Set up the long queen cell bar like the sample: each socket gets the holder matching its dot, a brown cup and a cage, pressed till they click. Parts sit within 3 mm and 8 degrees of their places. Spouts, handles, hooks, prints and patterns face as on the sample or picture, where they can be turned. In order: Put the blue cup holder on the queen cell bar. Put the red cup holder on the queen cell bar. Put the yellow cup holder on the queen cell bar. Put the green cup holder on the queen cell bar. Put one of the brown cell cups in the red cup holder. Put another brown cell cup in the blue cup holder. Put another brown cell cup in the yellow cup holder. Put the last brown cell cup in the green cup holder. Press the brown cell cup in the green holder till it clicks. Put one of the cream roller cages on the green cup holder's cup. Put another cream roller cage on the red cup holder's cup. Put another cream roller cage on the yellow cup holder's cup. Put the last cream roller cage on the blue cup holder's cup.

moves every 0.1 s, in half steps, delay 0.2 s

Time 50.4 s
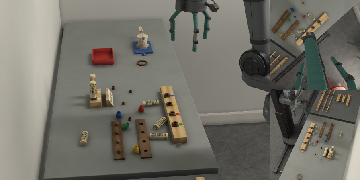C530 R550673643500600500490500600128e593596602

hold
B500496500
B500487500
B500475500
B500462500
B500451500
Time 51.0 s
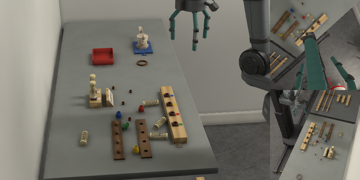C530 R550673646500600500490500600128e593596604

B500444500
B500439500
B500437500
B500437500
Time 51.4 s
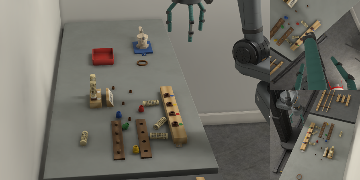C530 R548673668500600500490500600128e591596624

B500440500
B500445500
B500454500
B500465500
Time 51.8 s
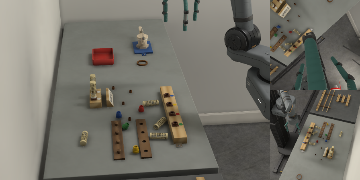C530 R545673696500600500490501600128e588596651

B500477500
B500490500
hold
hold
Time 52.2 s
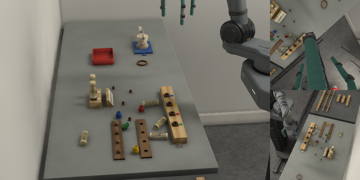C530 R544673710500600499490501600128e586596668

R498502490500504500500 B500499500
R494506484499510502500
R485512465498520505500
R478516442494532508500
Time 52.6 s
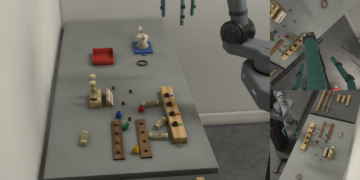C530 R544673707500600499492501600128e586596667

R475518428493542510500
R474518430491546511500
R476518437489548510500
R477516439487548510500
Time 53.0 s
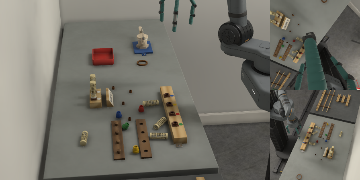C530 R539677695493600496518505598128e588595661

R477516439487550510500
R479516440485550509500
R480516443483550510500
R479514445483550510500
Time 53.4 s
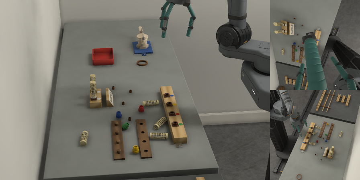C530 R533681682483598492552516584128e589594652

R479514445482548507500
R480514443480548506500
R480514443478548505500
R479514445478548505500
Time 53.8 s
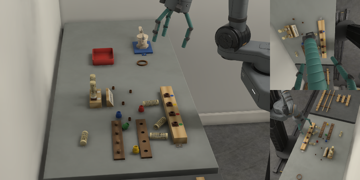C530 R529684670473596487577529556128e591594644

R478516442478548505500
R479516440475548506500
R477516437473546506500
R476516437472544503500e490500463
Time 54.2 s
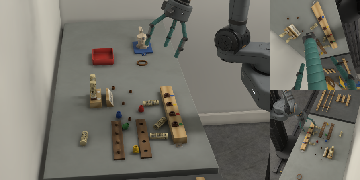C530 R524687657464592483590539518128e592594638

R476516437473542501500e484498458
R476516435475538502500e485498460
R476516437477532503500e485500465
R478514442479528502500e485500469
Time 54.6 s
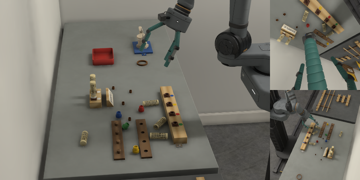C530 R519691644455587478589541479128e591594630

R484510458487518501500e491500476
R492506474494510499500
R496502489
R499500497
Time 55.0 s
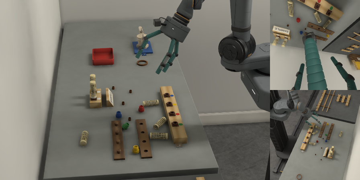C530 R515694633450583476583538459128e587594624

hold
hold
hold
R500504500
R500512500e500512500
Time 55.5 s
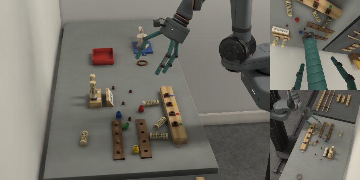C530 R514694632450583476582538458128e587594623

R500526500e501528498
R500538500e501540498
R500550500e497544503
R500554500e493544506
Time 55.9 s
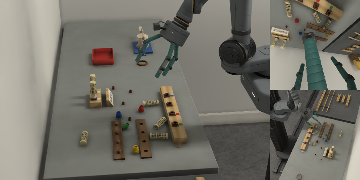C530 R514698632450583476583537458128e587597623

R500550500e497542503
R500542500e500542500
R500538500e503542499
R500540500e500542500
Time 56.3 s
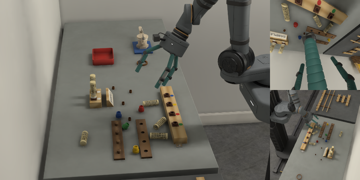C530 R514709632450583476583537458128e586607624

R500542500e500542500
R500542500e501542498
R500540500e501542498
R500540500e500542500
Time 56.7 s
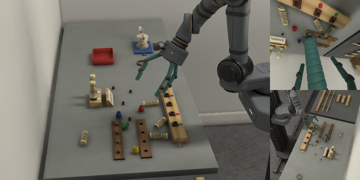C530 R514718632450583476583538458128e586616624

R500536500e503540499
R500528500e510540493
R500514500e507524494
hold
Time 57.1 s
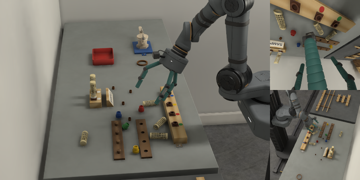C530 R514726632450583476583537458128e586625623

hold
hold
hold
R497502501500500500460
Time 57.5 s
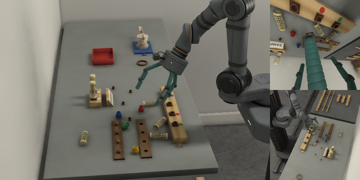C530 R514727632450583476582538458128e587628623

R491506505502500501460
R475512513508502501460
R456520520515504505460
R437526529524504506460
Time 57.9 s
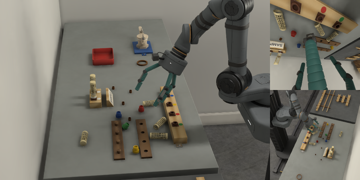C530 R513728633450583477582538458118e586628623

R427530535531504505460
R427530535531506505460
R434526530525506507460
R455518522517504505460
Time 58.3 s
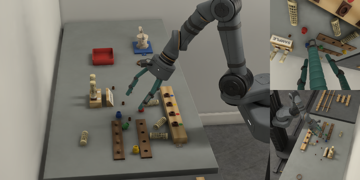C530 R500734640447585494580547464082e577630625

R476508514510502502467
R490500507
hold
hold
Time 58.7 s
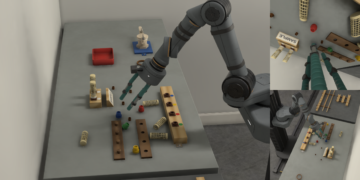C530 R492738644446584504579552468046e569633625

hold
hold
R497500501
R496502500499500497500
R494506499501500494500
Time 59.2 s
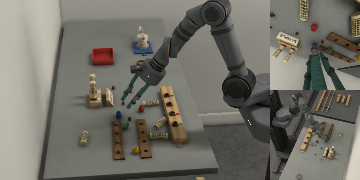C530 R492738644445584504579553468036e569633624

R493506501499500493500
R494506499499500493500
R494504499500500491500
R488506497499500488500
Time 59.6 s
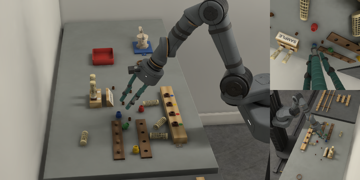C530 R490739644448586504580550468036e567633627

R487508501498500486500
R483512503499500478500
R481512504500500471500
R478516505499502467500
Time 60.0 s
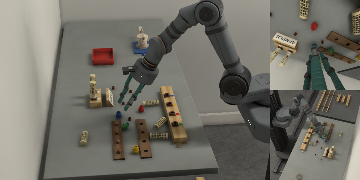C530 R488740644455589503584543467036e562634628

R476516505498502464500
R479516504499500462500
R483518503498500464500
R491524500498500475500
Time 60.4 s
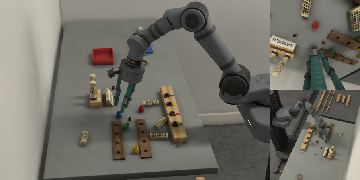C530 R483743644478598501592521466036e549642630

R496530498498500484500
R499522497
R498514499
hold
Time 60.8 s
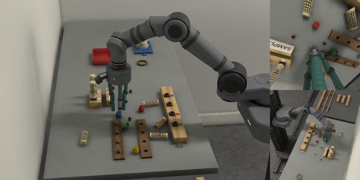C530 R481749645499600500594501466036e535653634

hold
hold
R500500500500500500473
hold
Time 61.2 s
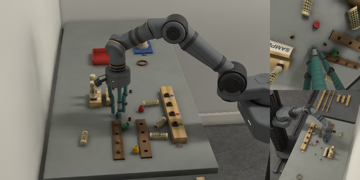C530 R480750645500600500594501466036e534654634

hold
hold
hold
hold
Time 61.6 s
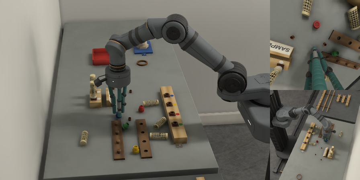C530 R480750645500600500594500466020e534654634

hold
hold
hold
hold
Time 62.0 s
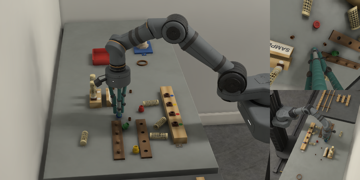C530 R480750645500600500594500466018e534654634

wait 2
R500492500
R505482502
R529468517500506500500
R558458537500512500500
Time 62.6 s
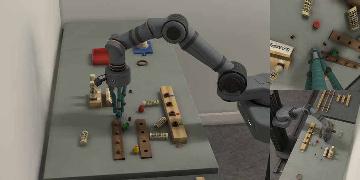C530 R480749645500600500594500466018e535654634

R582458552498514499500
R596464560499514497500
R599472564499514497500
R600476564500514496500
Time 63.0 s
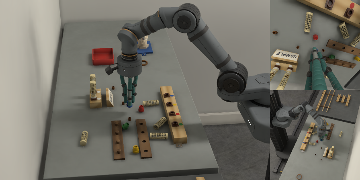C530 R494741653498600500591501459018e545645637

R602480565502514496500
R602484565501512498500
R596490560499512497500
R584498553500512496500
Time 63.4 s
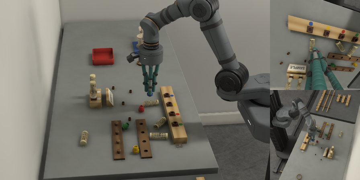C530 R516736667498600500586501450018e560635640

R556506536502510496500
R531512518501508498500
R512512508
R503510503
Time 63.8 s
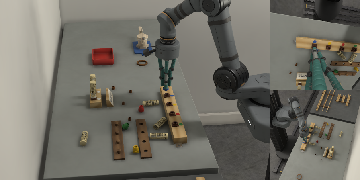C530 R531736676499600500582501443018e570632643

R499506502501500498500
R500504500
hold
hold
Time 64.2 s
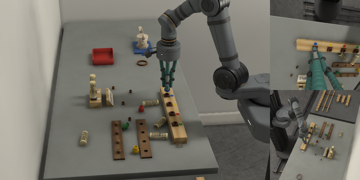C530 R532737677500600500581500442018e570632644

hold
R500504500
R498510499
R499512497
R499510497500498500500
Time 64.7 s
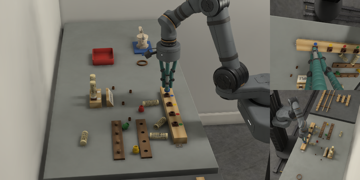C530 R532738676500600500581500442018e570632644

R500508500500486500500
R500506500500474500500
R500508500500468500500
R500510500500468500500
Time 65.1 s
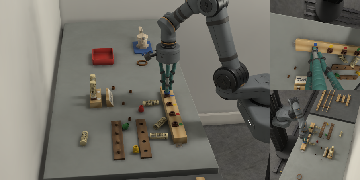C530 R532740676500600500585500447018e569633645

R500512500500476500500
R500518500500486500500
R500522500
R500522500
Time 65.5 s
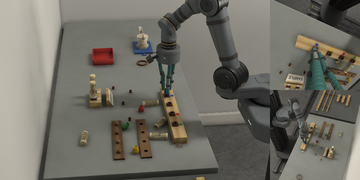C530 R532741676499600500594501465018e569632645

R500522500
R500520500
hold
hold
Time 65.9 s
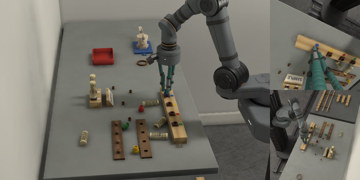C530 R532742676499600501594501466018e568633645

R500510500
R500500500
R500498500
hold
hold
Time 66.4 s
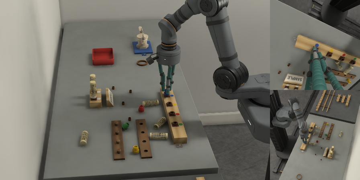C530 R532742676499600500594501466018e569633645

R502498501498500499512
hold
R500498500500500500500
hold
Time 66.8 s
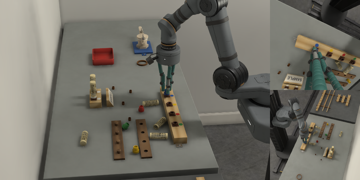C530 R532742676500600500594500466019e568633645

hold
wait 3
R500498500
R500490500500500500506
R497470497501504507500
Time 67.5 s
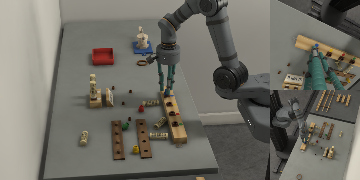C530 R532741676500600500594500466030e568632645

R493456490502510514500
R483462475502518525500
R468480459501524533500
R458498451501524538500
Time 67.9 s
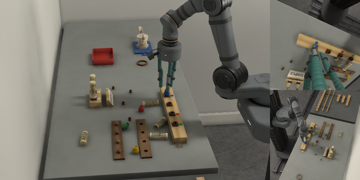C530 R531736675494600501593506463036e573631642

R457510448500522535500
R460516452498520530500
R466516459497516527500
R472512465497512521500e503502479
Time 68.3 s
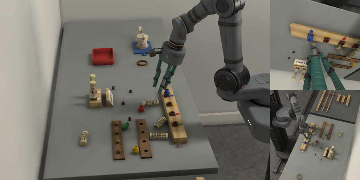C530 R523734666470595505580529448036e581628631

R476508470499510517500e496504479
R477506472498508514500e495502482
R483504479499506513500
R489502486499504508500
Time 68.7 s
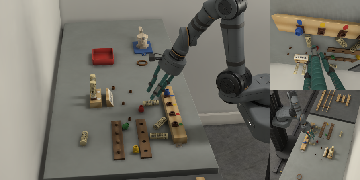C530 R517737658456589508569540439036e582629627

R491500490
hold
hold
hold
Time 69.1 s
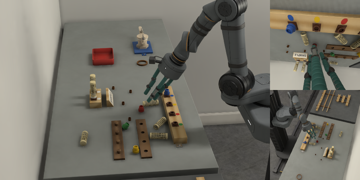C530 R514738655451587509564543437036e581629624

R497500501
R496502500499500497500
R494506499498500495500
R491508500498500490500
R488510501497500488500
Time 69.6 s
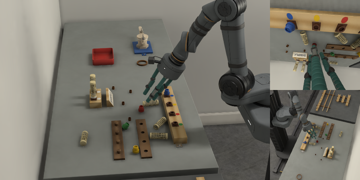C530 R513738654451587509565543437036e581629625

R488508503497500488500
R488510503498502484500
R484510502498500479500
R479514502494500473500
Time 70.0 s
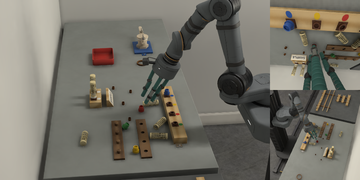C530 R511740655458591507568536436036e576630628

R477518507495502467500
R477522507495500463500
R480522506495500463500
R488528503495500472500
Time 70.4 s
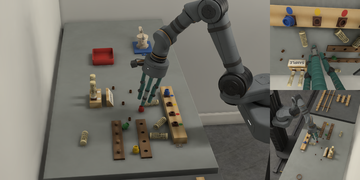C530 R506743655477597504573520435036e565634632

R496532500497500483500
R498524499499500493500
R498512499501500498473
hold
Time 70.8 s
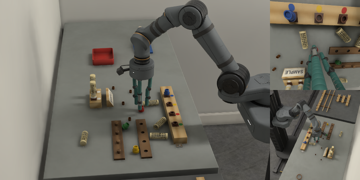C530 R504749656499600500576500435036e550642638

hold
hold
hold
hold
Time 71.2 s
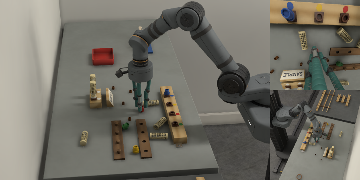C530 R503750656500600500576500435024e549643638

hold
hold
hold
hold
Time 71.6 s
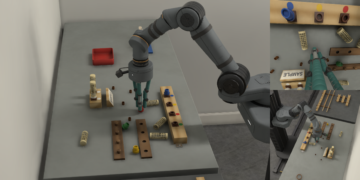C530 R503750656500600500576500435018e549643638

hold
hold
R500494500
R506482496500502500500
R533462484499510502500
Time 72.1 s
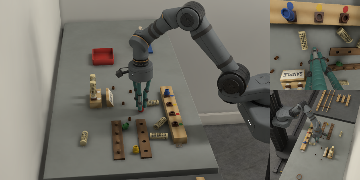C530 R503750656500600500576500435018e549643638

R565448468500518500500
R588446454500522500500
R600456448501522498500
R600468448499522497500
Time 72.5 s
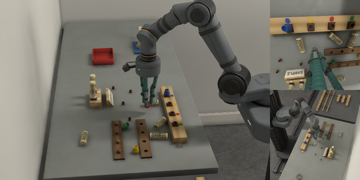C530 R512742651498600500570501428019e557637633

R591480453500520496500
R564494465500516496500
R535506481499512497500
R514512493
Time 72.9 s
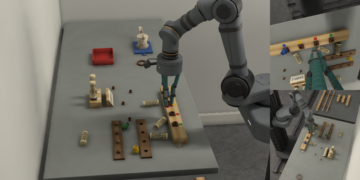C530 R532735640498600501558501419018e577630622

R505512498499502497500
hold
R498502499
hold
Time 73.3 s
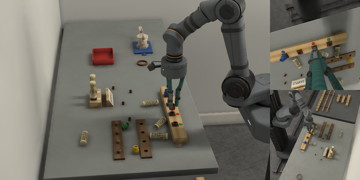C530 R535737639500600500555500416018e580629620

hold
hold
R502504501
R502508501
R499510502
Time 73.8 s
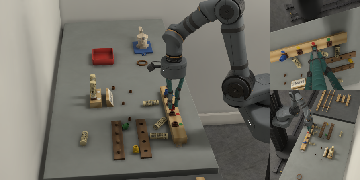C530 R535738639500600500555500416018e579629620

R497510501500498500500
R500508500500486500500
R502508501500472500500
R500506500500466500500
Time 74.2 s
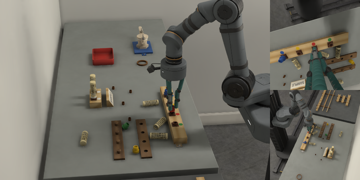C530 R535740639500600500556500417018e578630620

R500508500500468500500
R500512500500478500500
R500516500500488500500
R500520500
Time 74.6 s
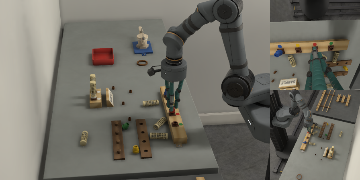C530 R535740639500600500573500432018e578629621

R498524499
R497526501
R497518501
hold
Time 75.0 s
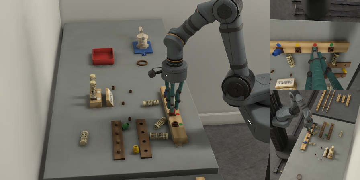C530 R535742639500600500576500435018e577630621

hold
R497508501
R497500501
R499498502
hold
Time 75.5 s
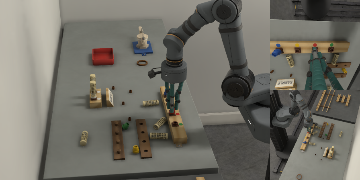C530 R535742639500600500576500435018e577630621

hold
R499498502500500500512
hold
hold
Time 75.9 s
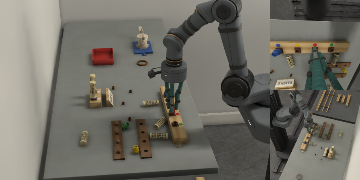C530 R535742639500600500576500435018e577630621

hold
hold
hold
hold
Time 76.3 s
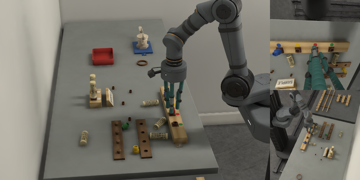C530 R535741639500600500576500435030e577630622

hold
R500496500
R499490497499500502506
R495474491497500507500
R490460478494500513500
R474464449492498523500
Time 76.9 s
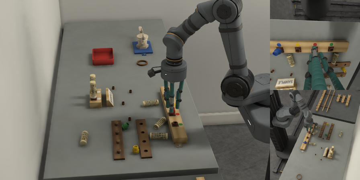C530 R535740639499600500576500435030e578629621

R459480420489498530500
R450496406488498532500
R449506403487500529500
R450510406488500527500e502502466
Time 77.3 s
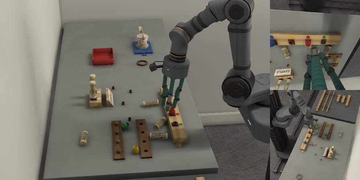C530 R530734629483598494575509435036e588628616

R453512409489498526500e494504464
R458512418492498523500e490506469
R462510428494500519500e490508469
R468506440493500515500e491510472
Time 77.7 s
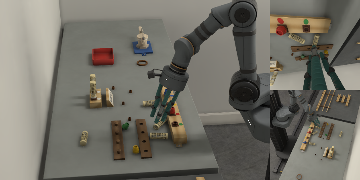C530 R519736609464592487573519434036e589628609

R473504447494500513500
R476502456497500512500
R481500463499500508500
R486500472498500505500
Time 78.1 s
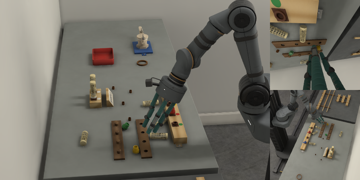C530 R512738596454587483571524433036e586630603

R490498483
hold
R499498497
hold
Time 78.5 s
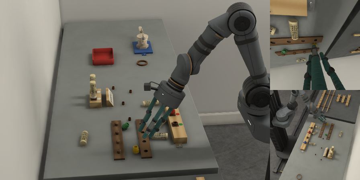C530 R509738590451585482569526433036e585631600

hold
hold
R498502499
R496504498501500498500
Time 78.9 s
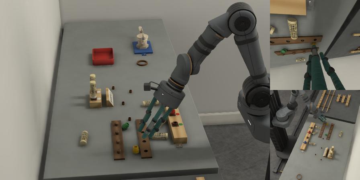C530 R509738589451585482569526433036e585631600

R493508497502500495500
R491508496504500491500
R491508496503498488500
R488506497504500486500
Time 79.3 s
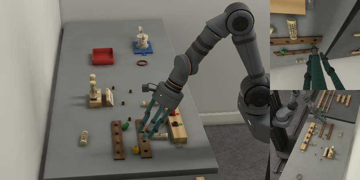C530 R507739589453587483570525433036e583632600

R486508496505500483500
R484512493509500480500
R479516493512500473500
R477518492515500467500
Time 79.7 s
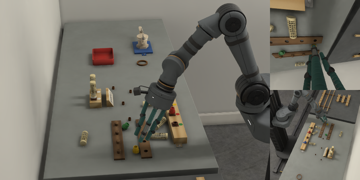C530 R505740587463592486573519435036e577633601

R476520496514502463500
R480520496514502464500
R488526497511500474500
R495532496507500484500
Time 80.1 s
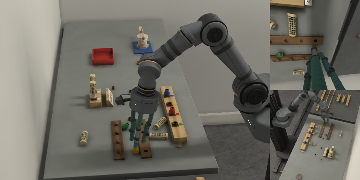C530 R500744586488599495576506436036e561640598

R499526497501500492500
R500514500499500497473
hold
hold
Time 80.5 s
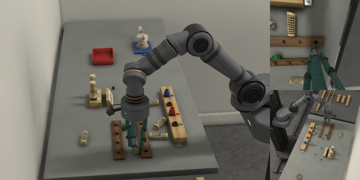C530 R499750585500600500577500436036e550648596

hold
hold
hold
hold
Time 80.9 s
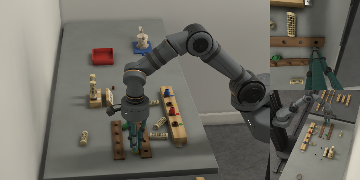C530 R499750585500600500577500436019e550648596

hold
hold
hold
hold
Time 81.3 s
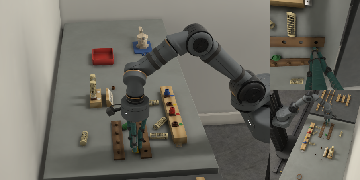C530 R499750585500600500577500436018e550648596

hold
R500492500
R502484505
R516470538500506500500
R535462575500512500500
R547462600500512500500
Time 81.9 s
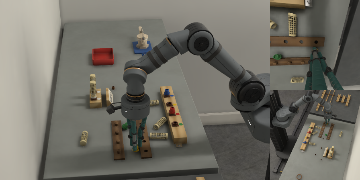C530 R499748586500600500576500436018e551647596

R552470610501510498500
R553476613502510496500
R554478616502512496500
R555480617502512496500
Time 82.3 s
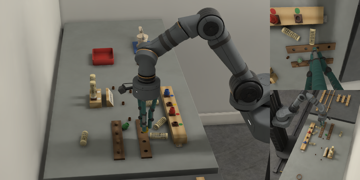C530 R509740608498600499570501429018e561638606

R555482618501510498500
R553486618501510498500
R554490616502510496500
R552494610502510496500
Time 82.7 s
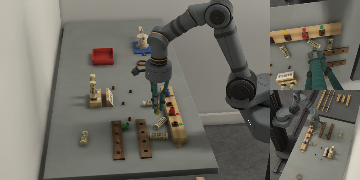C530 R521736633498600499564500423018e570633617

R546500599503510499500
R531506568503510499500
R518512539501508498500
R506512516
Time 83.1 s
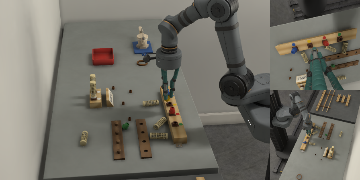C530 R532735655499600499558500419018e575631627

R502510505
R500506500
hold
hold
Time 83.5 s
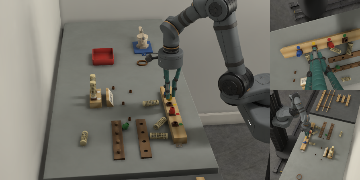C530 R533737658500600500556500417018e574631630

hold
R501506498
R501510498
R501512498
R500510500500498500500
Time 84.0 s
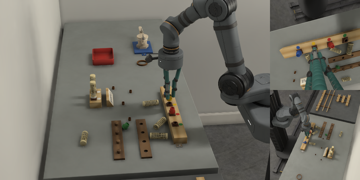C530 R533738658500600500556500417018e574631630

R500508500500486500500
R500508500500474500500
R500508500500468500500
R500508500500468500500
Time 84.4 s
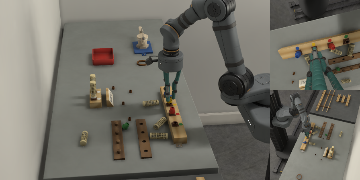C530 R533740657500600500560500420018e573631630

R500514500500476500500
R500518500500488500500
R498518499500494500500
R498520499
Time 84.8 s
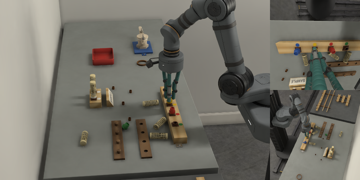C530 R534741657499600500575500434018e572631631

R498518499
R498520499
hold
hold
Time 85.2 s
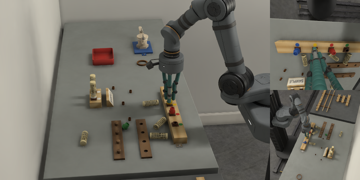C530 R534742657499600500577501436018e572631631

R498510499
R500502500
R500500500
hold
hold
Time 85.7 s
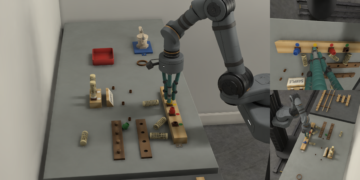C530 R534742657499600500577501436018e572631631

R500498500501500498512
hold
R500500500500500500500
hold
R500500500
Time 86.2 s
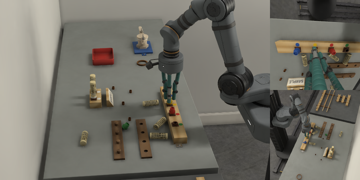C530 R534741657500600500577500436027e572631631

hold
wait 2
R500496500
R498490499499500502506
R495474496499492506500
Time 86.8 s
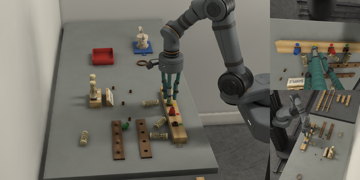C530 R534741657500600500577500436030e572631631

R488464488502484516500
R473470473504476526500
R460484458503468532500
R448498449504466535500
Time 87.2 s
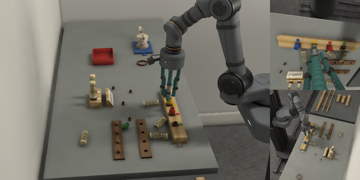C530 R531736656491600501581508443036e577630628

R445506447507468534500
R448512449509472530500
R454512451507476527500e499502482
R461512461507480523500e495504482
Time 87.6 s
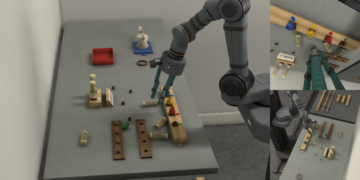C530 R520735645467594501588531464036e584628621

R468510468507486518500e492506483
R475508473507490514500e491508485
R477506477506490511500e494510484
R477504477504490511500e498514479
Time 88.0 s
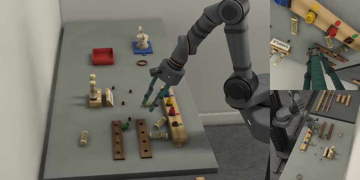C530 R513738637453589501586546478036e583629618

R476504476506490511500e497516481
R473506473507490514500e499518482
R467508470507490514500e503526477
R465506465509490515500
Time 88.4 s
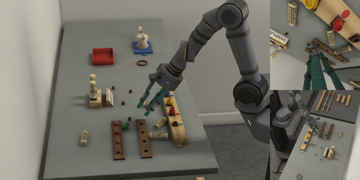C530 R508740632447585501584553486036e581632614

R467504461511490516500
R474504471508492512500
R484502482505494509500
R490500493
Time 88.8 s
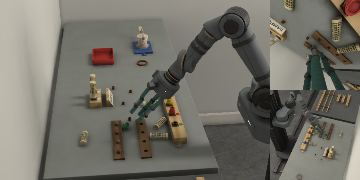C530 R501742625439579501579561496036e582638610

hold
hold
hold
hold
R496504500
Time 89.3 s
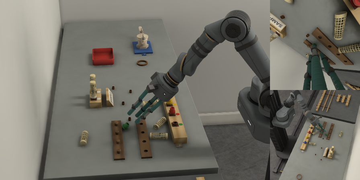C530 R499742624437577501577564499036e584641609

R489512500
R478526501
R471538502500498500500
R469536501
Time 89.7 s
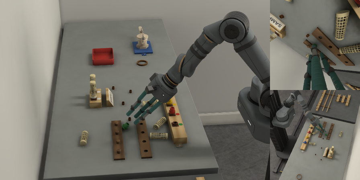C530 R498744624436577501577564499036e583642609

R476528500
R486518498
R494508499
R497502501
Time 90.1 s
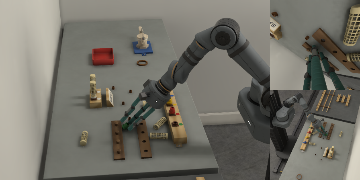C530 R492751624437577501577563499036e576649611

hold
hold
R500500500500500500473
hold
hold
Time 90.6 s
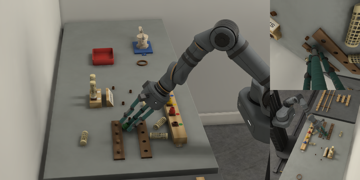C530 R491752624437577501577563499036e575650611

hold
hold
hold
hold
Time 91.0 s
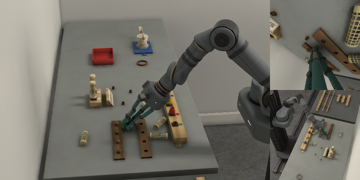C530 R491752624437577501577563499019e575650611

hold
hold
hold
hold
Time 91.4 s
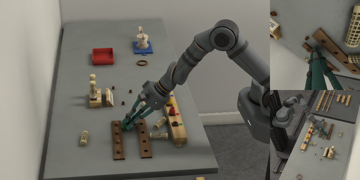C530 R491752624437577501577563499018e575650611

hold
R500494500
R500484500
R510478498500500491500
R523476497499500482500
R531478499500498480500
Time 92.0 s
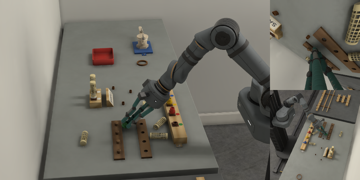C530 R492749624437578501578563499018e576649611

R537484501499498482500
R537486501498500484500
R533490499498500486500
R524496500499498488500
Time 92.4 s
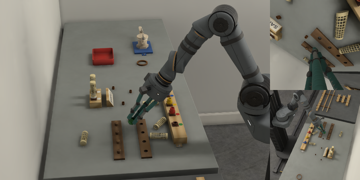C530 R498744623447585501585553500018e573637611

R520498500499498493500
R518496499499500493500
R519494497499500493500
R522494499500500489500
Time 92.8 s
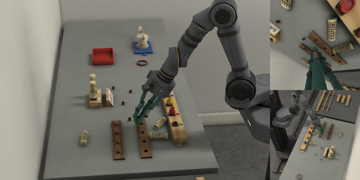C530 R503743623453588500588547500018e574631615

R531492499501500487500
R551488499501500483500
R566482499502500477500
R583478500503500469500
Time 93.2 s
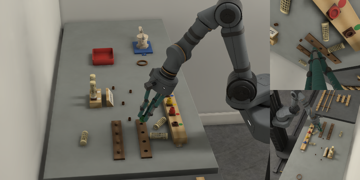C530 R508740622459591500591541500018e578630614

R593480498503500464500
R591484497503500464500
R581492495500500465500
R557504495500498470500
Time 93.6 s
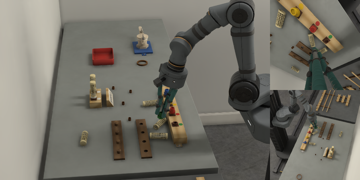C530 R526736621480598500598520500018e587629610

R533512495500498476500
R514514498
R505510498
R501506498
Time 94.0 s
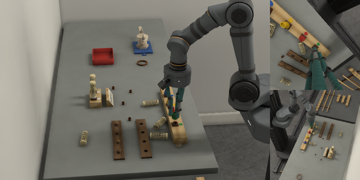C530 R537737620499600500600501501018e586629610

hold
hold
R500500500
hold
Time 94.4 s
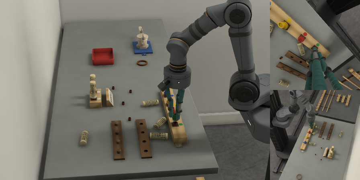C530 R537738620499600500600501501018e585629611

hold
R500504500
R500508500
R500510500
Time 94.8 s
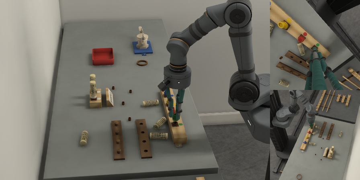C530 R537738620499600500600501501018e585629610

R500510500500502500500
R500508500500514500500
R499506502500526500500
R500506500500532500500
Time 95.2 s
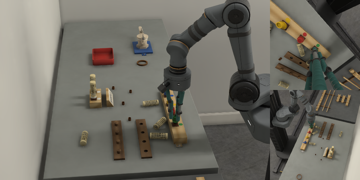C530 R537740620499600500600501499018e583629611

R500508500500532500500
R500512500500524500500
R500516500501512498500
R503518499
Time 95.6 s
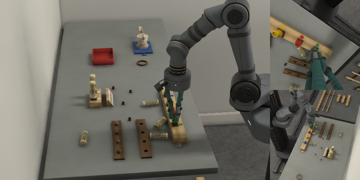C530 R537741620499600500597501477018e583630610

R503520499
R500516500500500500500
R500516500
hold
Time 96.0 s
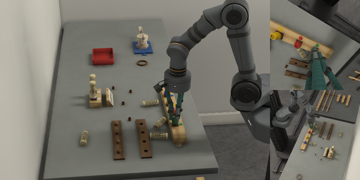C530 R537742620499600500596501473018e582630610

hold
R500508500
R500500500
hold
R500498500
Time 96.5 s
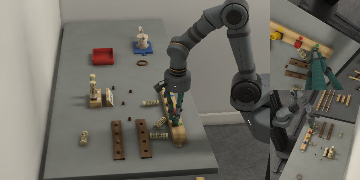C530 R537742620499600500596501473018e582630610

R500498500500500500500
hold
hold
R500498500500500500512
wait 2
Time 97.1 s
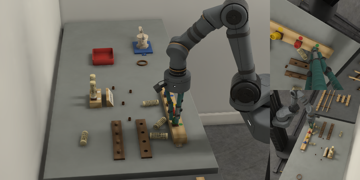C530 R537742620500600500596500473018e582630610

hold
hold
hold
hold
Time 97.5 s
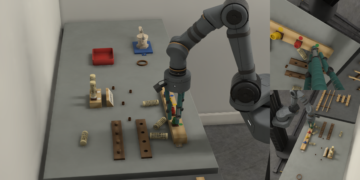C530 R537742620499600500596501473030e582630610

hold
R500496500
R499490502500498500497
R494474504498492505500
R485464509494482513500
R470470517491472520500
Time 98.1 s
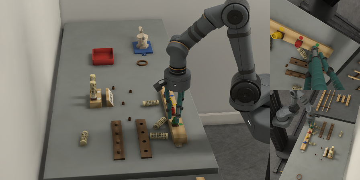C530 R537740620499600500597501475029e583630610

R458486525489466524500
R449500530491466525500
R446506533493466525500
R446510533495468526500
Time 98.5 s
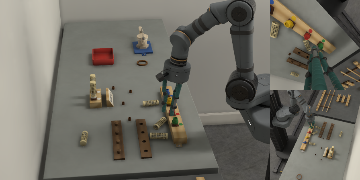C530 R530735625484598492599515495027e587628613

R446514533497472527500
R446516533498474525500
R449516532500474524500
R448514534500476524500
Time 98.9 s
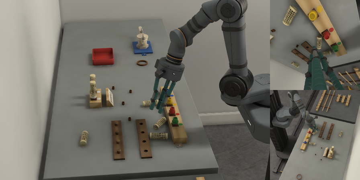C530 R518737632469594484593533515027e582629622

R446514533501478522500
R446512533501480522500
R449510532502482521500
R461506524502488516500
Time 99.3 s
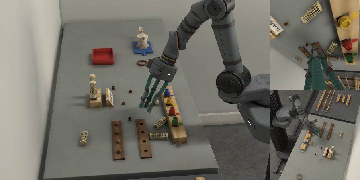C530 R507741640458588478582547531027e572631633

R476504514500494509500
R489500504500498504500
hold
hold
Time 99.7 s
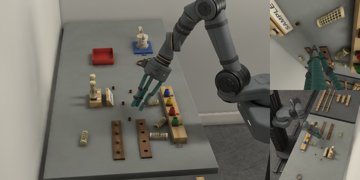C530 R500742644452584475575554538027e566634640

hold
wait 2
R495504496
R488510492
R474526484500498500500
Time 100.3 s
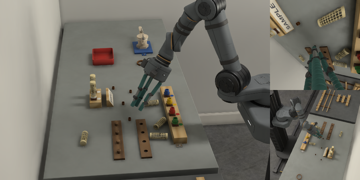C530 R500742644451584475575554538027e566634640

R464540477
R467542481
R475534487
R487522494
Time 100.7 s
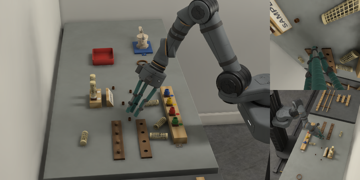C530 R494749641452584475575554538027e560638641

R494510495
R496504498
hold
hold
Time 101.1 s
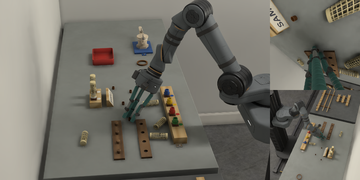C530 R492753639452584475575554538027e555641641

R500500500500500500484
hold
hold
hold
hold
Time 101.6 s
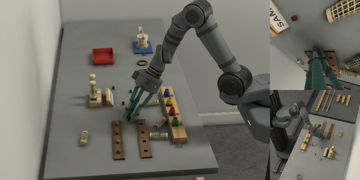C530 R492753639452584475575554538019e555641641

hold
hold
R500500500500500500507
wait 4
R500494500
R504484500
R529464500500498500500
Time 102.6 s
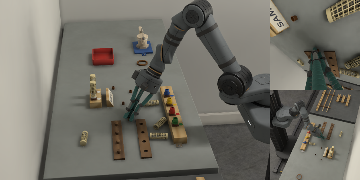C530 R492753639452584475575554538015e555641641

R555448500500494500500
R581444501500490500500
R594452500498490499500
R598458500499490497500e574472472
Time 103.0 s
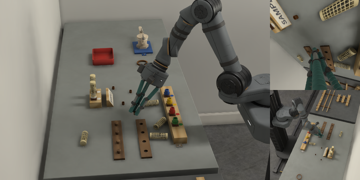C530 R499744639452584474573555541015e563636639

R597464499499490497500e568482460
R593472498499492497500e555490459
R586478499499492497500e545494463
R574488500500492496500e530496476
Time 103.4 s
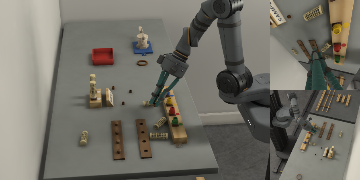C530 R520735639453583471570556545015e579630632

R559500500500492496500e517498492
R532510501499494497500e504502502
R513514501
R505510498
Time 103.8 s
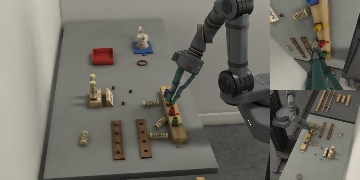C530 R534733639455583469568555548015e587628626

R500506500
hold
hold
hold
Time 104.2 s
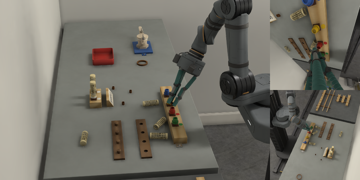C530 R535735638456584468568555548015e586629627

R502504501
R503508503
R501510503e497506507
R499512502
R500512500
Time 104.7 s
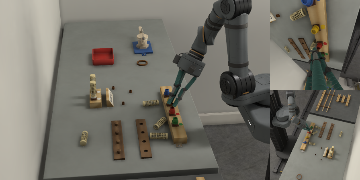C530 R535735639455584468568555549015e586629628

R501512498
R500512500
R500512500
R498514499
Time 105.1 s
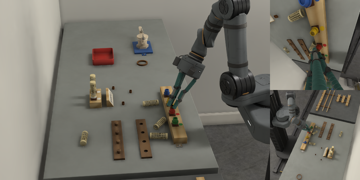C530 R535738639455583468568555548015e585630630

R498514499
hold
Re503516497
Re503516497
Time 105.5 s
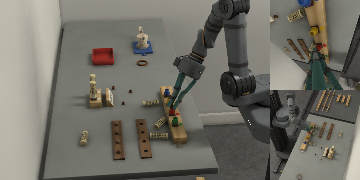C530 R535738639455583467568556548015e585630631

hold
hold
hold
R500506500501498498500
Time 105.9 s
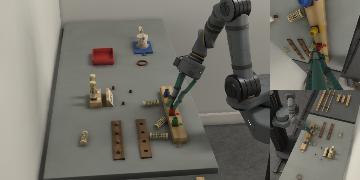C530 R535738639455583468568556548015e585632630

R502500501
R501498503
hold
hold
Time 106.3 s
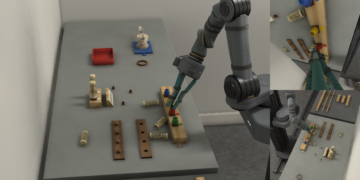C530 R535738639456583467568555549015e586632629

R501498503500500500510
R501498503500500500509
hold
hold
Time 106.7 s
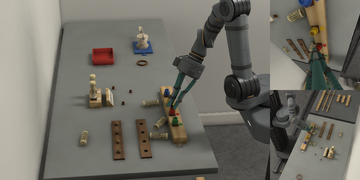C530 R535738639456583467568555549018e586632629

hold
hold
R502496501
R503492503500502500504
R498484519503510499500
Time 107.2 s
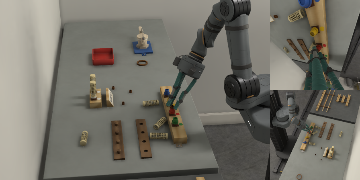C530 R535738639456583467568555549024e586631629

R488480541503518499500
R467488569501524498500
R448502588500530500500
R438512599500530500500
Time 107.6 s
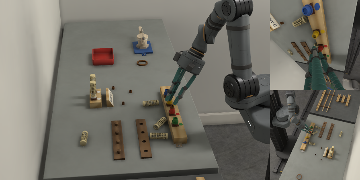C530 R534734645453584473572554543028e587631627

R436514600500528500500
R434516600501528503500
R433518601502526505500
R436518600502524505500
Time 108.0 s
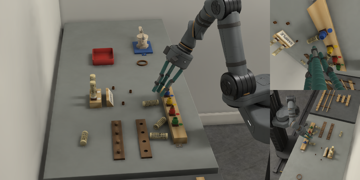C530 R521737666450585482580553526028e580634639

R436518599500524504500
R440514591500520504500
R449512580502516505500
R467506553503512503500
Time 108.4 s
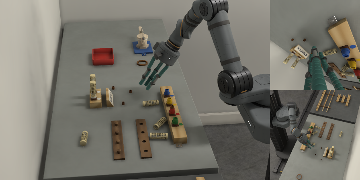C530 R507741688446583491583555512028e571640653

R483502528
R491500509
hold
hold
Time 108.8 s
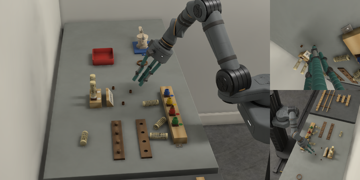C530 R501742698444583495583556507028e566645661

hold
R496504500
R487510499
R469526495
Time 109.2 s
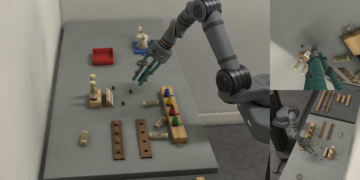C530 R501742698444583496582556507028e566645661

R457538494
R459540495
R473534497
R486522498
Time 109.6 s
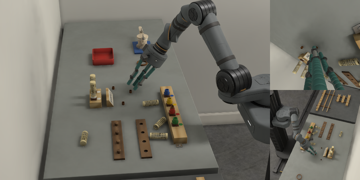C530 R494749697444583495583556507028e562649663

R492510499
hold
hold
hold
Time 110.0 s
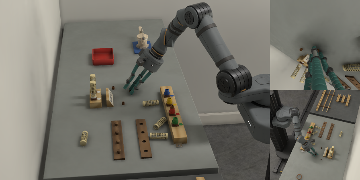C530 R491753697444583495582556507028e558652664

R499500502499500502484
hold
hold
hold
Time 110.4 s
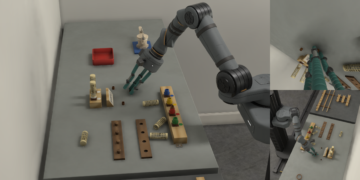C530 R491753697443582495582557507026e559653664

hold
hold
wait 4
R500492500
R506480496
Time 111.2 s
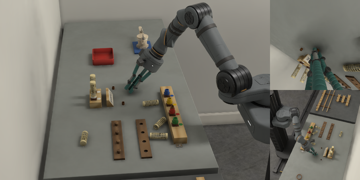C530 R491753697443582495582557507014e559653664

R533460484500496500500
R566444470501490498500
R589438457500486500500
R602444447498486499500
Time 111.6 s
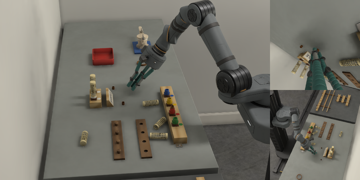C530 R496747695443582494582557509014e561649662

R608452445498488499500
R609460446498486499500
R596476451498486499500
R576490462497488497500
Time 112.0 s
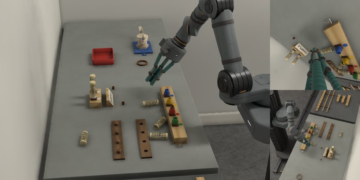C530 R517735684443582490580558516014e576637651

R544506476497492497500
R519514491498494499500
R505512498
R500506500
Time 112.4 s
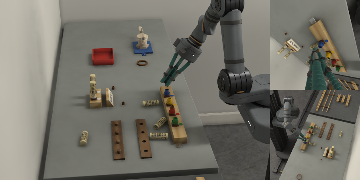C530 R531733676444582486579558521014e584633644

R500504500
hold
hold
hold
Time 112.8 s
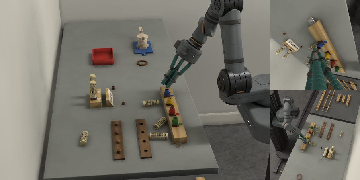C530 R531735676444582485579558522014e583634646

R500504500
R501508498
R501510498
R503512499
R502512501
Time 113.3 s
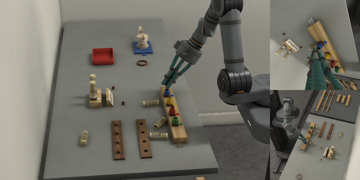C530 R531735676444582485579558522014e583634646

R500512500
R498512499
R498512499
R498514499
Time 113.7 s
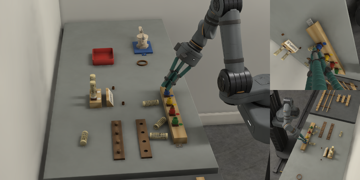C530 R531738676444582485579558522014e583635648

hold
hold
R500506500
R502500501
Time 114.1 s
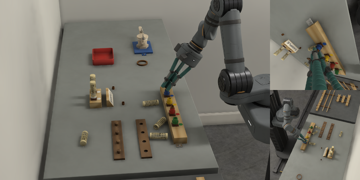C530 R531738676444581485578558521014e583635648

R502498501
hold
hold
R504498502501500498509
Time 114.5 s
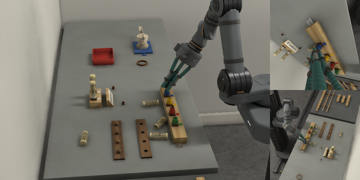C530 R531738676444582485579558522014e583635648

hold
hold
hold
hold
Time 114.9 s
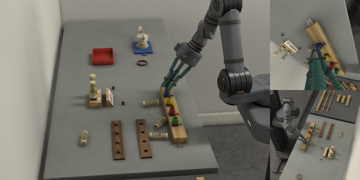C530 R532738676445582485579557522023e583635648

hold
hold
R500496500
R501490503500500500505
R493474515499504502500
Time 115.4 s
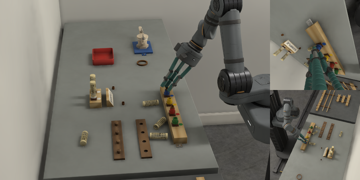C530 R532738676445582485579557522023e583635648

R476464529499508502500
R438480545499510502500
R403504555499512502500
R385522561499512502500e442538551
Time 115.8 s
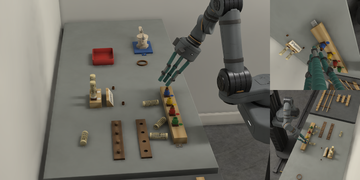C530 R528732681444582487580558519028e583634647

R384528560501512503500e438550547
R385530556500510504500e437548549
R385530556502510505500e434550550
R394528556503510503500
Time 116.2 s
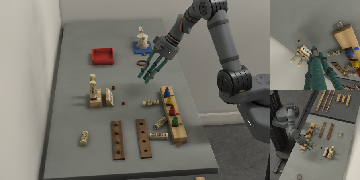C530 R504737694443581490581558512028e571641657

R410522545503508503500
R440512530
R468504518500504504500
R488500508
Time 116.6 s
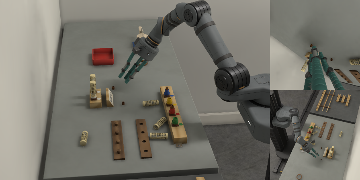C530 R484743704442581494581559508028e558651668

R497500503
hold
hold
R496504500
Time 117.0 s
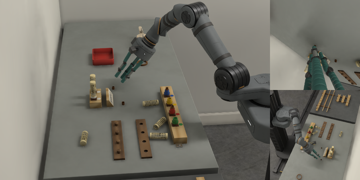C530 R481743706440580494580560507028e556654670

R486510498
R466524498
R453536497
R458538497
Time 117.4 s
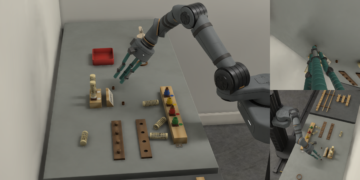C530 R479744706440580494580560507028e555655670

R470534498
R483522499
R492510499
R496504498
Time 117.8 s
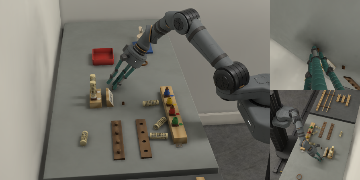C530 R471752705441580494580560507028e549661672

hold
hold
R500500500500500500483
hold
hold
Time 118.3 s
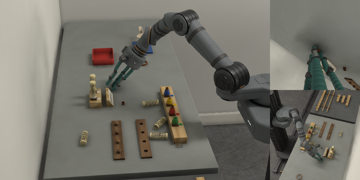C530 R470753705440580495580560507028e548662672

hold
hold
hold
hold
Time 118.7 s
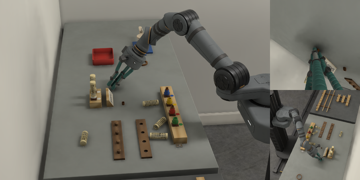C530 R470753705440580495580560507015e548662672

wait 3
R500494500
R505484498
R529470480500494500500
R555458461501488498500
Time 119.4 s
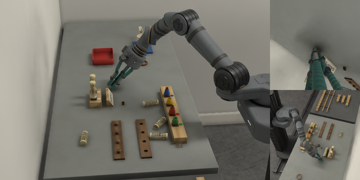C530 R470752705440580495580560507014e548662672

R575456444501486498500
R586462435501486498500
R592468431499486497500
R593472430499486497500
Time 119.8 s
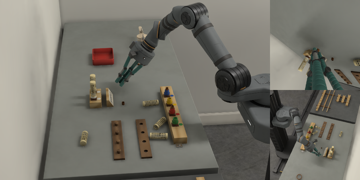C530 R483744696441580491579560513014e555653666

R593474430498486499500
R593476430498486499500
R595478429497486497500
R595480429497486497500
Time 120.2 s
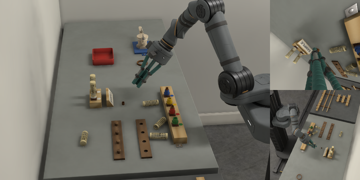C530 R502737681442580486577560520014e568642654

R595482429499484497500
R594486430498484499500
R579496441498486499500
R556504457498486499500
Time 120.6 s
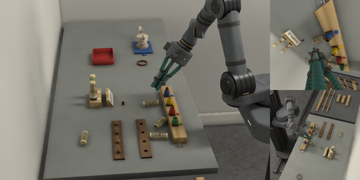C530 R522732666443580480575560528014e580634642

R531510474
R513514490497494497500
R503512497
R502506501
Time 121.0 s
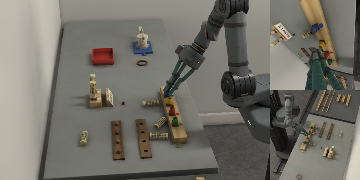C530 R532733658444580476573561533014e586632636

hold
hold
hold
R500506500
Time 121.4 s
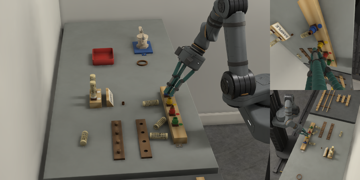C530 R533734658446580475573560533014e585632638

R501510498
R501512498
R501510498
R500510500
R500512500
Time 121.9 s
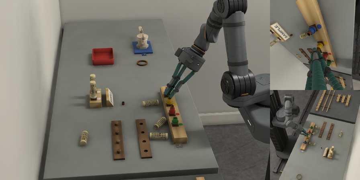C530 R533736657446580474573560533014e585633639

R500512500
R500512500
R500514500
R500514500
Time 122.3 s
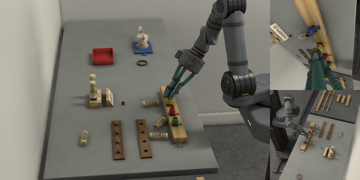C530 R533738657445580474573560533014e585633640

hold
hold
R500506500
R502500501
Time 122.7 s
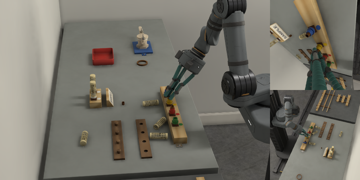C530 R533738657445579474572561533014e585634641

hold
R504498502
hold
hold
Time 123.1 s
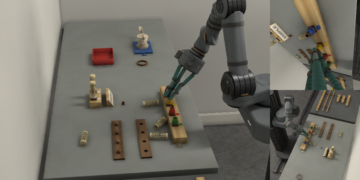C530 R533738657445580474573560533014e585634640

R500500500500500500500
hold
hold
hold
R500500500500500500509
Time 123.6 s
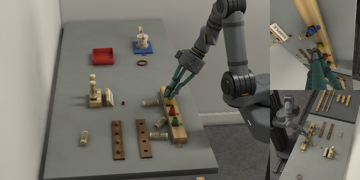C530 R533738657445580474573560533014e585634640

hold
hold
hold
hold
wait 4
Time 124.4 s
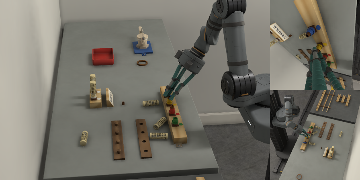C530 R533738657445580474573560533022e585633640

hold
R504496502
R505488504500500500505
R494474513501504498500
R476466524502508496500
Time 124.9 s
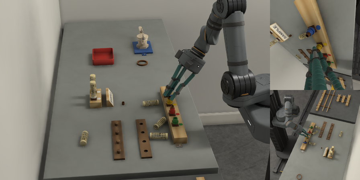C530 R533737657445580474573560533023e585633640

R435486532502512496500
R398514538501514498500
R380532539501512498500
R378536538503512499500
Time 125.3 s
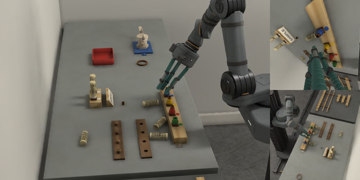C530 R524733663446581479576558529028e583633638

R389532534503512499500
R405526528502510501500
R434518521
R465508511501504503500
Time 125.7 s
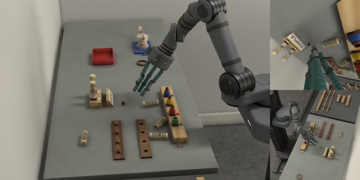C530 R500741671447583483580556523028e568640648

R487502505
hold
hold
R495504498
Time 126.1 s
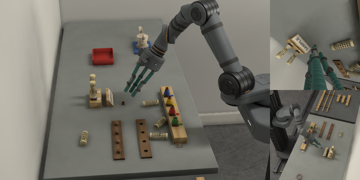C530 R493742673446583485580556521028e562643651

R489510495
R473526492
R459538488
R462540487
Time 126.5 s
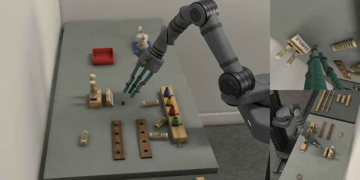C530 R491744673446583485580556521028e562644651

R475534493502502501500
R487522499
R494510499
R496504500
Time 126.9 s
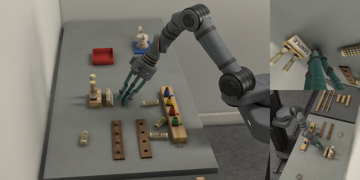C530 R484752671446583485580556521028e555650652

hold
R500502500500500500483
hold
hold
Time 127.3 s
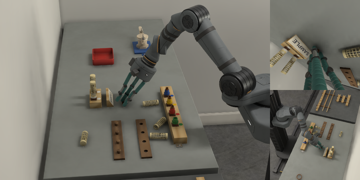C530 R483753671446583486580556521028e554651652

hold
hold
hold
hold
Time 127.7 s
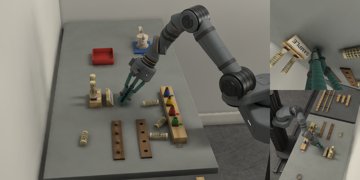C530 R483753671446583486580556521015e554651652

R500500500500500500507
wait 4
R501492498
R505480494500496500500
R529466474502484496500
R555456450502472495500
R577456429502466495500
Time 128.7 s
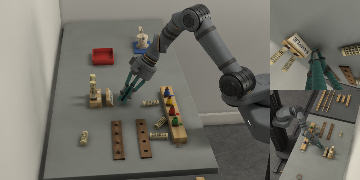C530 R485750670446583485579556523015e555650651

R589460417500466496500
R594466413500466496500
R594468413499466497500
R594470413497466497500
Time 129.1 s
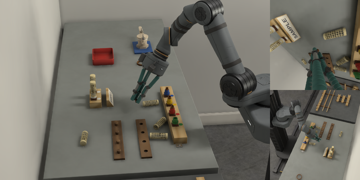C530 R501741654453584475573554542015e565640643

R596474412497466497500
R596478412496466498500
R594482413496466500500
R579490426496468500500
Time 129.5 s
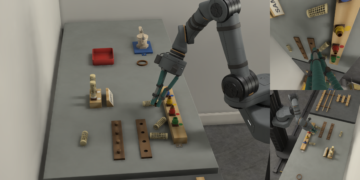C530 R521735636460584464561554558015e577633631

R561498442496470500500
R538508464496478500500
R515514485496488500500
R504512495498494499500e490510507
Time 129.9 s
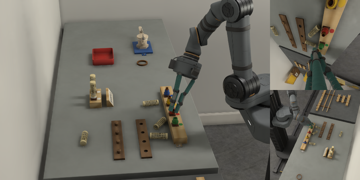C530 R536733621468583454546556569015e586629622

Re498508499
R501502498
hold
hold
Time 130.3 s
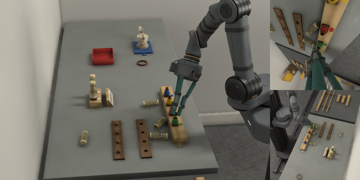C530 R537735620470582452544557570015e584631624

hold
hold
R499504502
R501508503
R502510501
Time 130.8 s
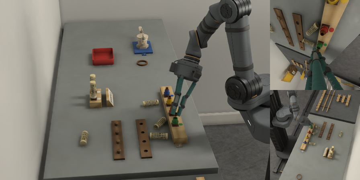C530 R537735620470582452544557570015e585631624

R500510500
R500510500
R500512500
R500512500
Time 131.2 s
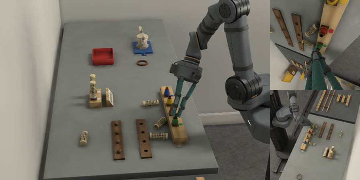C530 R537737620470582452544557570015e584631625

R499512497
R498514499
R499516497
hold
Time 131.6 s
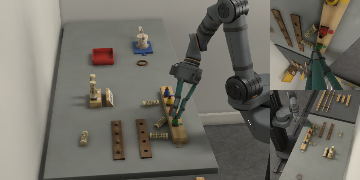C530 R537738620469582452544557569015e583632626

hold
R499516497501500498490
hold
hold
R499516497503498499500
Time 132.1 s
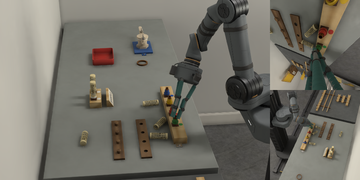C530 R537738620469582452544557569014e582632626

hold
hold
hold
hold
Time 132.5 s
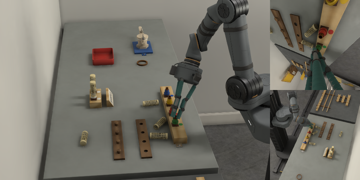C530 R537738620469582452544557569014e582632626

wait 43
R499518497
hold
hold
hold
hold
hold
hold
R500510500
R500502500503500499510
R502500501
hold
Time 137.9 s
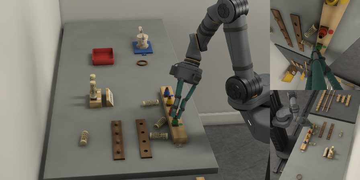C530 R537738620469582452544557569014e583632626

hold
hold
R498494499
R500486500501498498476
R501480503509498495500
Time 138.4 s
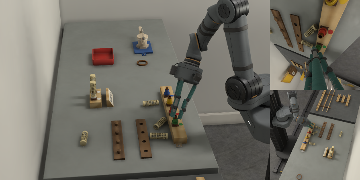C530 R537738620470583452544556570024e583632626

R501480503518500488500
R504486502527500484500
R505494502533500480500
R504500506536500479500
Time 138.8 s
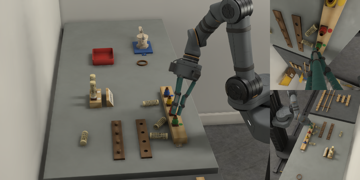C530 R537734621474587458546550574009e586630620

R501504507536502479500
R501506507534502478500
R501506507532502482500
R502506505523502488500
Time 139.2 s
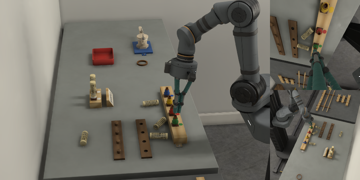C530 R538734621489598481552522583002e589629611

R503504503514500493500
R501502503506500496500
R500502500
hold
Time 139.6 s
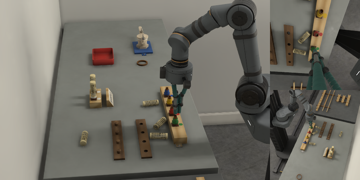C530 R539735623499600499553501585002e587630608

hold
R503504499
R502510501
R500512500
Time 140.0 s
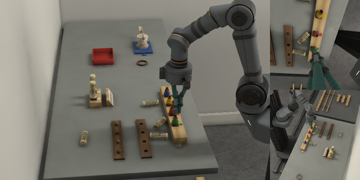C530 R539735623500600500553500585002e587630607

R500512500
R500512500
R500512500
R500514500
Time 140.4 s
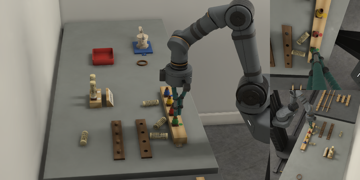C530 R539737623500600500553500585002e586630608

R500516500
R498518499
hold
hold
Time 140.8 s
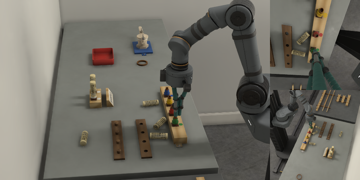C530 R539738622499600499553501585002e586630608

R498514499
R498508499
R497492501501492498500
R497478501501482498500
R494476504500466500500
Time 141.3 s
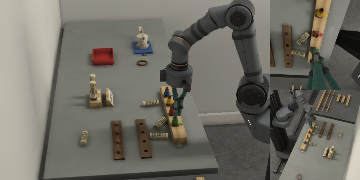C530 R539738622499600499553501585002e586631608

R490482507502452501540
R486490507500444500540
R484494506500444500540
R483494508500444500540
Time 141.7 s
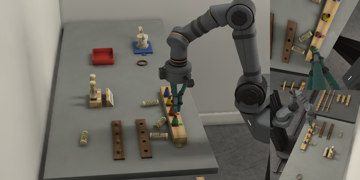C530 R538733623500600500531500595003e587630608

R483494510500444500533
R481494509500446500500
R479496508500444500500
R478496510500444500500
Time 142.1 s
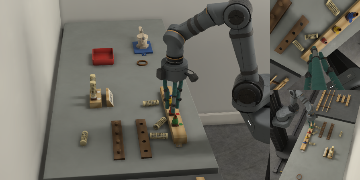C530 R534732625500600500489500599033e584630610

R477494512500444500500
R477494512500444500500
R478494510500446500500e482506505
R475494511500450500500
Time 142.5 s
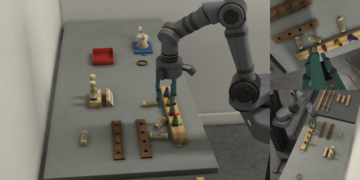C530 R529731627500600500450500586049e580630613

R478494510500454500500
R483496510500466500500
R489496506500480500500
hold
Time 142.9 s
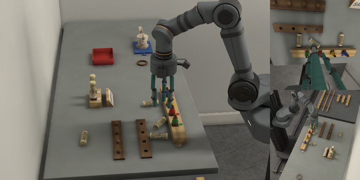C530 R524729629500600500421500561049e576631615

R498500499501498503500
hold
R500500500500500500500
hold
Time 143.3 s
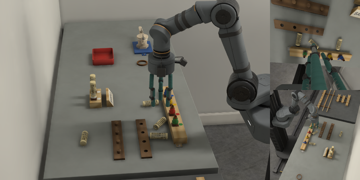C530 R523729630500600500415500553049e575632615

hold
R499508502
R500518504497500501500
R499540508494500504500
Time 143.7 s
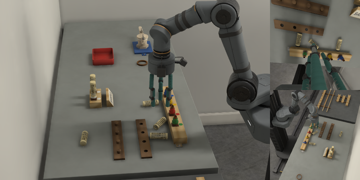C530 R523729630500600500415500553049e575632615

R497562512490498507500
R497576512489498506500
R497578507490498507500
R497564501
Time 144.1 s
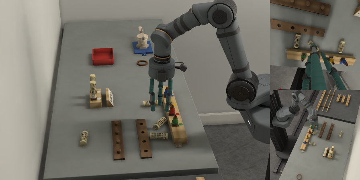C530 R523737632497600496415500553049e572633618

R499546497497500503500
R499526497
R498514499
hold
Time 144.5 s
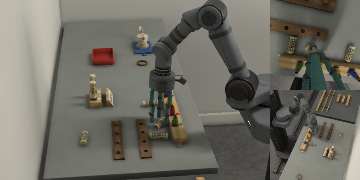C530 R522751632495599491415500552049e565636623

hold
hold
R500500500500500500484
hold
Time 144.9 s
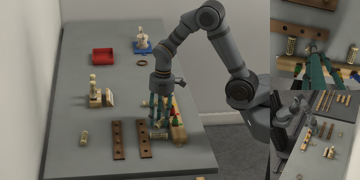C530 R522753632494599491415500553049e564637623

hold
hold
hold
hold
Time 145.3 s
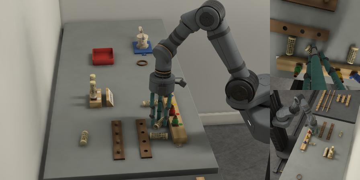C530 R522753632494599491415500553037e564637623

R500500500500500500495
hold
hold
hold
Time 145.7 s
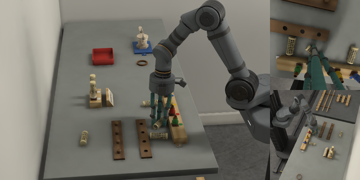C530 R522753632494599491415500553036e564637623

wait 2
R500492500
R502480501503500499500
R502460501511496500500
R504442500522492499500
R508442497534490498500
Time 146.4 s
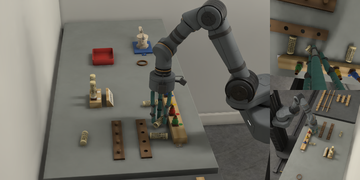C530 R522750632494600492415499552036e565636623

R512452492541488496500
R513460490545486496500
R512462488548486495500
R515466487548486495500
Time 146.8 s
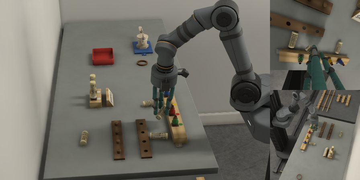C530 R524739631496599516410489543036e574632612

R515470485549486493500
R516474483550488491500
R516476483551488490500
R517478481551488488500
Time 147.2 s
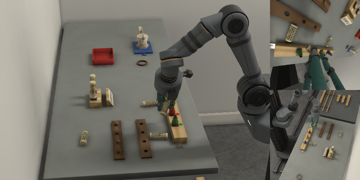C530 R528732628497587549406481528036e578633599

R518480479552488486500
R518484479552490486500
R518488479552492486500
R517492481550492485500
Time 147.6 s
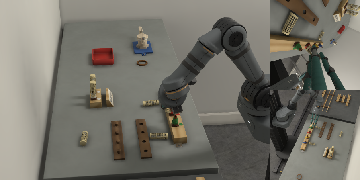C530 R531727624498563577402483512036e574639585

R516496483549494483500
R515504485548496482500
R511512490544498485500
R507514494531498490500
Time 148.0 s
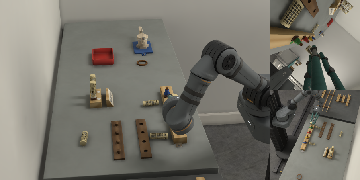C530 R535725620499531595400493502036e565651570

R503514499516500494500
R502510501
R499506502
hold
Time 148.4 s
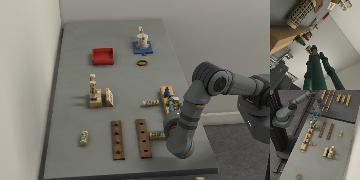C530 R536728619500511599400499500036e558666561

hold
hold
R500506500
R502512501
R503514499
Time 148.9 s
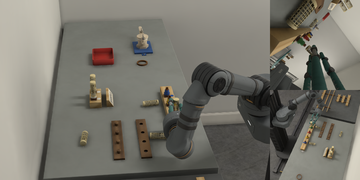C530 R536728619500512599400499500036e557667561

R501514498500498500500
R500512500500496500500
R500510500500494500500
R500508500500484500500e526502490
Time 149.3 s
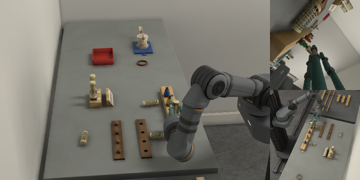C530 R536731619499511599400499499036e557669560

R503506499500474500500e540494485
R506506496500464500500
R503508497500462500500
R503508499500462500500
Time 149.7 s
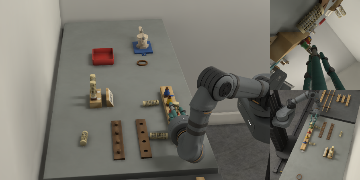C530 R537733619485511598401499485036e561669558

R503506499500464500500
R502506501499468497500
R502508501499476497500
R500510500501488498500
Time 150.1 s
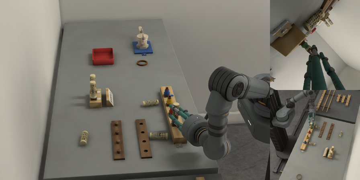C530 R537734619457511590410499457036e569667554

hold
hold
R499500502
R499492502
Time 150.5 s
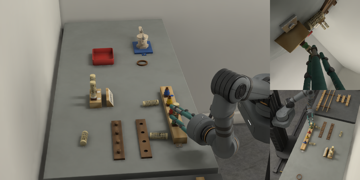C530 R538734619450510586414499449036e571667552

R499484502
R500482500
R500488500
R500494500
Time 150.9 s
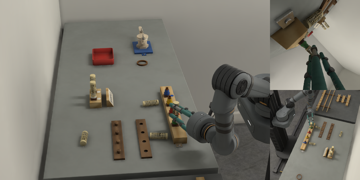C530 R538732619450512586414500450036e572664554

hold
hold
hold
R501500498
R501502498
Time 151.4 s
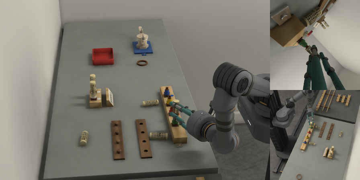C530 R538731619450511586414500450036e573663554

R499502497
R499504497
R501506498500502500500
R500508500500506500500
R497508501500516500500
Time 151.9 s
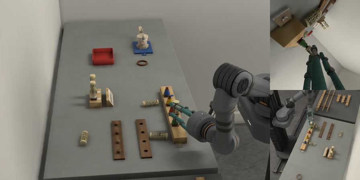C530 R538731619450511586414500450036e573663554

R497508501500528500500
R497508501498536499500
R496506500498538499500
R497506503500538500500
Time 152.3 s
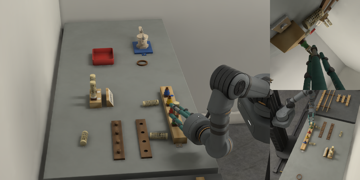C530 R537733619461511591408500461036e570665554

R497506501500534500500
R497506501500530500500
R497508501498524499500
R500508500497512501500
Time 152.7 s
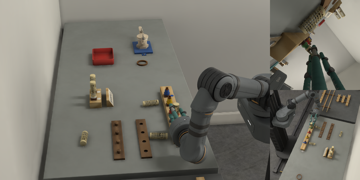C530 R537734619489511599401500489036e560669558

R500508500
hold
hold
R499502502496498498500
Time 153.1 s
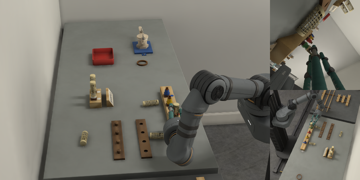C530 R536734619500510600400499500036e556672559

R499498502496492498500
R500496500497480501500
R503498499499470502500
R503502497500464500500
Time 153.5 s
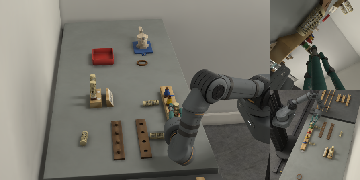C530 R536734619497511599400500497036e557671559

R503504499500462500500
R503504499500462500500
R503504499500464500500e534498487
R503504499500472500500
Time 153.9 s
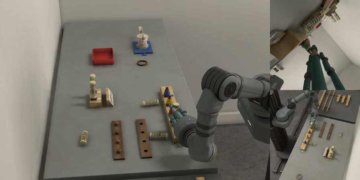C530 R537734619472511595404499472036e565667555

R503502499500478500500
R501502498500488500500
hold
hold
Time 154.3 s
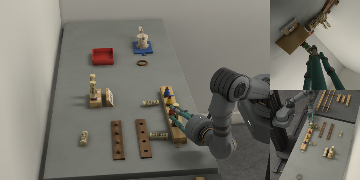C530 R538735619451511587413499451036e571667553

R500502500501500498490
R500504500
R500504500500500500500
R500504500
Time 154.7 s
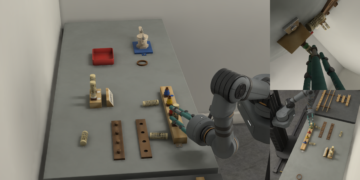C530 R538735619450511586414500450036e571667552

R500508500
R500510500
R498512499
R497514501
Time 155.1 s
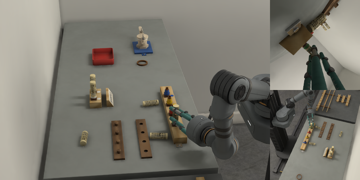C530 R538736619450511586414500450035e570669552

R497516501
hold
hold
R497508501
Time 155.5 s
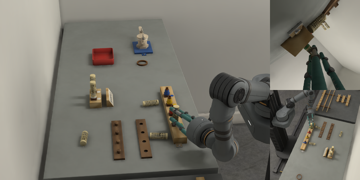C530 R538736619450509586414499450035e570671551

R497502501
R499500502
R500500500
hold
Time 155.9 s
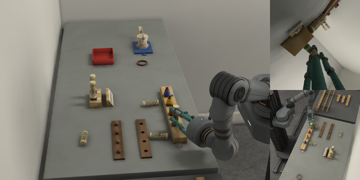C530 R538736619450511586414500450035e570669552

hold
R500500500500500500512
hold
hold
hold
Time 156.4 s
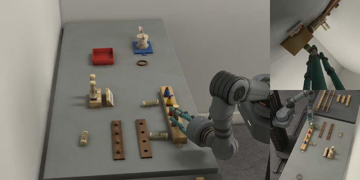C530 R538736619450511586414500450037e570669552

hold
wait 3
R502498496
R505494489500500500506
R517482471496500498500
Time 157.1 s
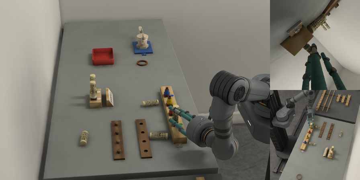C530 R538736619450511586414500450047e570669552

R527470453493500497500
R530462441481500489500
R527464440469502482500
R514472454460502478500
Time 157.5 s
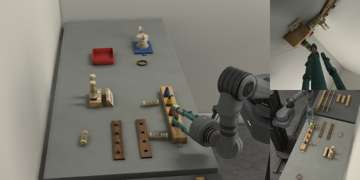C530 R541732613450514585414499449047e578663550

R500482471456502476500
R486490487455502473500
R477498497453500473500
R472504505455500473500
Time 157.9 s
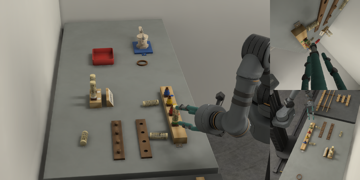C530 R544726602455544578413499451053e594640564

R469506510457502474500
R466506513458502477500e498484563
R465508515460500478500
R467508516461500478500
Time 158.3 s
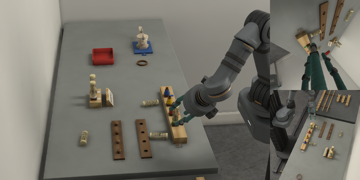C530 R538727602468576557412499452053e598631585

R465510515463500479500
R463510514463500479500
R466508513464500477500
R466504511466500478500
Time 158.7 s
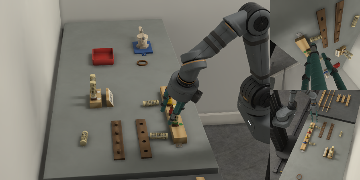C530 R531728606481593532412498453053e593629596

R468502508467500481500
R477500503475500487500
R487500499484500493500
R495498498493500497500
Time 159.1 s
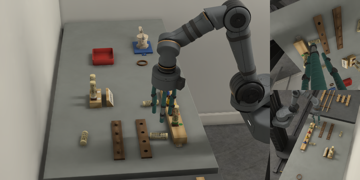C530 R523729608496600507411500454053e579631606

hold
hold
hold
hold
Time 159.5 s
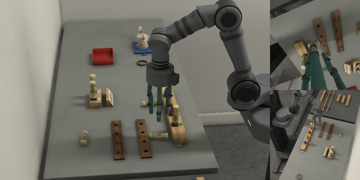C530 R521729608500600500411500454053e575631609

R502508501
R504520502499500502500
R507540503499502506500
R510558507500502511500
R510570507501502513500
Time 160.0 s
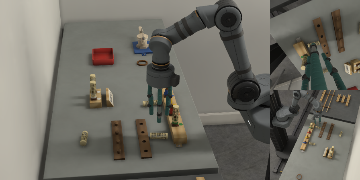C530 R521731608499600500411499454053e575631609

R506572505501504512500
R501564503501502507500
R496550500
R495532502
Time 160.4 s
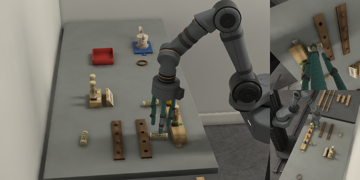C530 R523745610491600500410492456053e574632608

R497516501
R500506500
hold
hold
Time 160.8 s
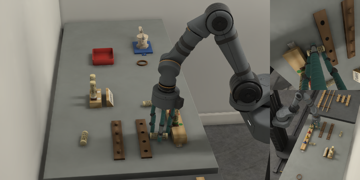C530 R522753610490599500411491456053e568635608

R500500500500500500479
hold
hold
hold
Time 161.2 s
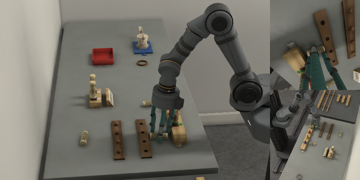C530 R522753610490599501411491456049e568635608

hold
hold
R500500500500500500494
hold
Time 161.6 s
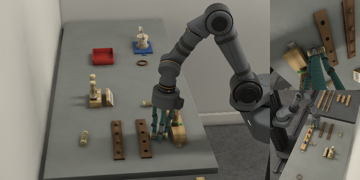C530 R522753610490599500411491456036e568635608

hold
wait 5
R500492500
R500478500
R500448500497504501500
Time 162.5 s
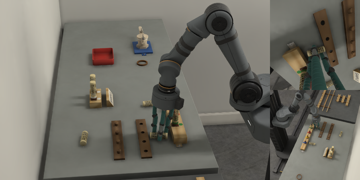C530 R522753610490599500410491456036e568635608

R501420503491510500500
R504410506480520500500
R506416511470528500500
R508432517461534498500e534490533
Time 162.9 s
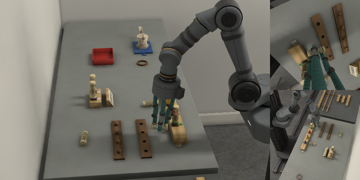C530 R522740610489599497408488462036e576631609

R511444520460536496500
R512456523459536493500
R513464525458536490500
R513474530457536488500
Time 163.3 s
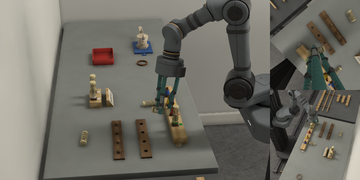C530 R524726614486595474402483490036e585629615

R513478530458534486500
R513484530459532484500
R515488531460532482500
R515492531459530479500
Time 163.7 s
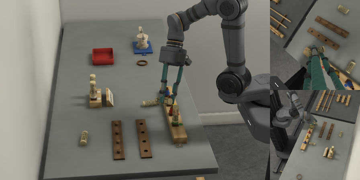C530 R527720620483585450402493520036e582629626

R516494533458528477500
R515498535459526475500
R516502533459524473500
R515506531459522473500
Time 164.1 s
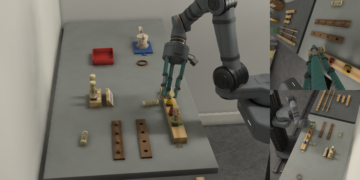C530 R531718627481568429410517540036e576630642

R515508531458520471500
R514510532459516469500
R512514532459514469500
R512518527459514469500
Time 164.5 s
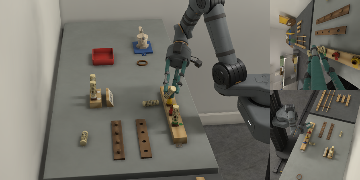C530 R534719634480547414424548543036e569637664

R511522525462512468500
R509524519464508469500
R507526514468506473500
R503524508478504481500
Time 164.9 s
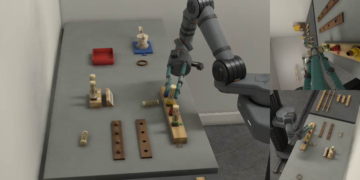C530 R536723639480523405442576530036e563651687

R501518503490502489500
R501510498
R501506498
R500502500500500500500
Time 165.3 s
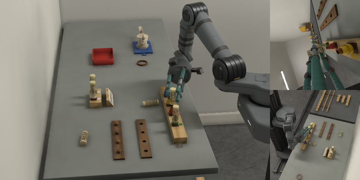C530 R537728641480510402453586519036e560663698

hold
hold
hold
R500506500
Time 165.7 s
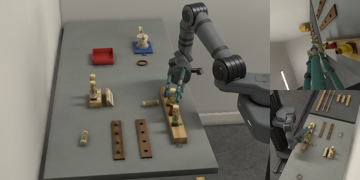C530 R537728641480511403453586519036e560664698

R499512497
R499514497
R500512500
R500512500
R500510500500504500500
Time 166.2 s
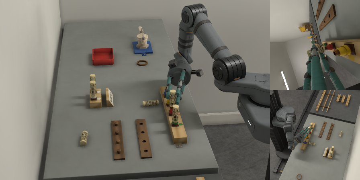C530 R537730640480510402453586519036e559665699

R501508498500508500500
R501506498500512500500
R500506500500514500500
R500506500500516500500
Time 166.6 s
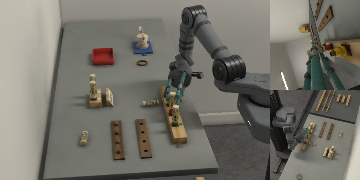C530 R537733640478510403453586520036e560667700

R501506498502518501500
R500506500503518499500
R500508500501514498500
R499510502500510500500
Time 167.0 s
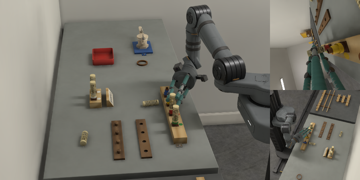C530 R537734640466510407456586525036e565667702

hold
hold
hold
R500504500
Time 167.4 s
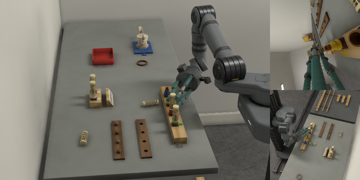C530 R537734640458508410458587527036e569668704

R500500500504496500500
R500500500504490500500
R499502502503486499500
R499504502501484498500
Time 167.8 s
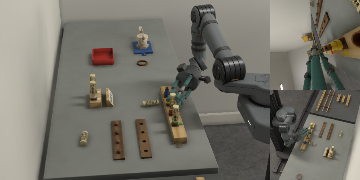C530 R537734640460510409458586528036e569667703

R499506502500482500500
R499506502502482501500
R499508502503484499500
R499510502503488499500
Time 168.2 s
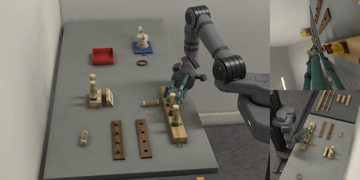C530 R537734640471509405455586522036e563668702

R499506502502490501500
hold
R500500500500498500500
hold
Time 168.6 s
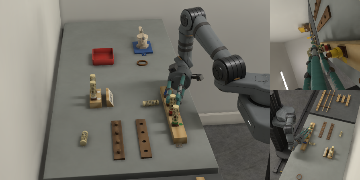C530 R537735640480511403453586519036e558669701

hold
R500502500500500500490
R500504500
R499506502
R499506502
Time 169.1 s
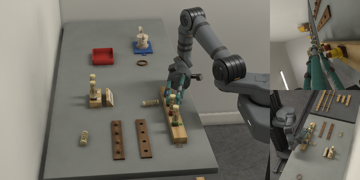C530 R537735640481510402453586519036e558670700

R500506500
R500510500
R500514500
R500518500
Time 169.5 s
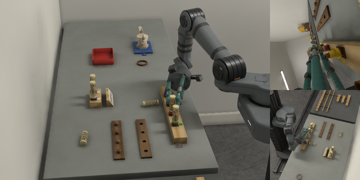C530 R537736640480510402453586518036e558671701

R498520499
hold
hold
R499508502
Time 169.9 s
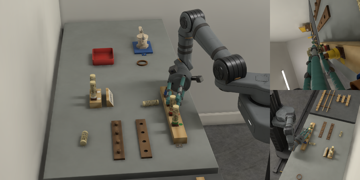C530 R537736640480508402452586517036e557673702

R499500502
R499498502
hold
hold
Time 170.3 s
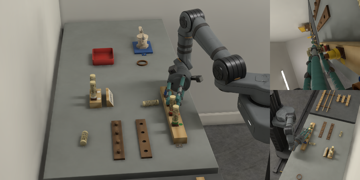C530 R537736640481509402453586518036e558671701

R500500500500500500500
hold
hold
hold
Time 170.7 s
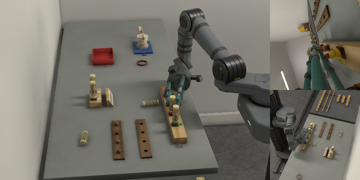C530 R537736640481510402453586518036e558671701

R502500501500500500512
hold
hold
hold
hold
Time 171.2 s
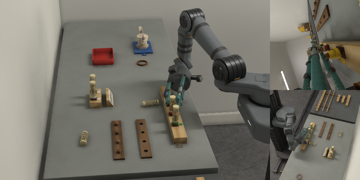C530 R537736640481510402453586518045e558671701

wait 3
R499496506
R502490516502500501500
R507480538
R509468554504502500503
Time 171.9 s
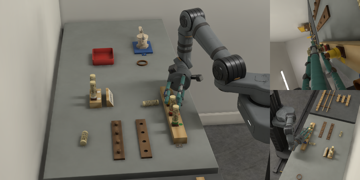C530 R537736641481510402453586518048e558671701

R495464555522506505500
R477468538538510513500
R454478506548512515500
R437488479550514516500
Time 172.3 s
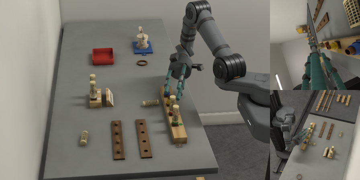C530 R537729652477521405451582530051e564662701

R427496459548512515500
R422500450546512514500
R418502444545512516500
R418502439544510515500
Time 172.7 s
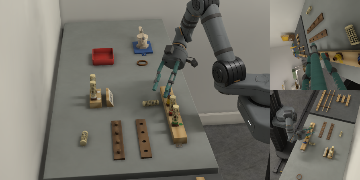C530 R523727647465551421448560561051e567644678

R417504437543510512500
R417506437541510512500
R417504435540510513500
R417504437538510513500
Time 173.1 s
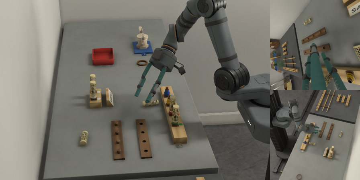C530 R505728634455569444449531580051e568635649

R417504437538510513500
R416504434536508512500
R419502436535508511500
R423502442531508509500
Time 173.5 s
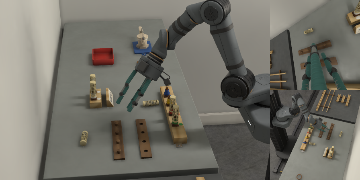C530 R487729621446578468453503588051e569633627

R437500454525506509500
R451498467516504507500
R470498480509502504500
R482498487505502502500
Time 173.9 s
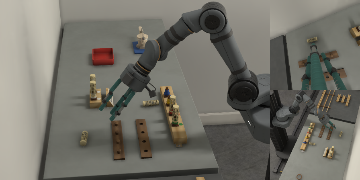C530 R473729610441579487457482589051e565635614

hold
hold
hold
R496506500501500498504
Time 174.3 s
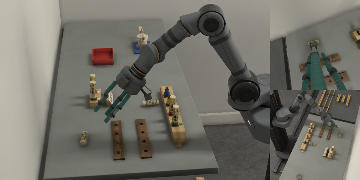C530 R469729608439579491458479588051e563637611

R490512498502500496500
R481520494501500492500
R473528492504500486500
R463538490507500479500
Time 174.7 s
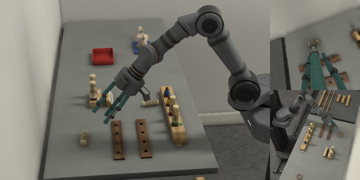C530 R468730607441580491458479588055e561638611

R455546489508500473500
R452550490509500469500
R453548492509502469500
R462542492509502471500
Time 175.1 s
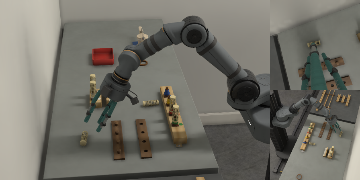C530 R459739605456590494454483587055e548646610

R470538493506500476500
R478536495505500485500
R486536498502500490500
R493526497
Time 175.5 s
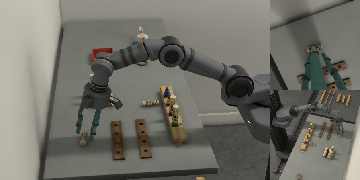C530 R452749604476597500452488587055e529665610

R495512498
R496502498
hold
hold
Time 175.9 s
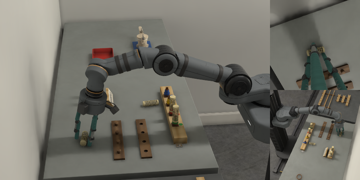C530 R450753603479598501451489587055e524674610

R500500500500500500478
hold
hold
hold
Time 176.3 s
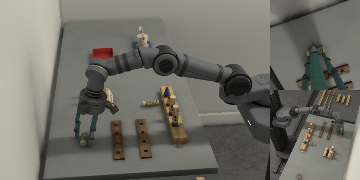C530 R450754603479598501451489587051e524674610

hold
hold
hold
R500500500500500500495
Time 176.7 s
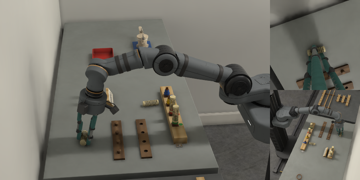C530 R450753603479598501451489587036e524674610

hold
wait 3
R500492500
R504484502496500498500
R520476513482496496500
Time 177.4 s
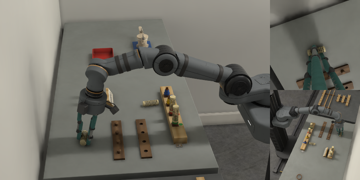C530 R450753603479598501451489587036e524674610

R539470526464494493500
R561466540457494489500
R573468548457492489500
R579470553458492490500
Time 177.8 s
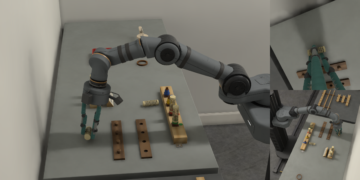C530 R456748607482597484449505586036e526667617

R582472556461492489500
R586472558461492489500
R588474559460492491500
R588474559460494491500
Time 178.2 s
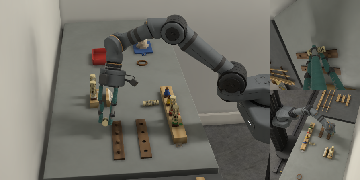C530 R473741618489589456446532578036e534655636

R589474561460494491500
R590474564460492491500
R592476565458492490500
R591476562458492490500
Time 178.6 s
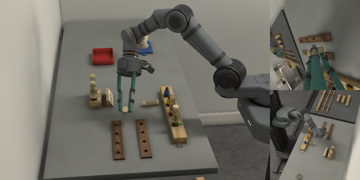C530 R492736630495573432445555563036e540652655

R592478563460492491500
R592478565458492492500
R590480564458494492500
R586482562456494491500
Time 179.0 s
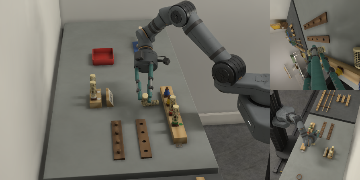C530 R511731644501550413446573541036e545655676

R583486559455494493500
R568492550457494494500
R551498538461494494500
R530506520474496495500
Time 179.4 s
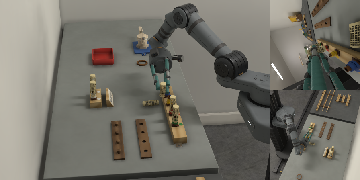C530 R529727656506520402448584514036e550665698

R514510508484498497500
R506508501
R502506501
hold
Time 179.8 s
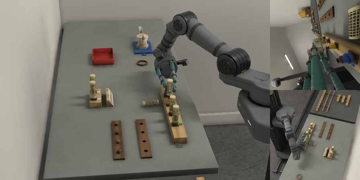C530 R535728660509501400450586497036e551677708

hold
hold
R500506500
R499512497
R499516497
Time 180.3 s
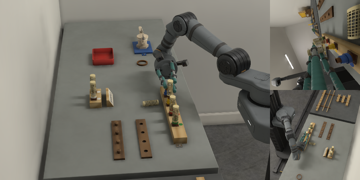C530 R535728660509502400450586497036e551678709

R500514500
R500512500500502500500
R500510500500506500500
R500508500500516500500
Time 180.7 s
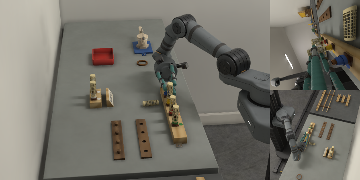C530 R535732660509502400450586497036e550681709

R503506499500528500500
R503506499500536500500
R503506499500536500500e549482513
R503506499502538501500
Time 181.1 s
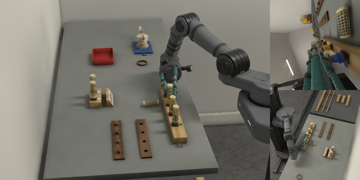C530 R535733660493501400450586504036e554680712

R501508498502536501500
R500508500503530499500
R500506500503524499500
R500502500502512501500
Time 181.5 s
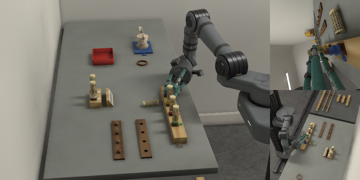C530 R535735659466501406453587518036e565677715

R499500502500504500500
hold
hold
R499502502500500500490
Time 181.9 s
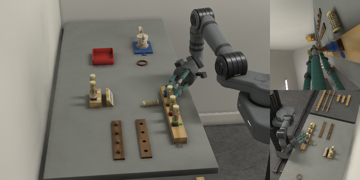C530 R536735659458501409455587522036e570676716

R499504502
R499506502
R499506502
R499508502
R499512502502500501500
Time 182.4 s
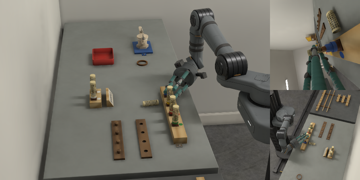C530 R536736659458501409456587522036e570676716

R499516502
R499520502
R499520502
hold
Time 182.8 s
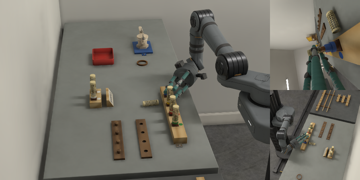C530 R536736659458499409454587520035e570678717

R499520502
hold
hold
R499510502
R499502502
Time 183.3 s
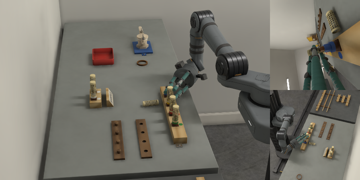C530 R536736659457498410454587520035e570679717

R499500502
hold
hold
R500500504502500501512
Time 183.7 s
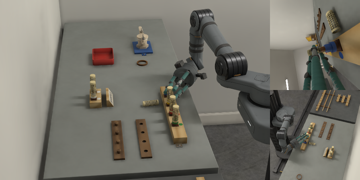C530 R536736659458501409455587521035e570677716

hold
hold
R500500500
hold
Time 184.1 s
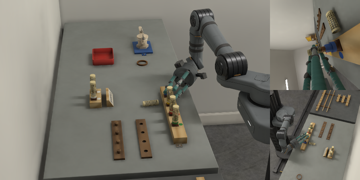C530 R536736659458501409455587522041e570677717

hold
hold
hold
R502498505
R505494513
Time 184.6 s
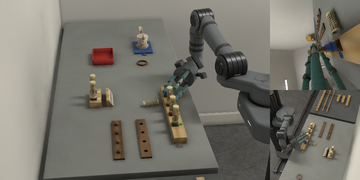C530 R536736659458501409455586522048e570676716

R516484533
R524476550502500496505
R519478550512502483500
R508484536523502469500
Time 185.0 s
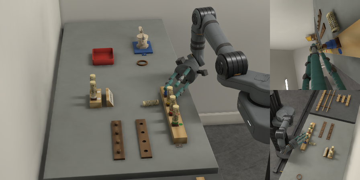C530 R538733664458502409455587522048e572675718

R496490520527504459500
R489494510528506458500
R483496508529510458500
R481498504530512461500
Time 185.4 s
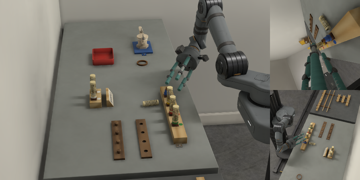C530 R539730671459527413478590538053e577660711

R477500498530512463500
R476502496528514462500
R473502497530516463500
R473500497531518465500
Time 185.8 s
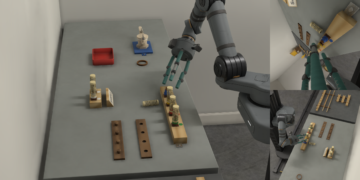C530 R535730672465557425508581558053e575646693

R472500494530520467500
R473502492529520469500
R472502494531520470500
R472500494532520473500
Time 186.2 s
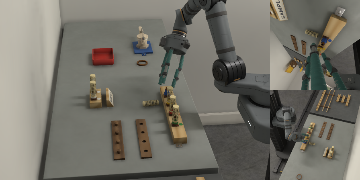C530 R529730671474579445536561570053e572638673

R470500493531522474500
R469500495532524477500
R469500495531524479500
R468498492530522481500
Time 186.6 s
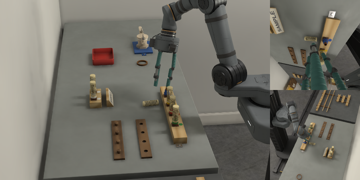C530 R523730670486594468557534574053e569634657

R469496495530522483500
R470496498528520486500
R478496499521514492500
R487496499513510495500
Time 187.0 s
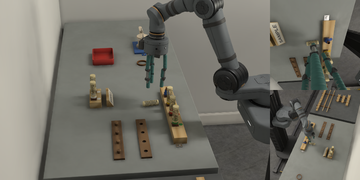C530 R516730669496600491572509569053e565635645

R494498499
hold
hold
hold
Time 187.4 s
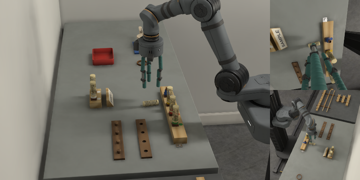C530 R513729669500600500576500565053e562636641

hold
hold
R500510500501500498500
R497526497502500496500
R493562490502500490500
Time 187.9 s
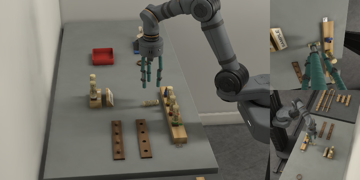C530 R513729669500600499576501565053e562636641

R490592487503502484500
R495594491504502486500
R501578498502500495500
R506546501
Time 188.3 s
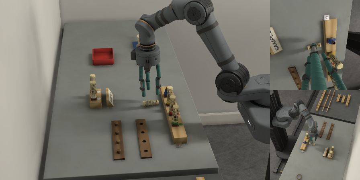C530 R513742667507600501577494564053e554641642

R504522500
hold
R500502500500500500500
hold
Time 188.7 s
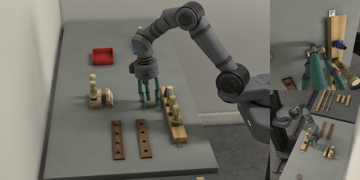C530 R513753667510599501576491564053e548645644

R500500500500500500480
hold
R500500500
hold
hold
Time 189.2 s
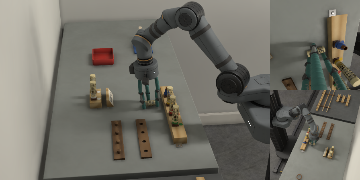C530 R513753667510599501576491564049e548645644

hold
hold
R500500500500500500495
hold
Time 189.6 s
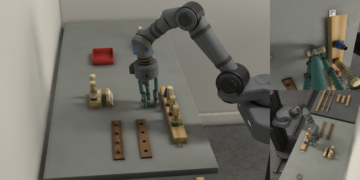C530 R513753667510599501576491564036e548645644

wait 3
R500492500
R500482500499500502500
R502464501492496514500
R507448503482492527500
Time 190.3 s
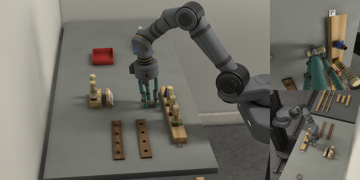C530 R513753667510599501576491564036e549645644

R513446506476490533500
R517452505476488533500
R517462505476488533500
R516468507479490532500
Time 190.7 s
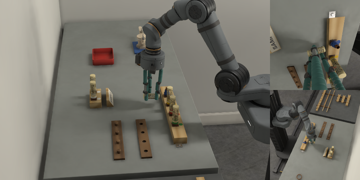C530 R514743667493599492573511567036e560638645

R517470510479490532500
R520472509481490533500
R520476509483490534500
R520478509483490534500
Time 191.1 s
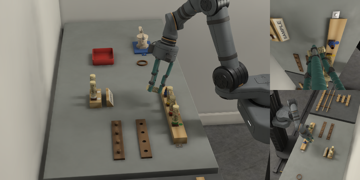C530 R518736669470592476562538569036e571633650

R521478512483490534500
R523480512482490536500e518512558
R524482511483492538500
R525484509483492538500
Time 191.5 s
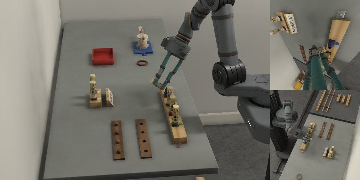C530 R523730671450578463544560566036e578633659

R526484511485492539500
R525488513483492543500
R523492512482494545500
R523496512485496544500
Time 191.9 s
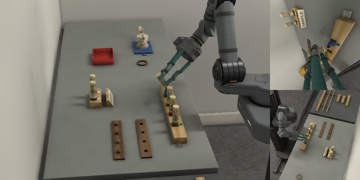C530 R528726673432555451521578560036e583637675

R519502511486496542500
R516510507487496540500
R509516504490498526500
R502516501496500514500
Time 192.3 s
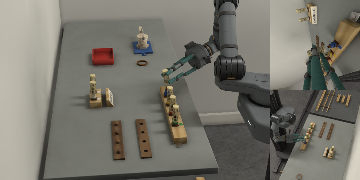C530 R533725676420524444491586550036e591651699

R500510496
R501506498
R502502501500500500500
hold
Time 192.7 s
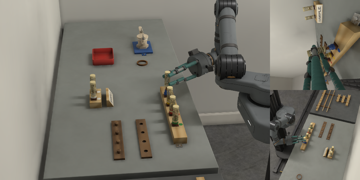C530 R534728676418510443478586546036e594662709

hold
R498506499
R498512499
R498514499
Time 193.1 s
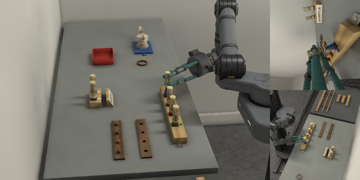C530 R534728676418510443478586546036e594663709

R501514498
R501512498500498500500
R500510500500494500500
R499508502501482498500
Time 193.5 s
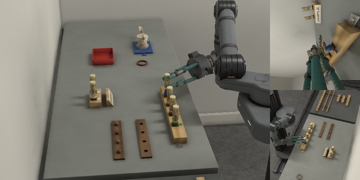C530 R534731676418510443478586546036e594665711

R501508503501472498500
R500506504500466500500
R500506504500464500500
R498506504500464500500
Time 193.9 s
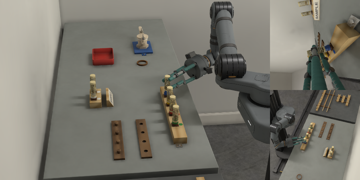C530 R534733676426510433473586543036e589667713

R499508502500464500500
R499506502500470500500
R499504502500476500500
R500502500
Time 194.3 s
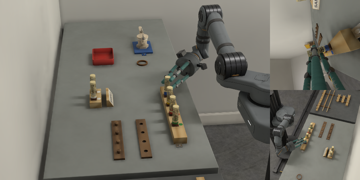C530 R534734677448510415462586533036e577673717

R500502500499496502500
hold
hold
R500502500500502500490
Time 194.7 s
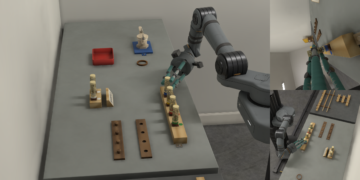C530 R534735677458510410458586529036e573675718

R500504500
R500504500
R500506500
R498508499
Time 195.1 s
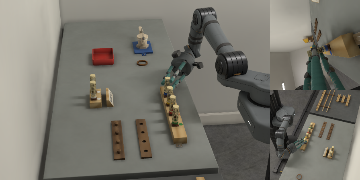C530 R534735677458509410458586529036e573676718

R500512500
R500514500503498499500
R499518497
R499520497
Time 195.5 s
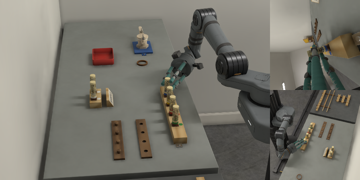C530 R534736677457508410458586528035e573677718

hold
hold
hold
R501508503
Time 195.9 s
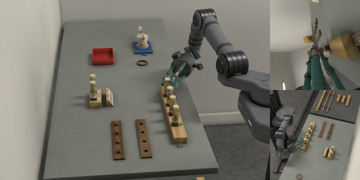C530 R533736677457508410458586528035e573678719

R501500503
R501498503
hold
hold
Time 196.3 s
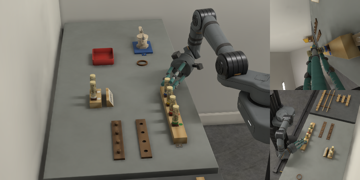C530 R533736677458509410458586528035e573677718

R502500501500500500500
hold
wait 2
R502500501500500500512
hold
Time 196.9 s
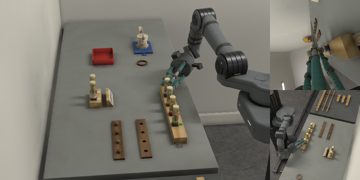C530 R533736677458510410458586529035e573676718

hold
hold
hold
hold
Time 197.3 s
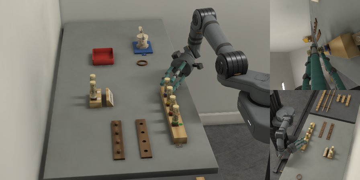C530 R534736677458510410458586529047e573676718

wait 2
R500496504
R503492512
R512484527503500499500
R517474540505500498533
R521454547517500492500
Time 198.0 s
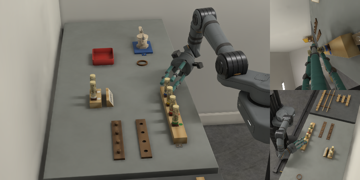C530 R534735678458510410458586529047e573676718

R520438544528500486500
R516432533532500486500
R511438525527500488500
R508458517517500492500
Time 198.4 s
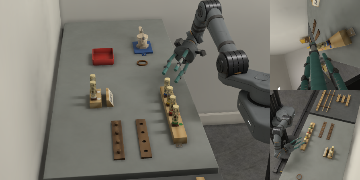C530 R538726687459523412463584539064e578664715

R504478511
R500492504500500500500
hold
hold
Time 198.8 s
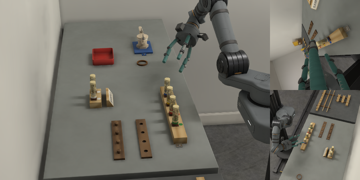C530 R540717691461539416469580551080e581652708

hold
hold
hold
hold
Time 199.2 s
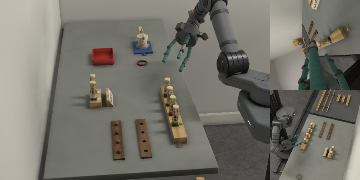C530 R540716691461538416469580551080e581652708

hold
hold
hold
hold
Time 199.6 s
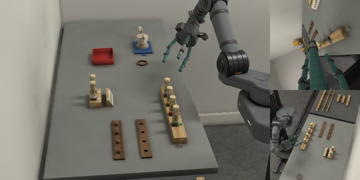C530 R540716691461538416469580551080e581652708

hold
hold
hold
hold
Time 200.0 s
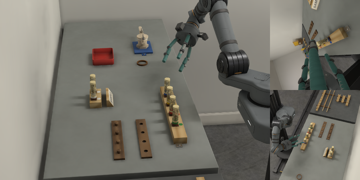C530 R540716691461538416469580551080e581652708

done
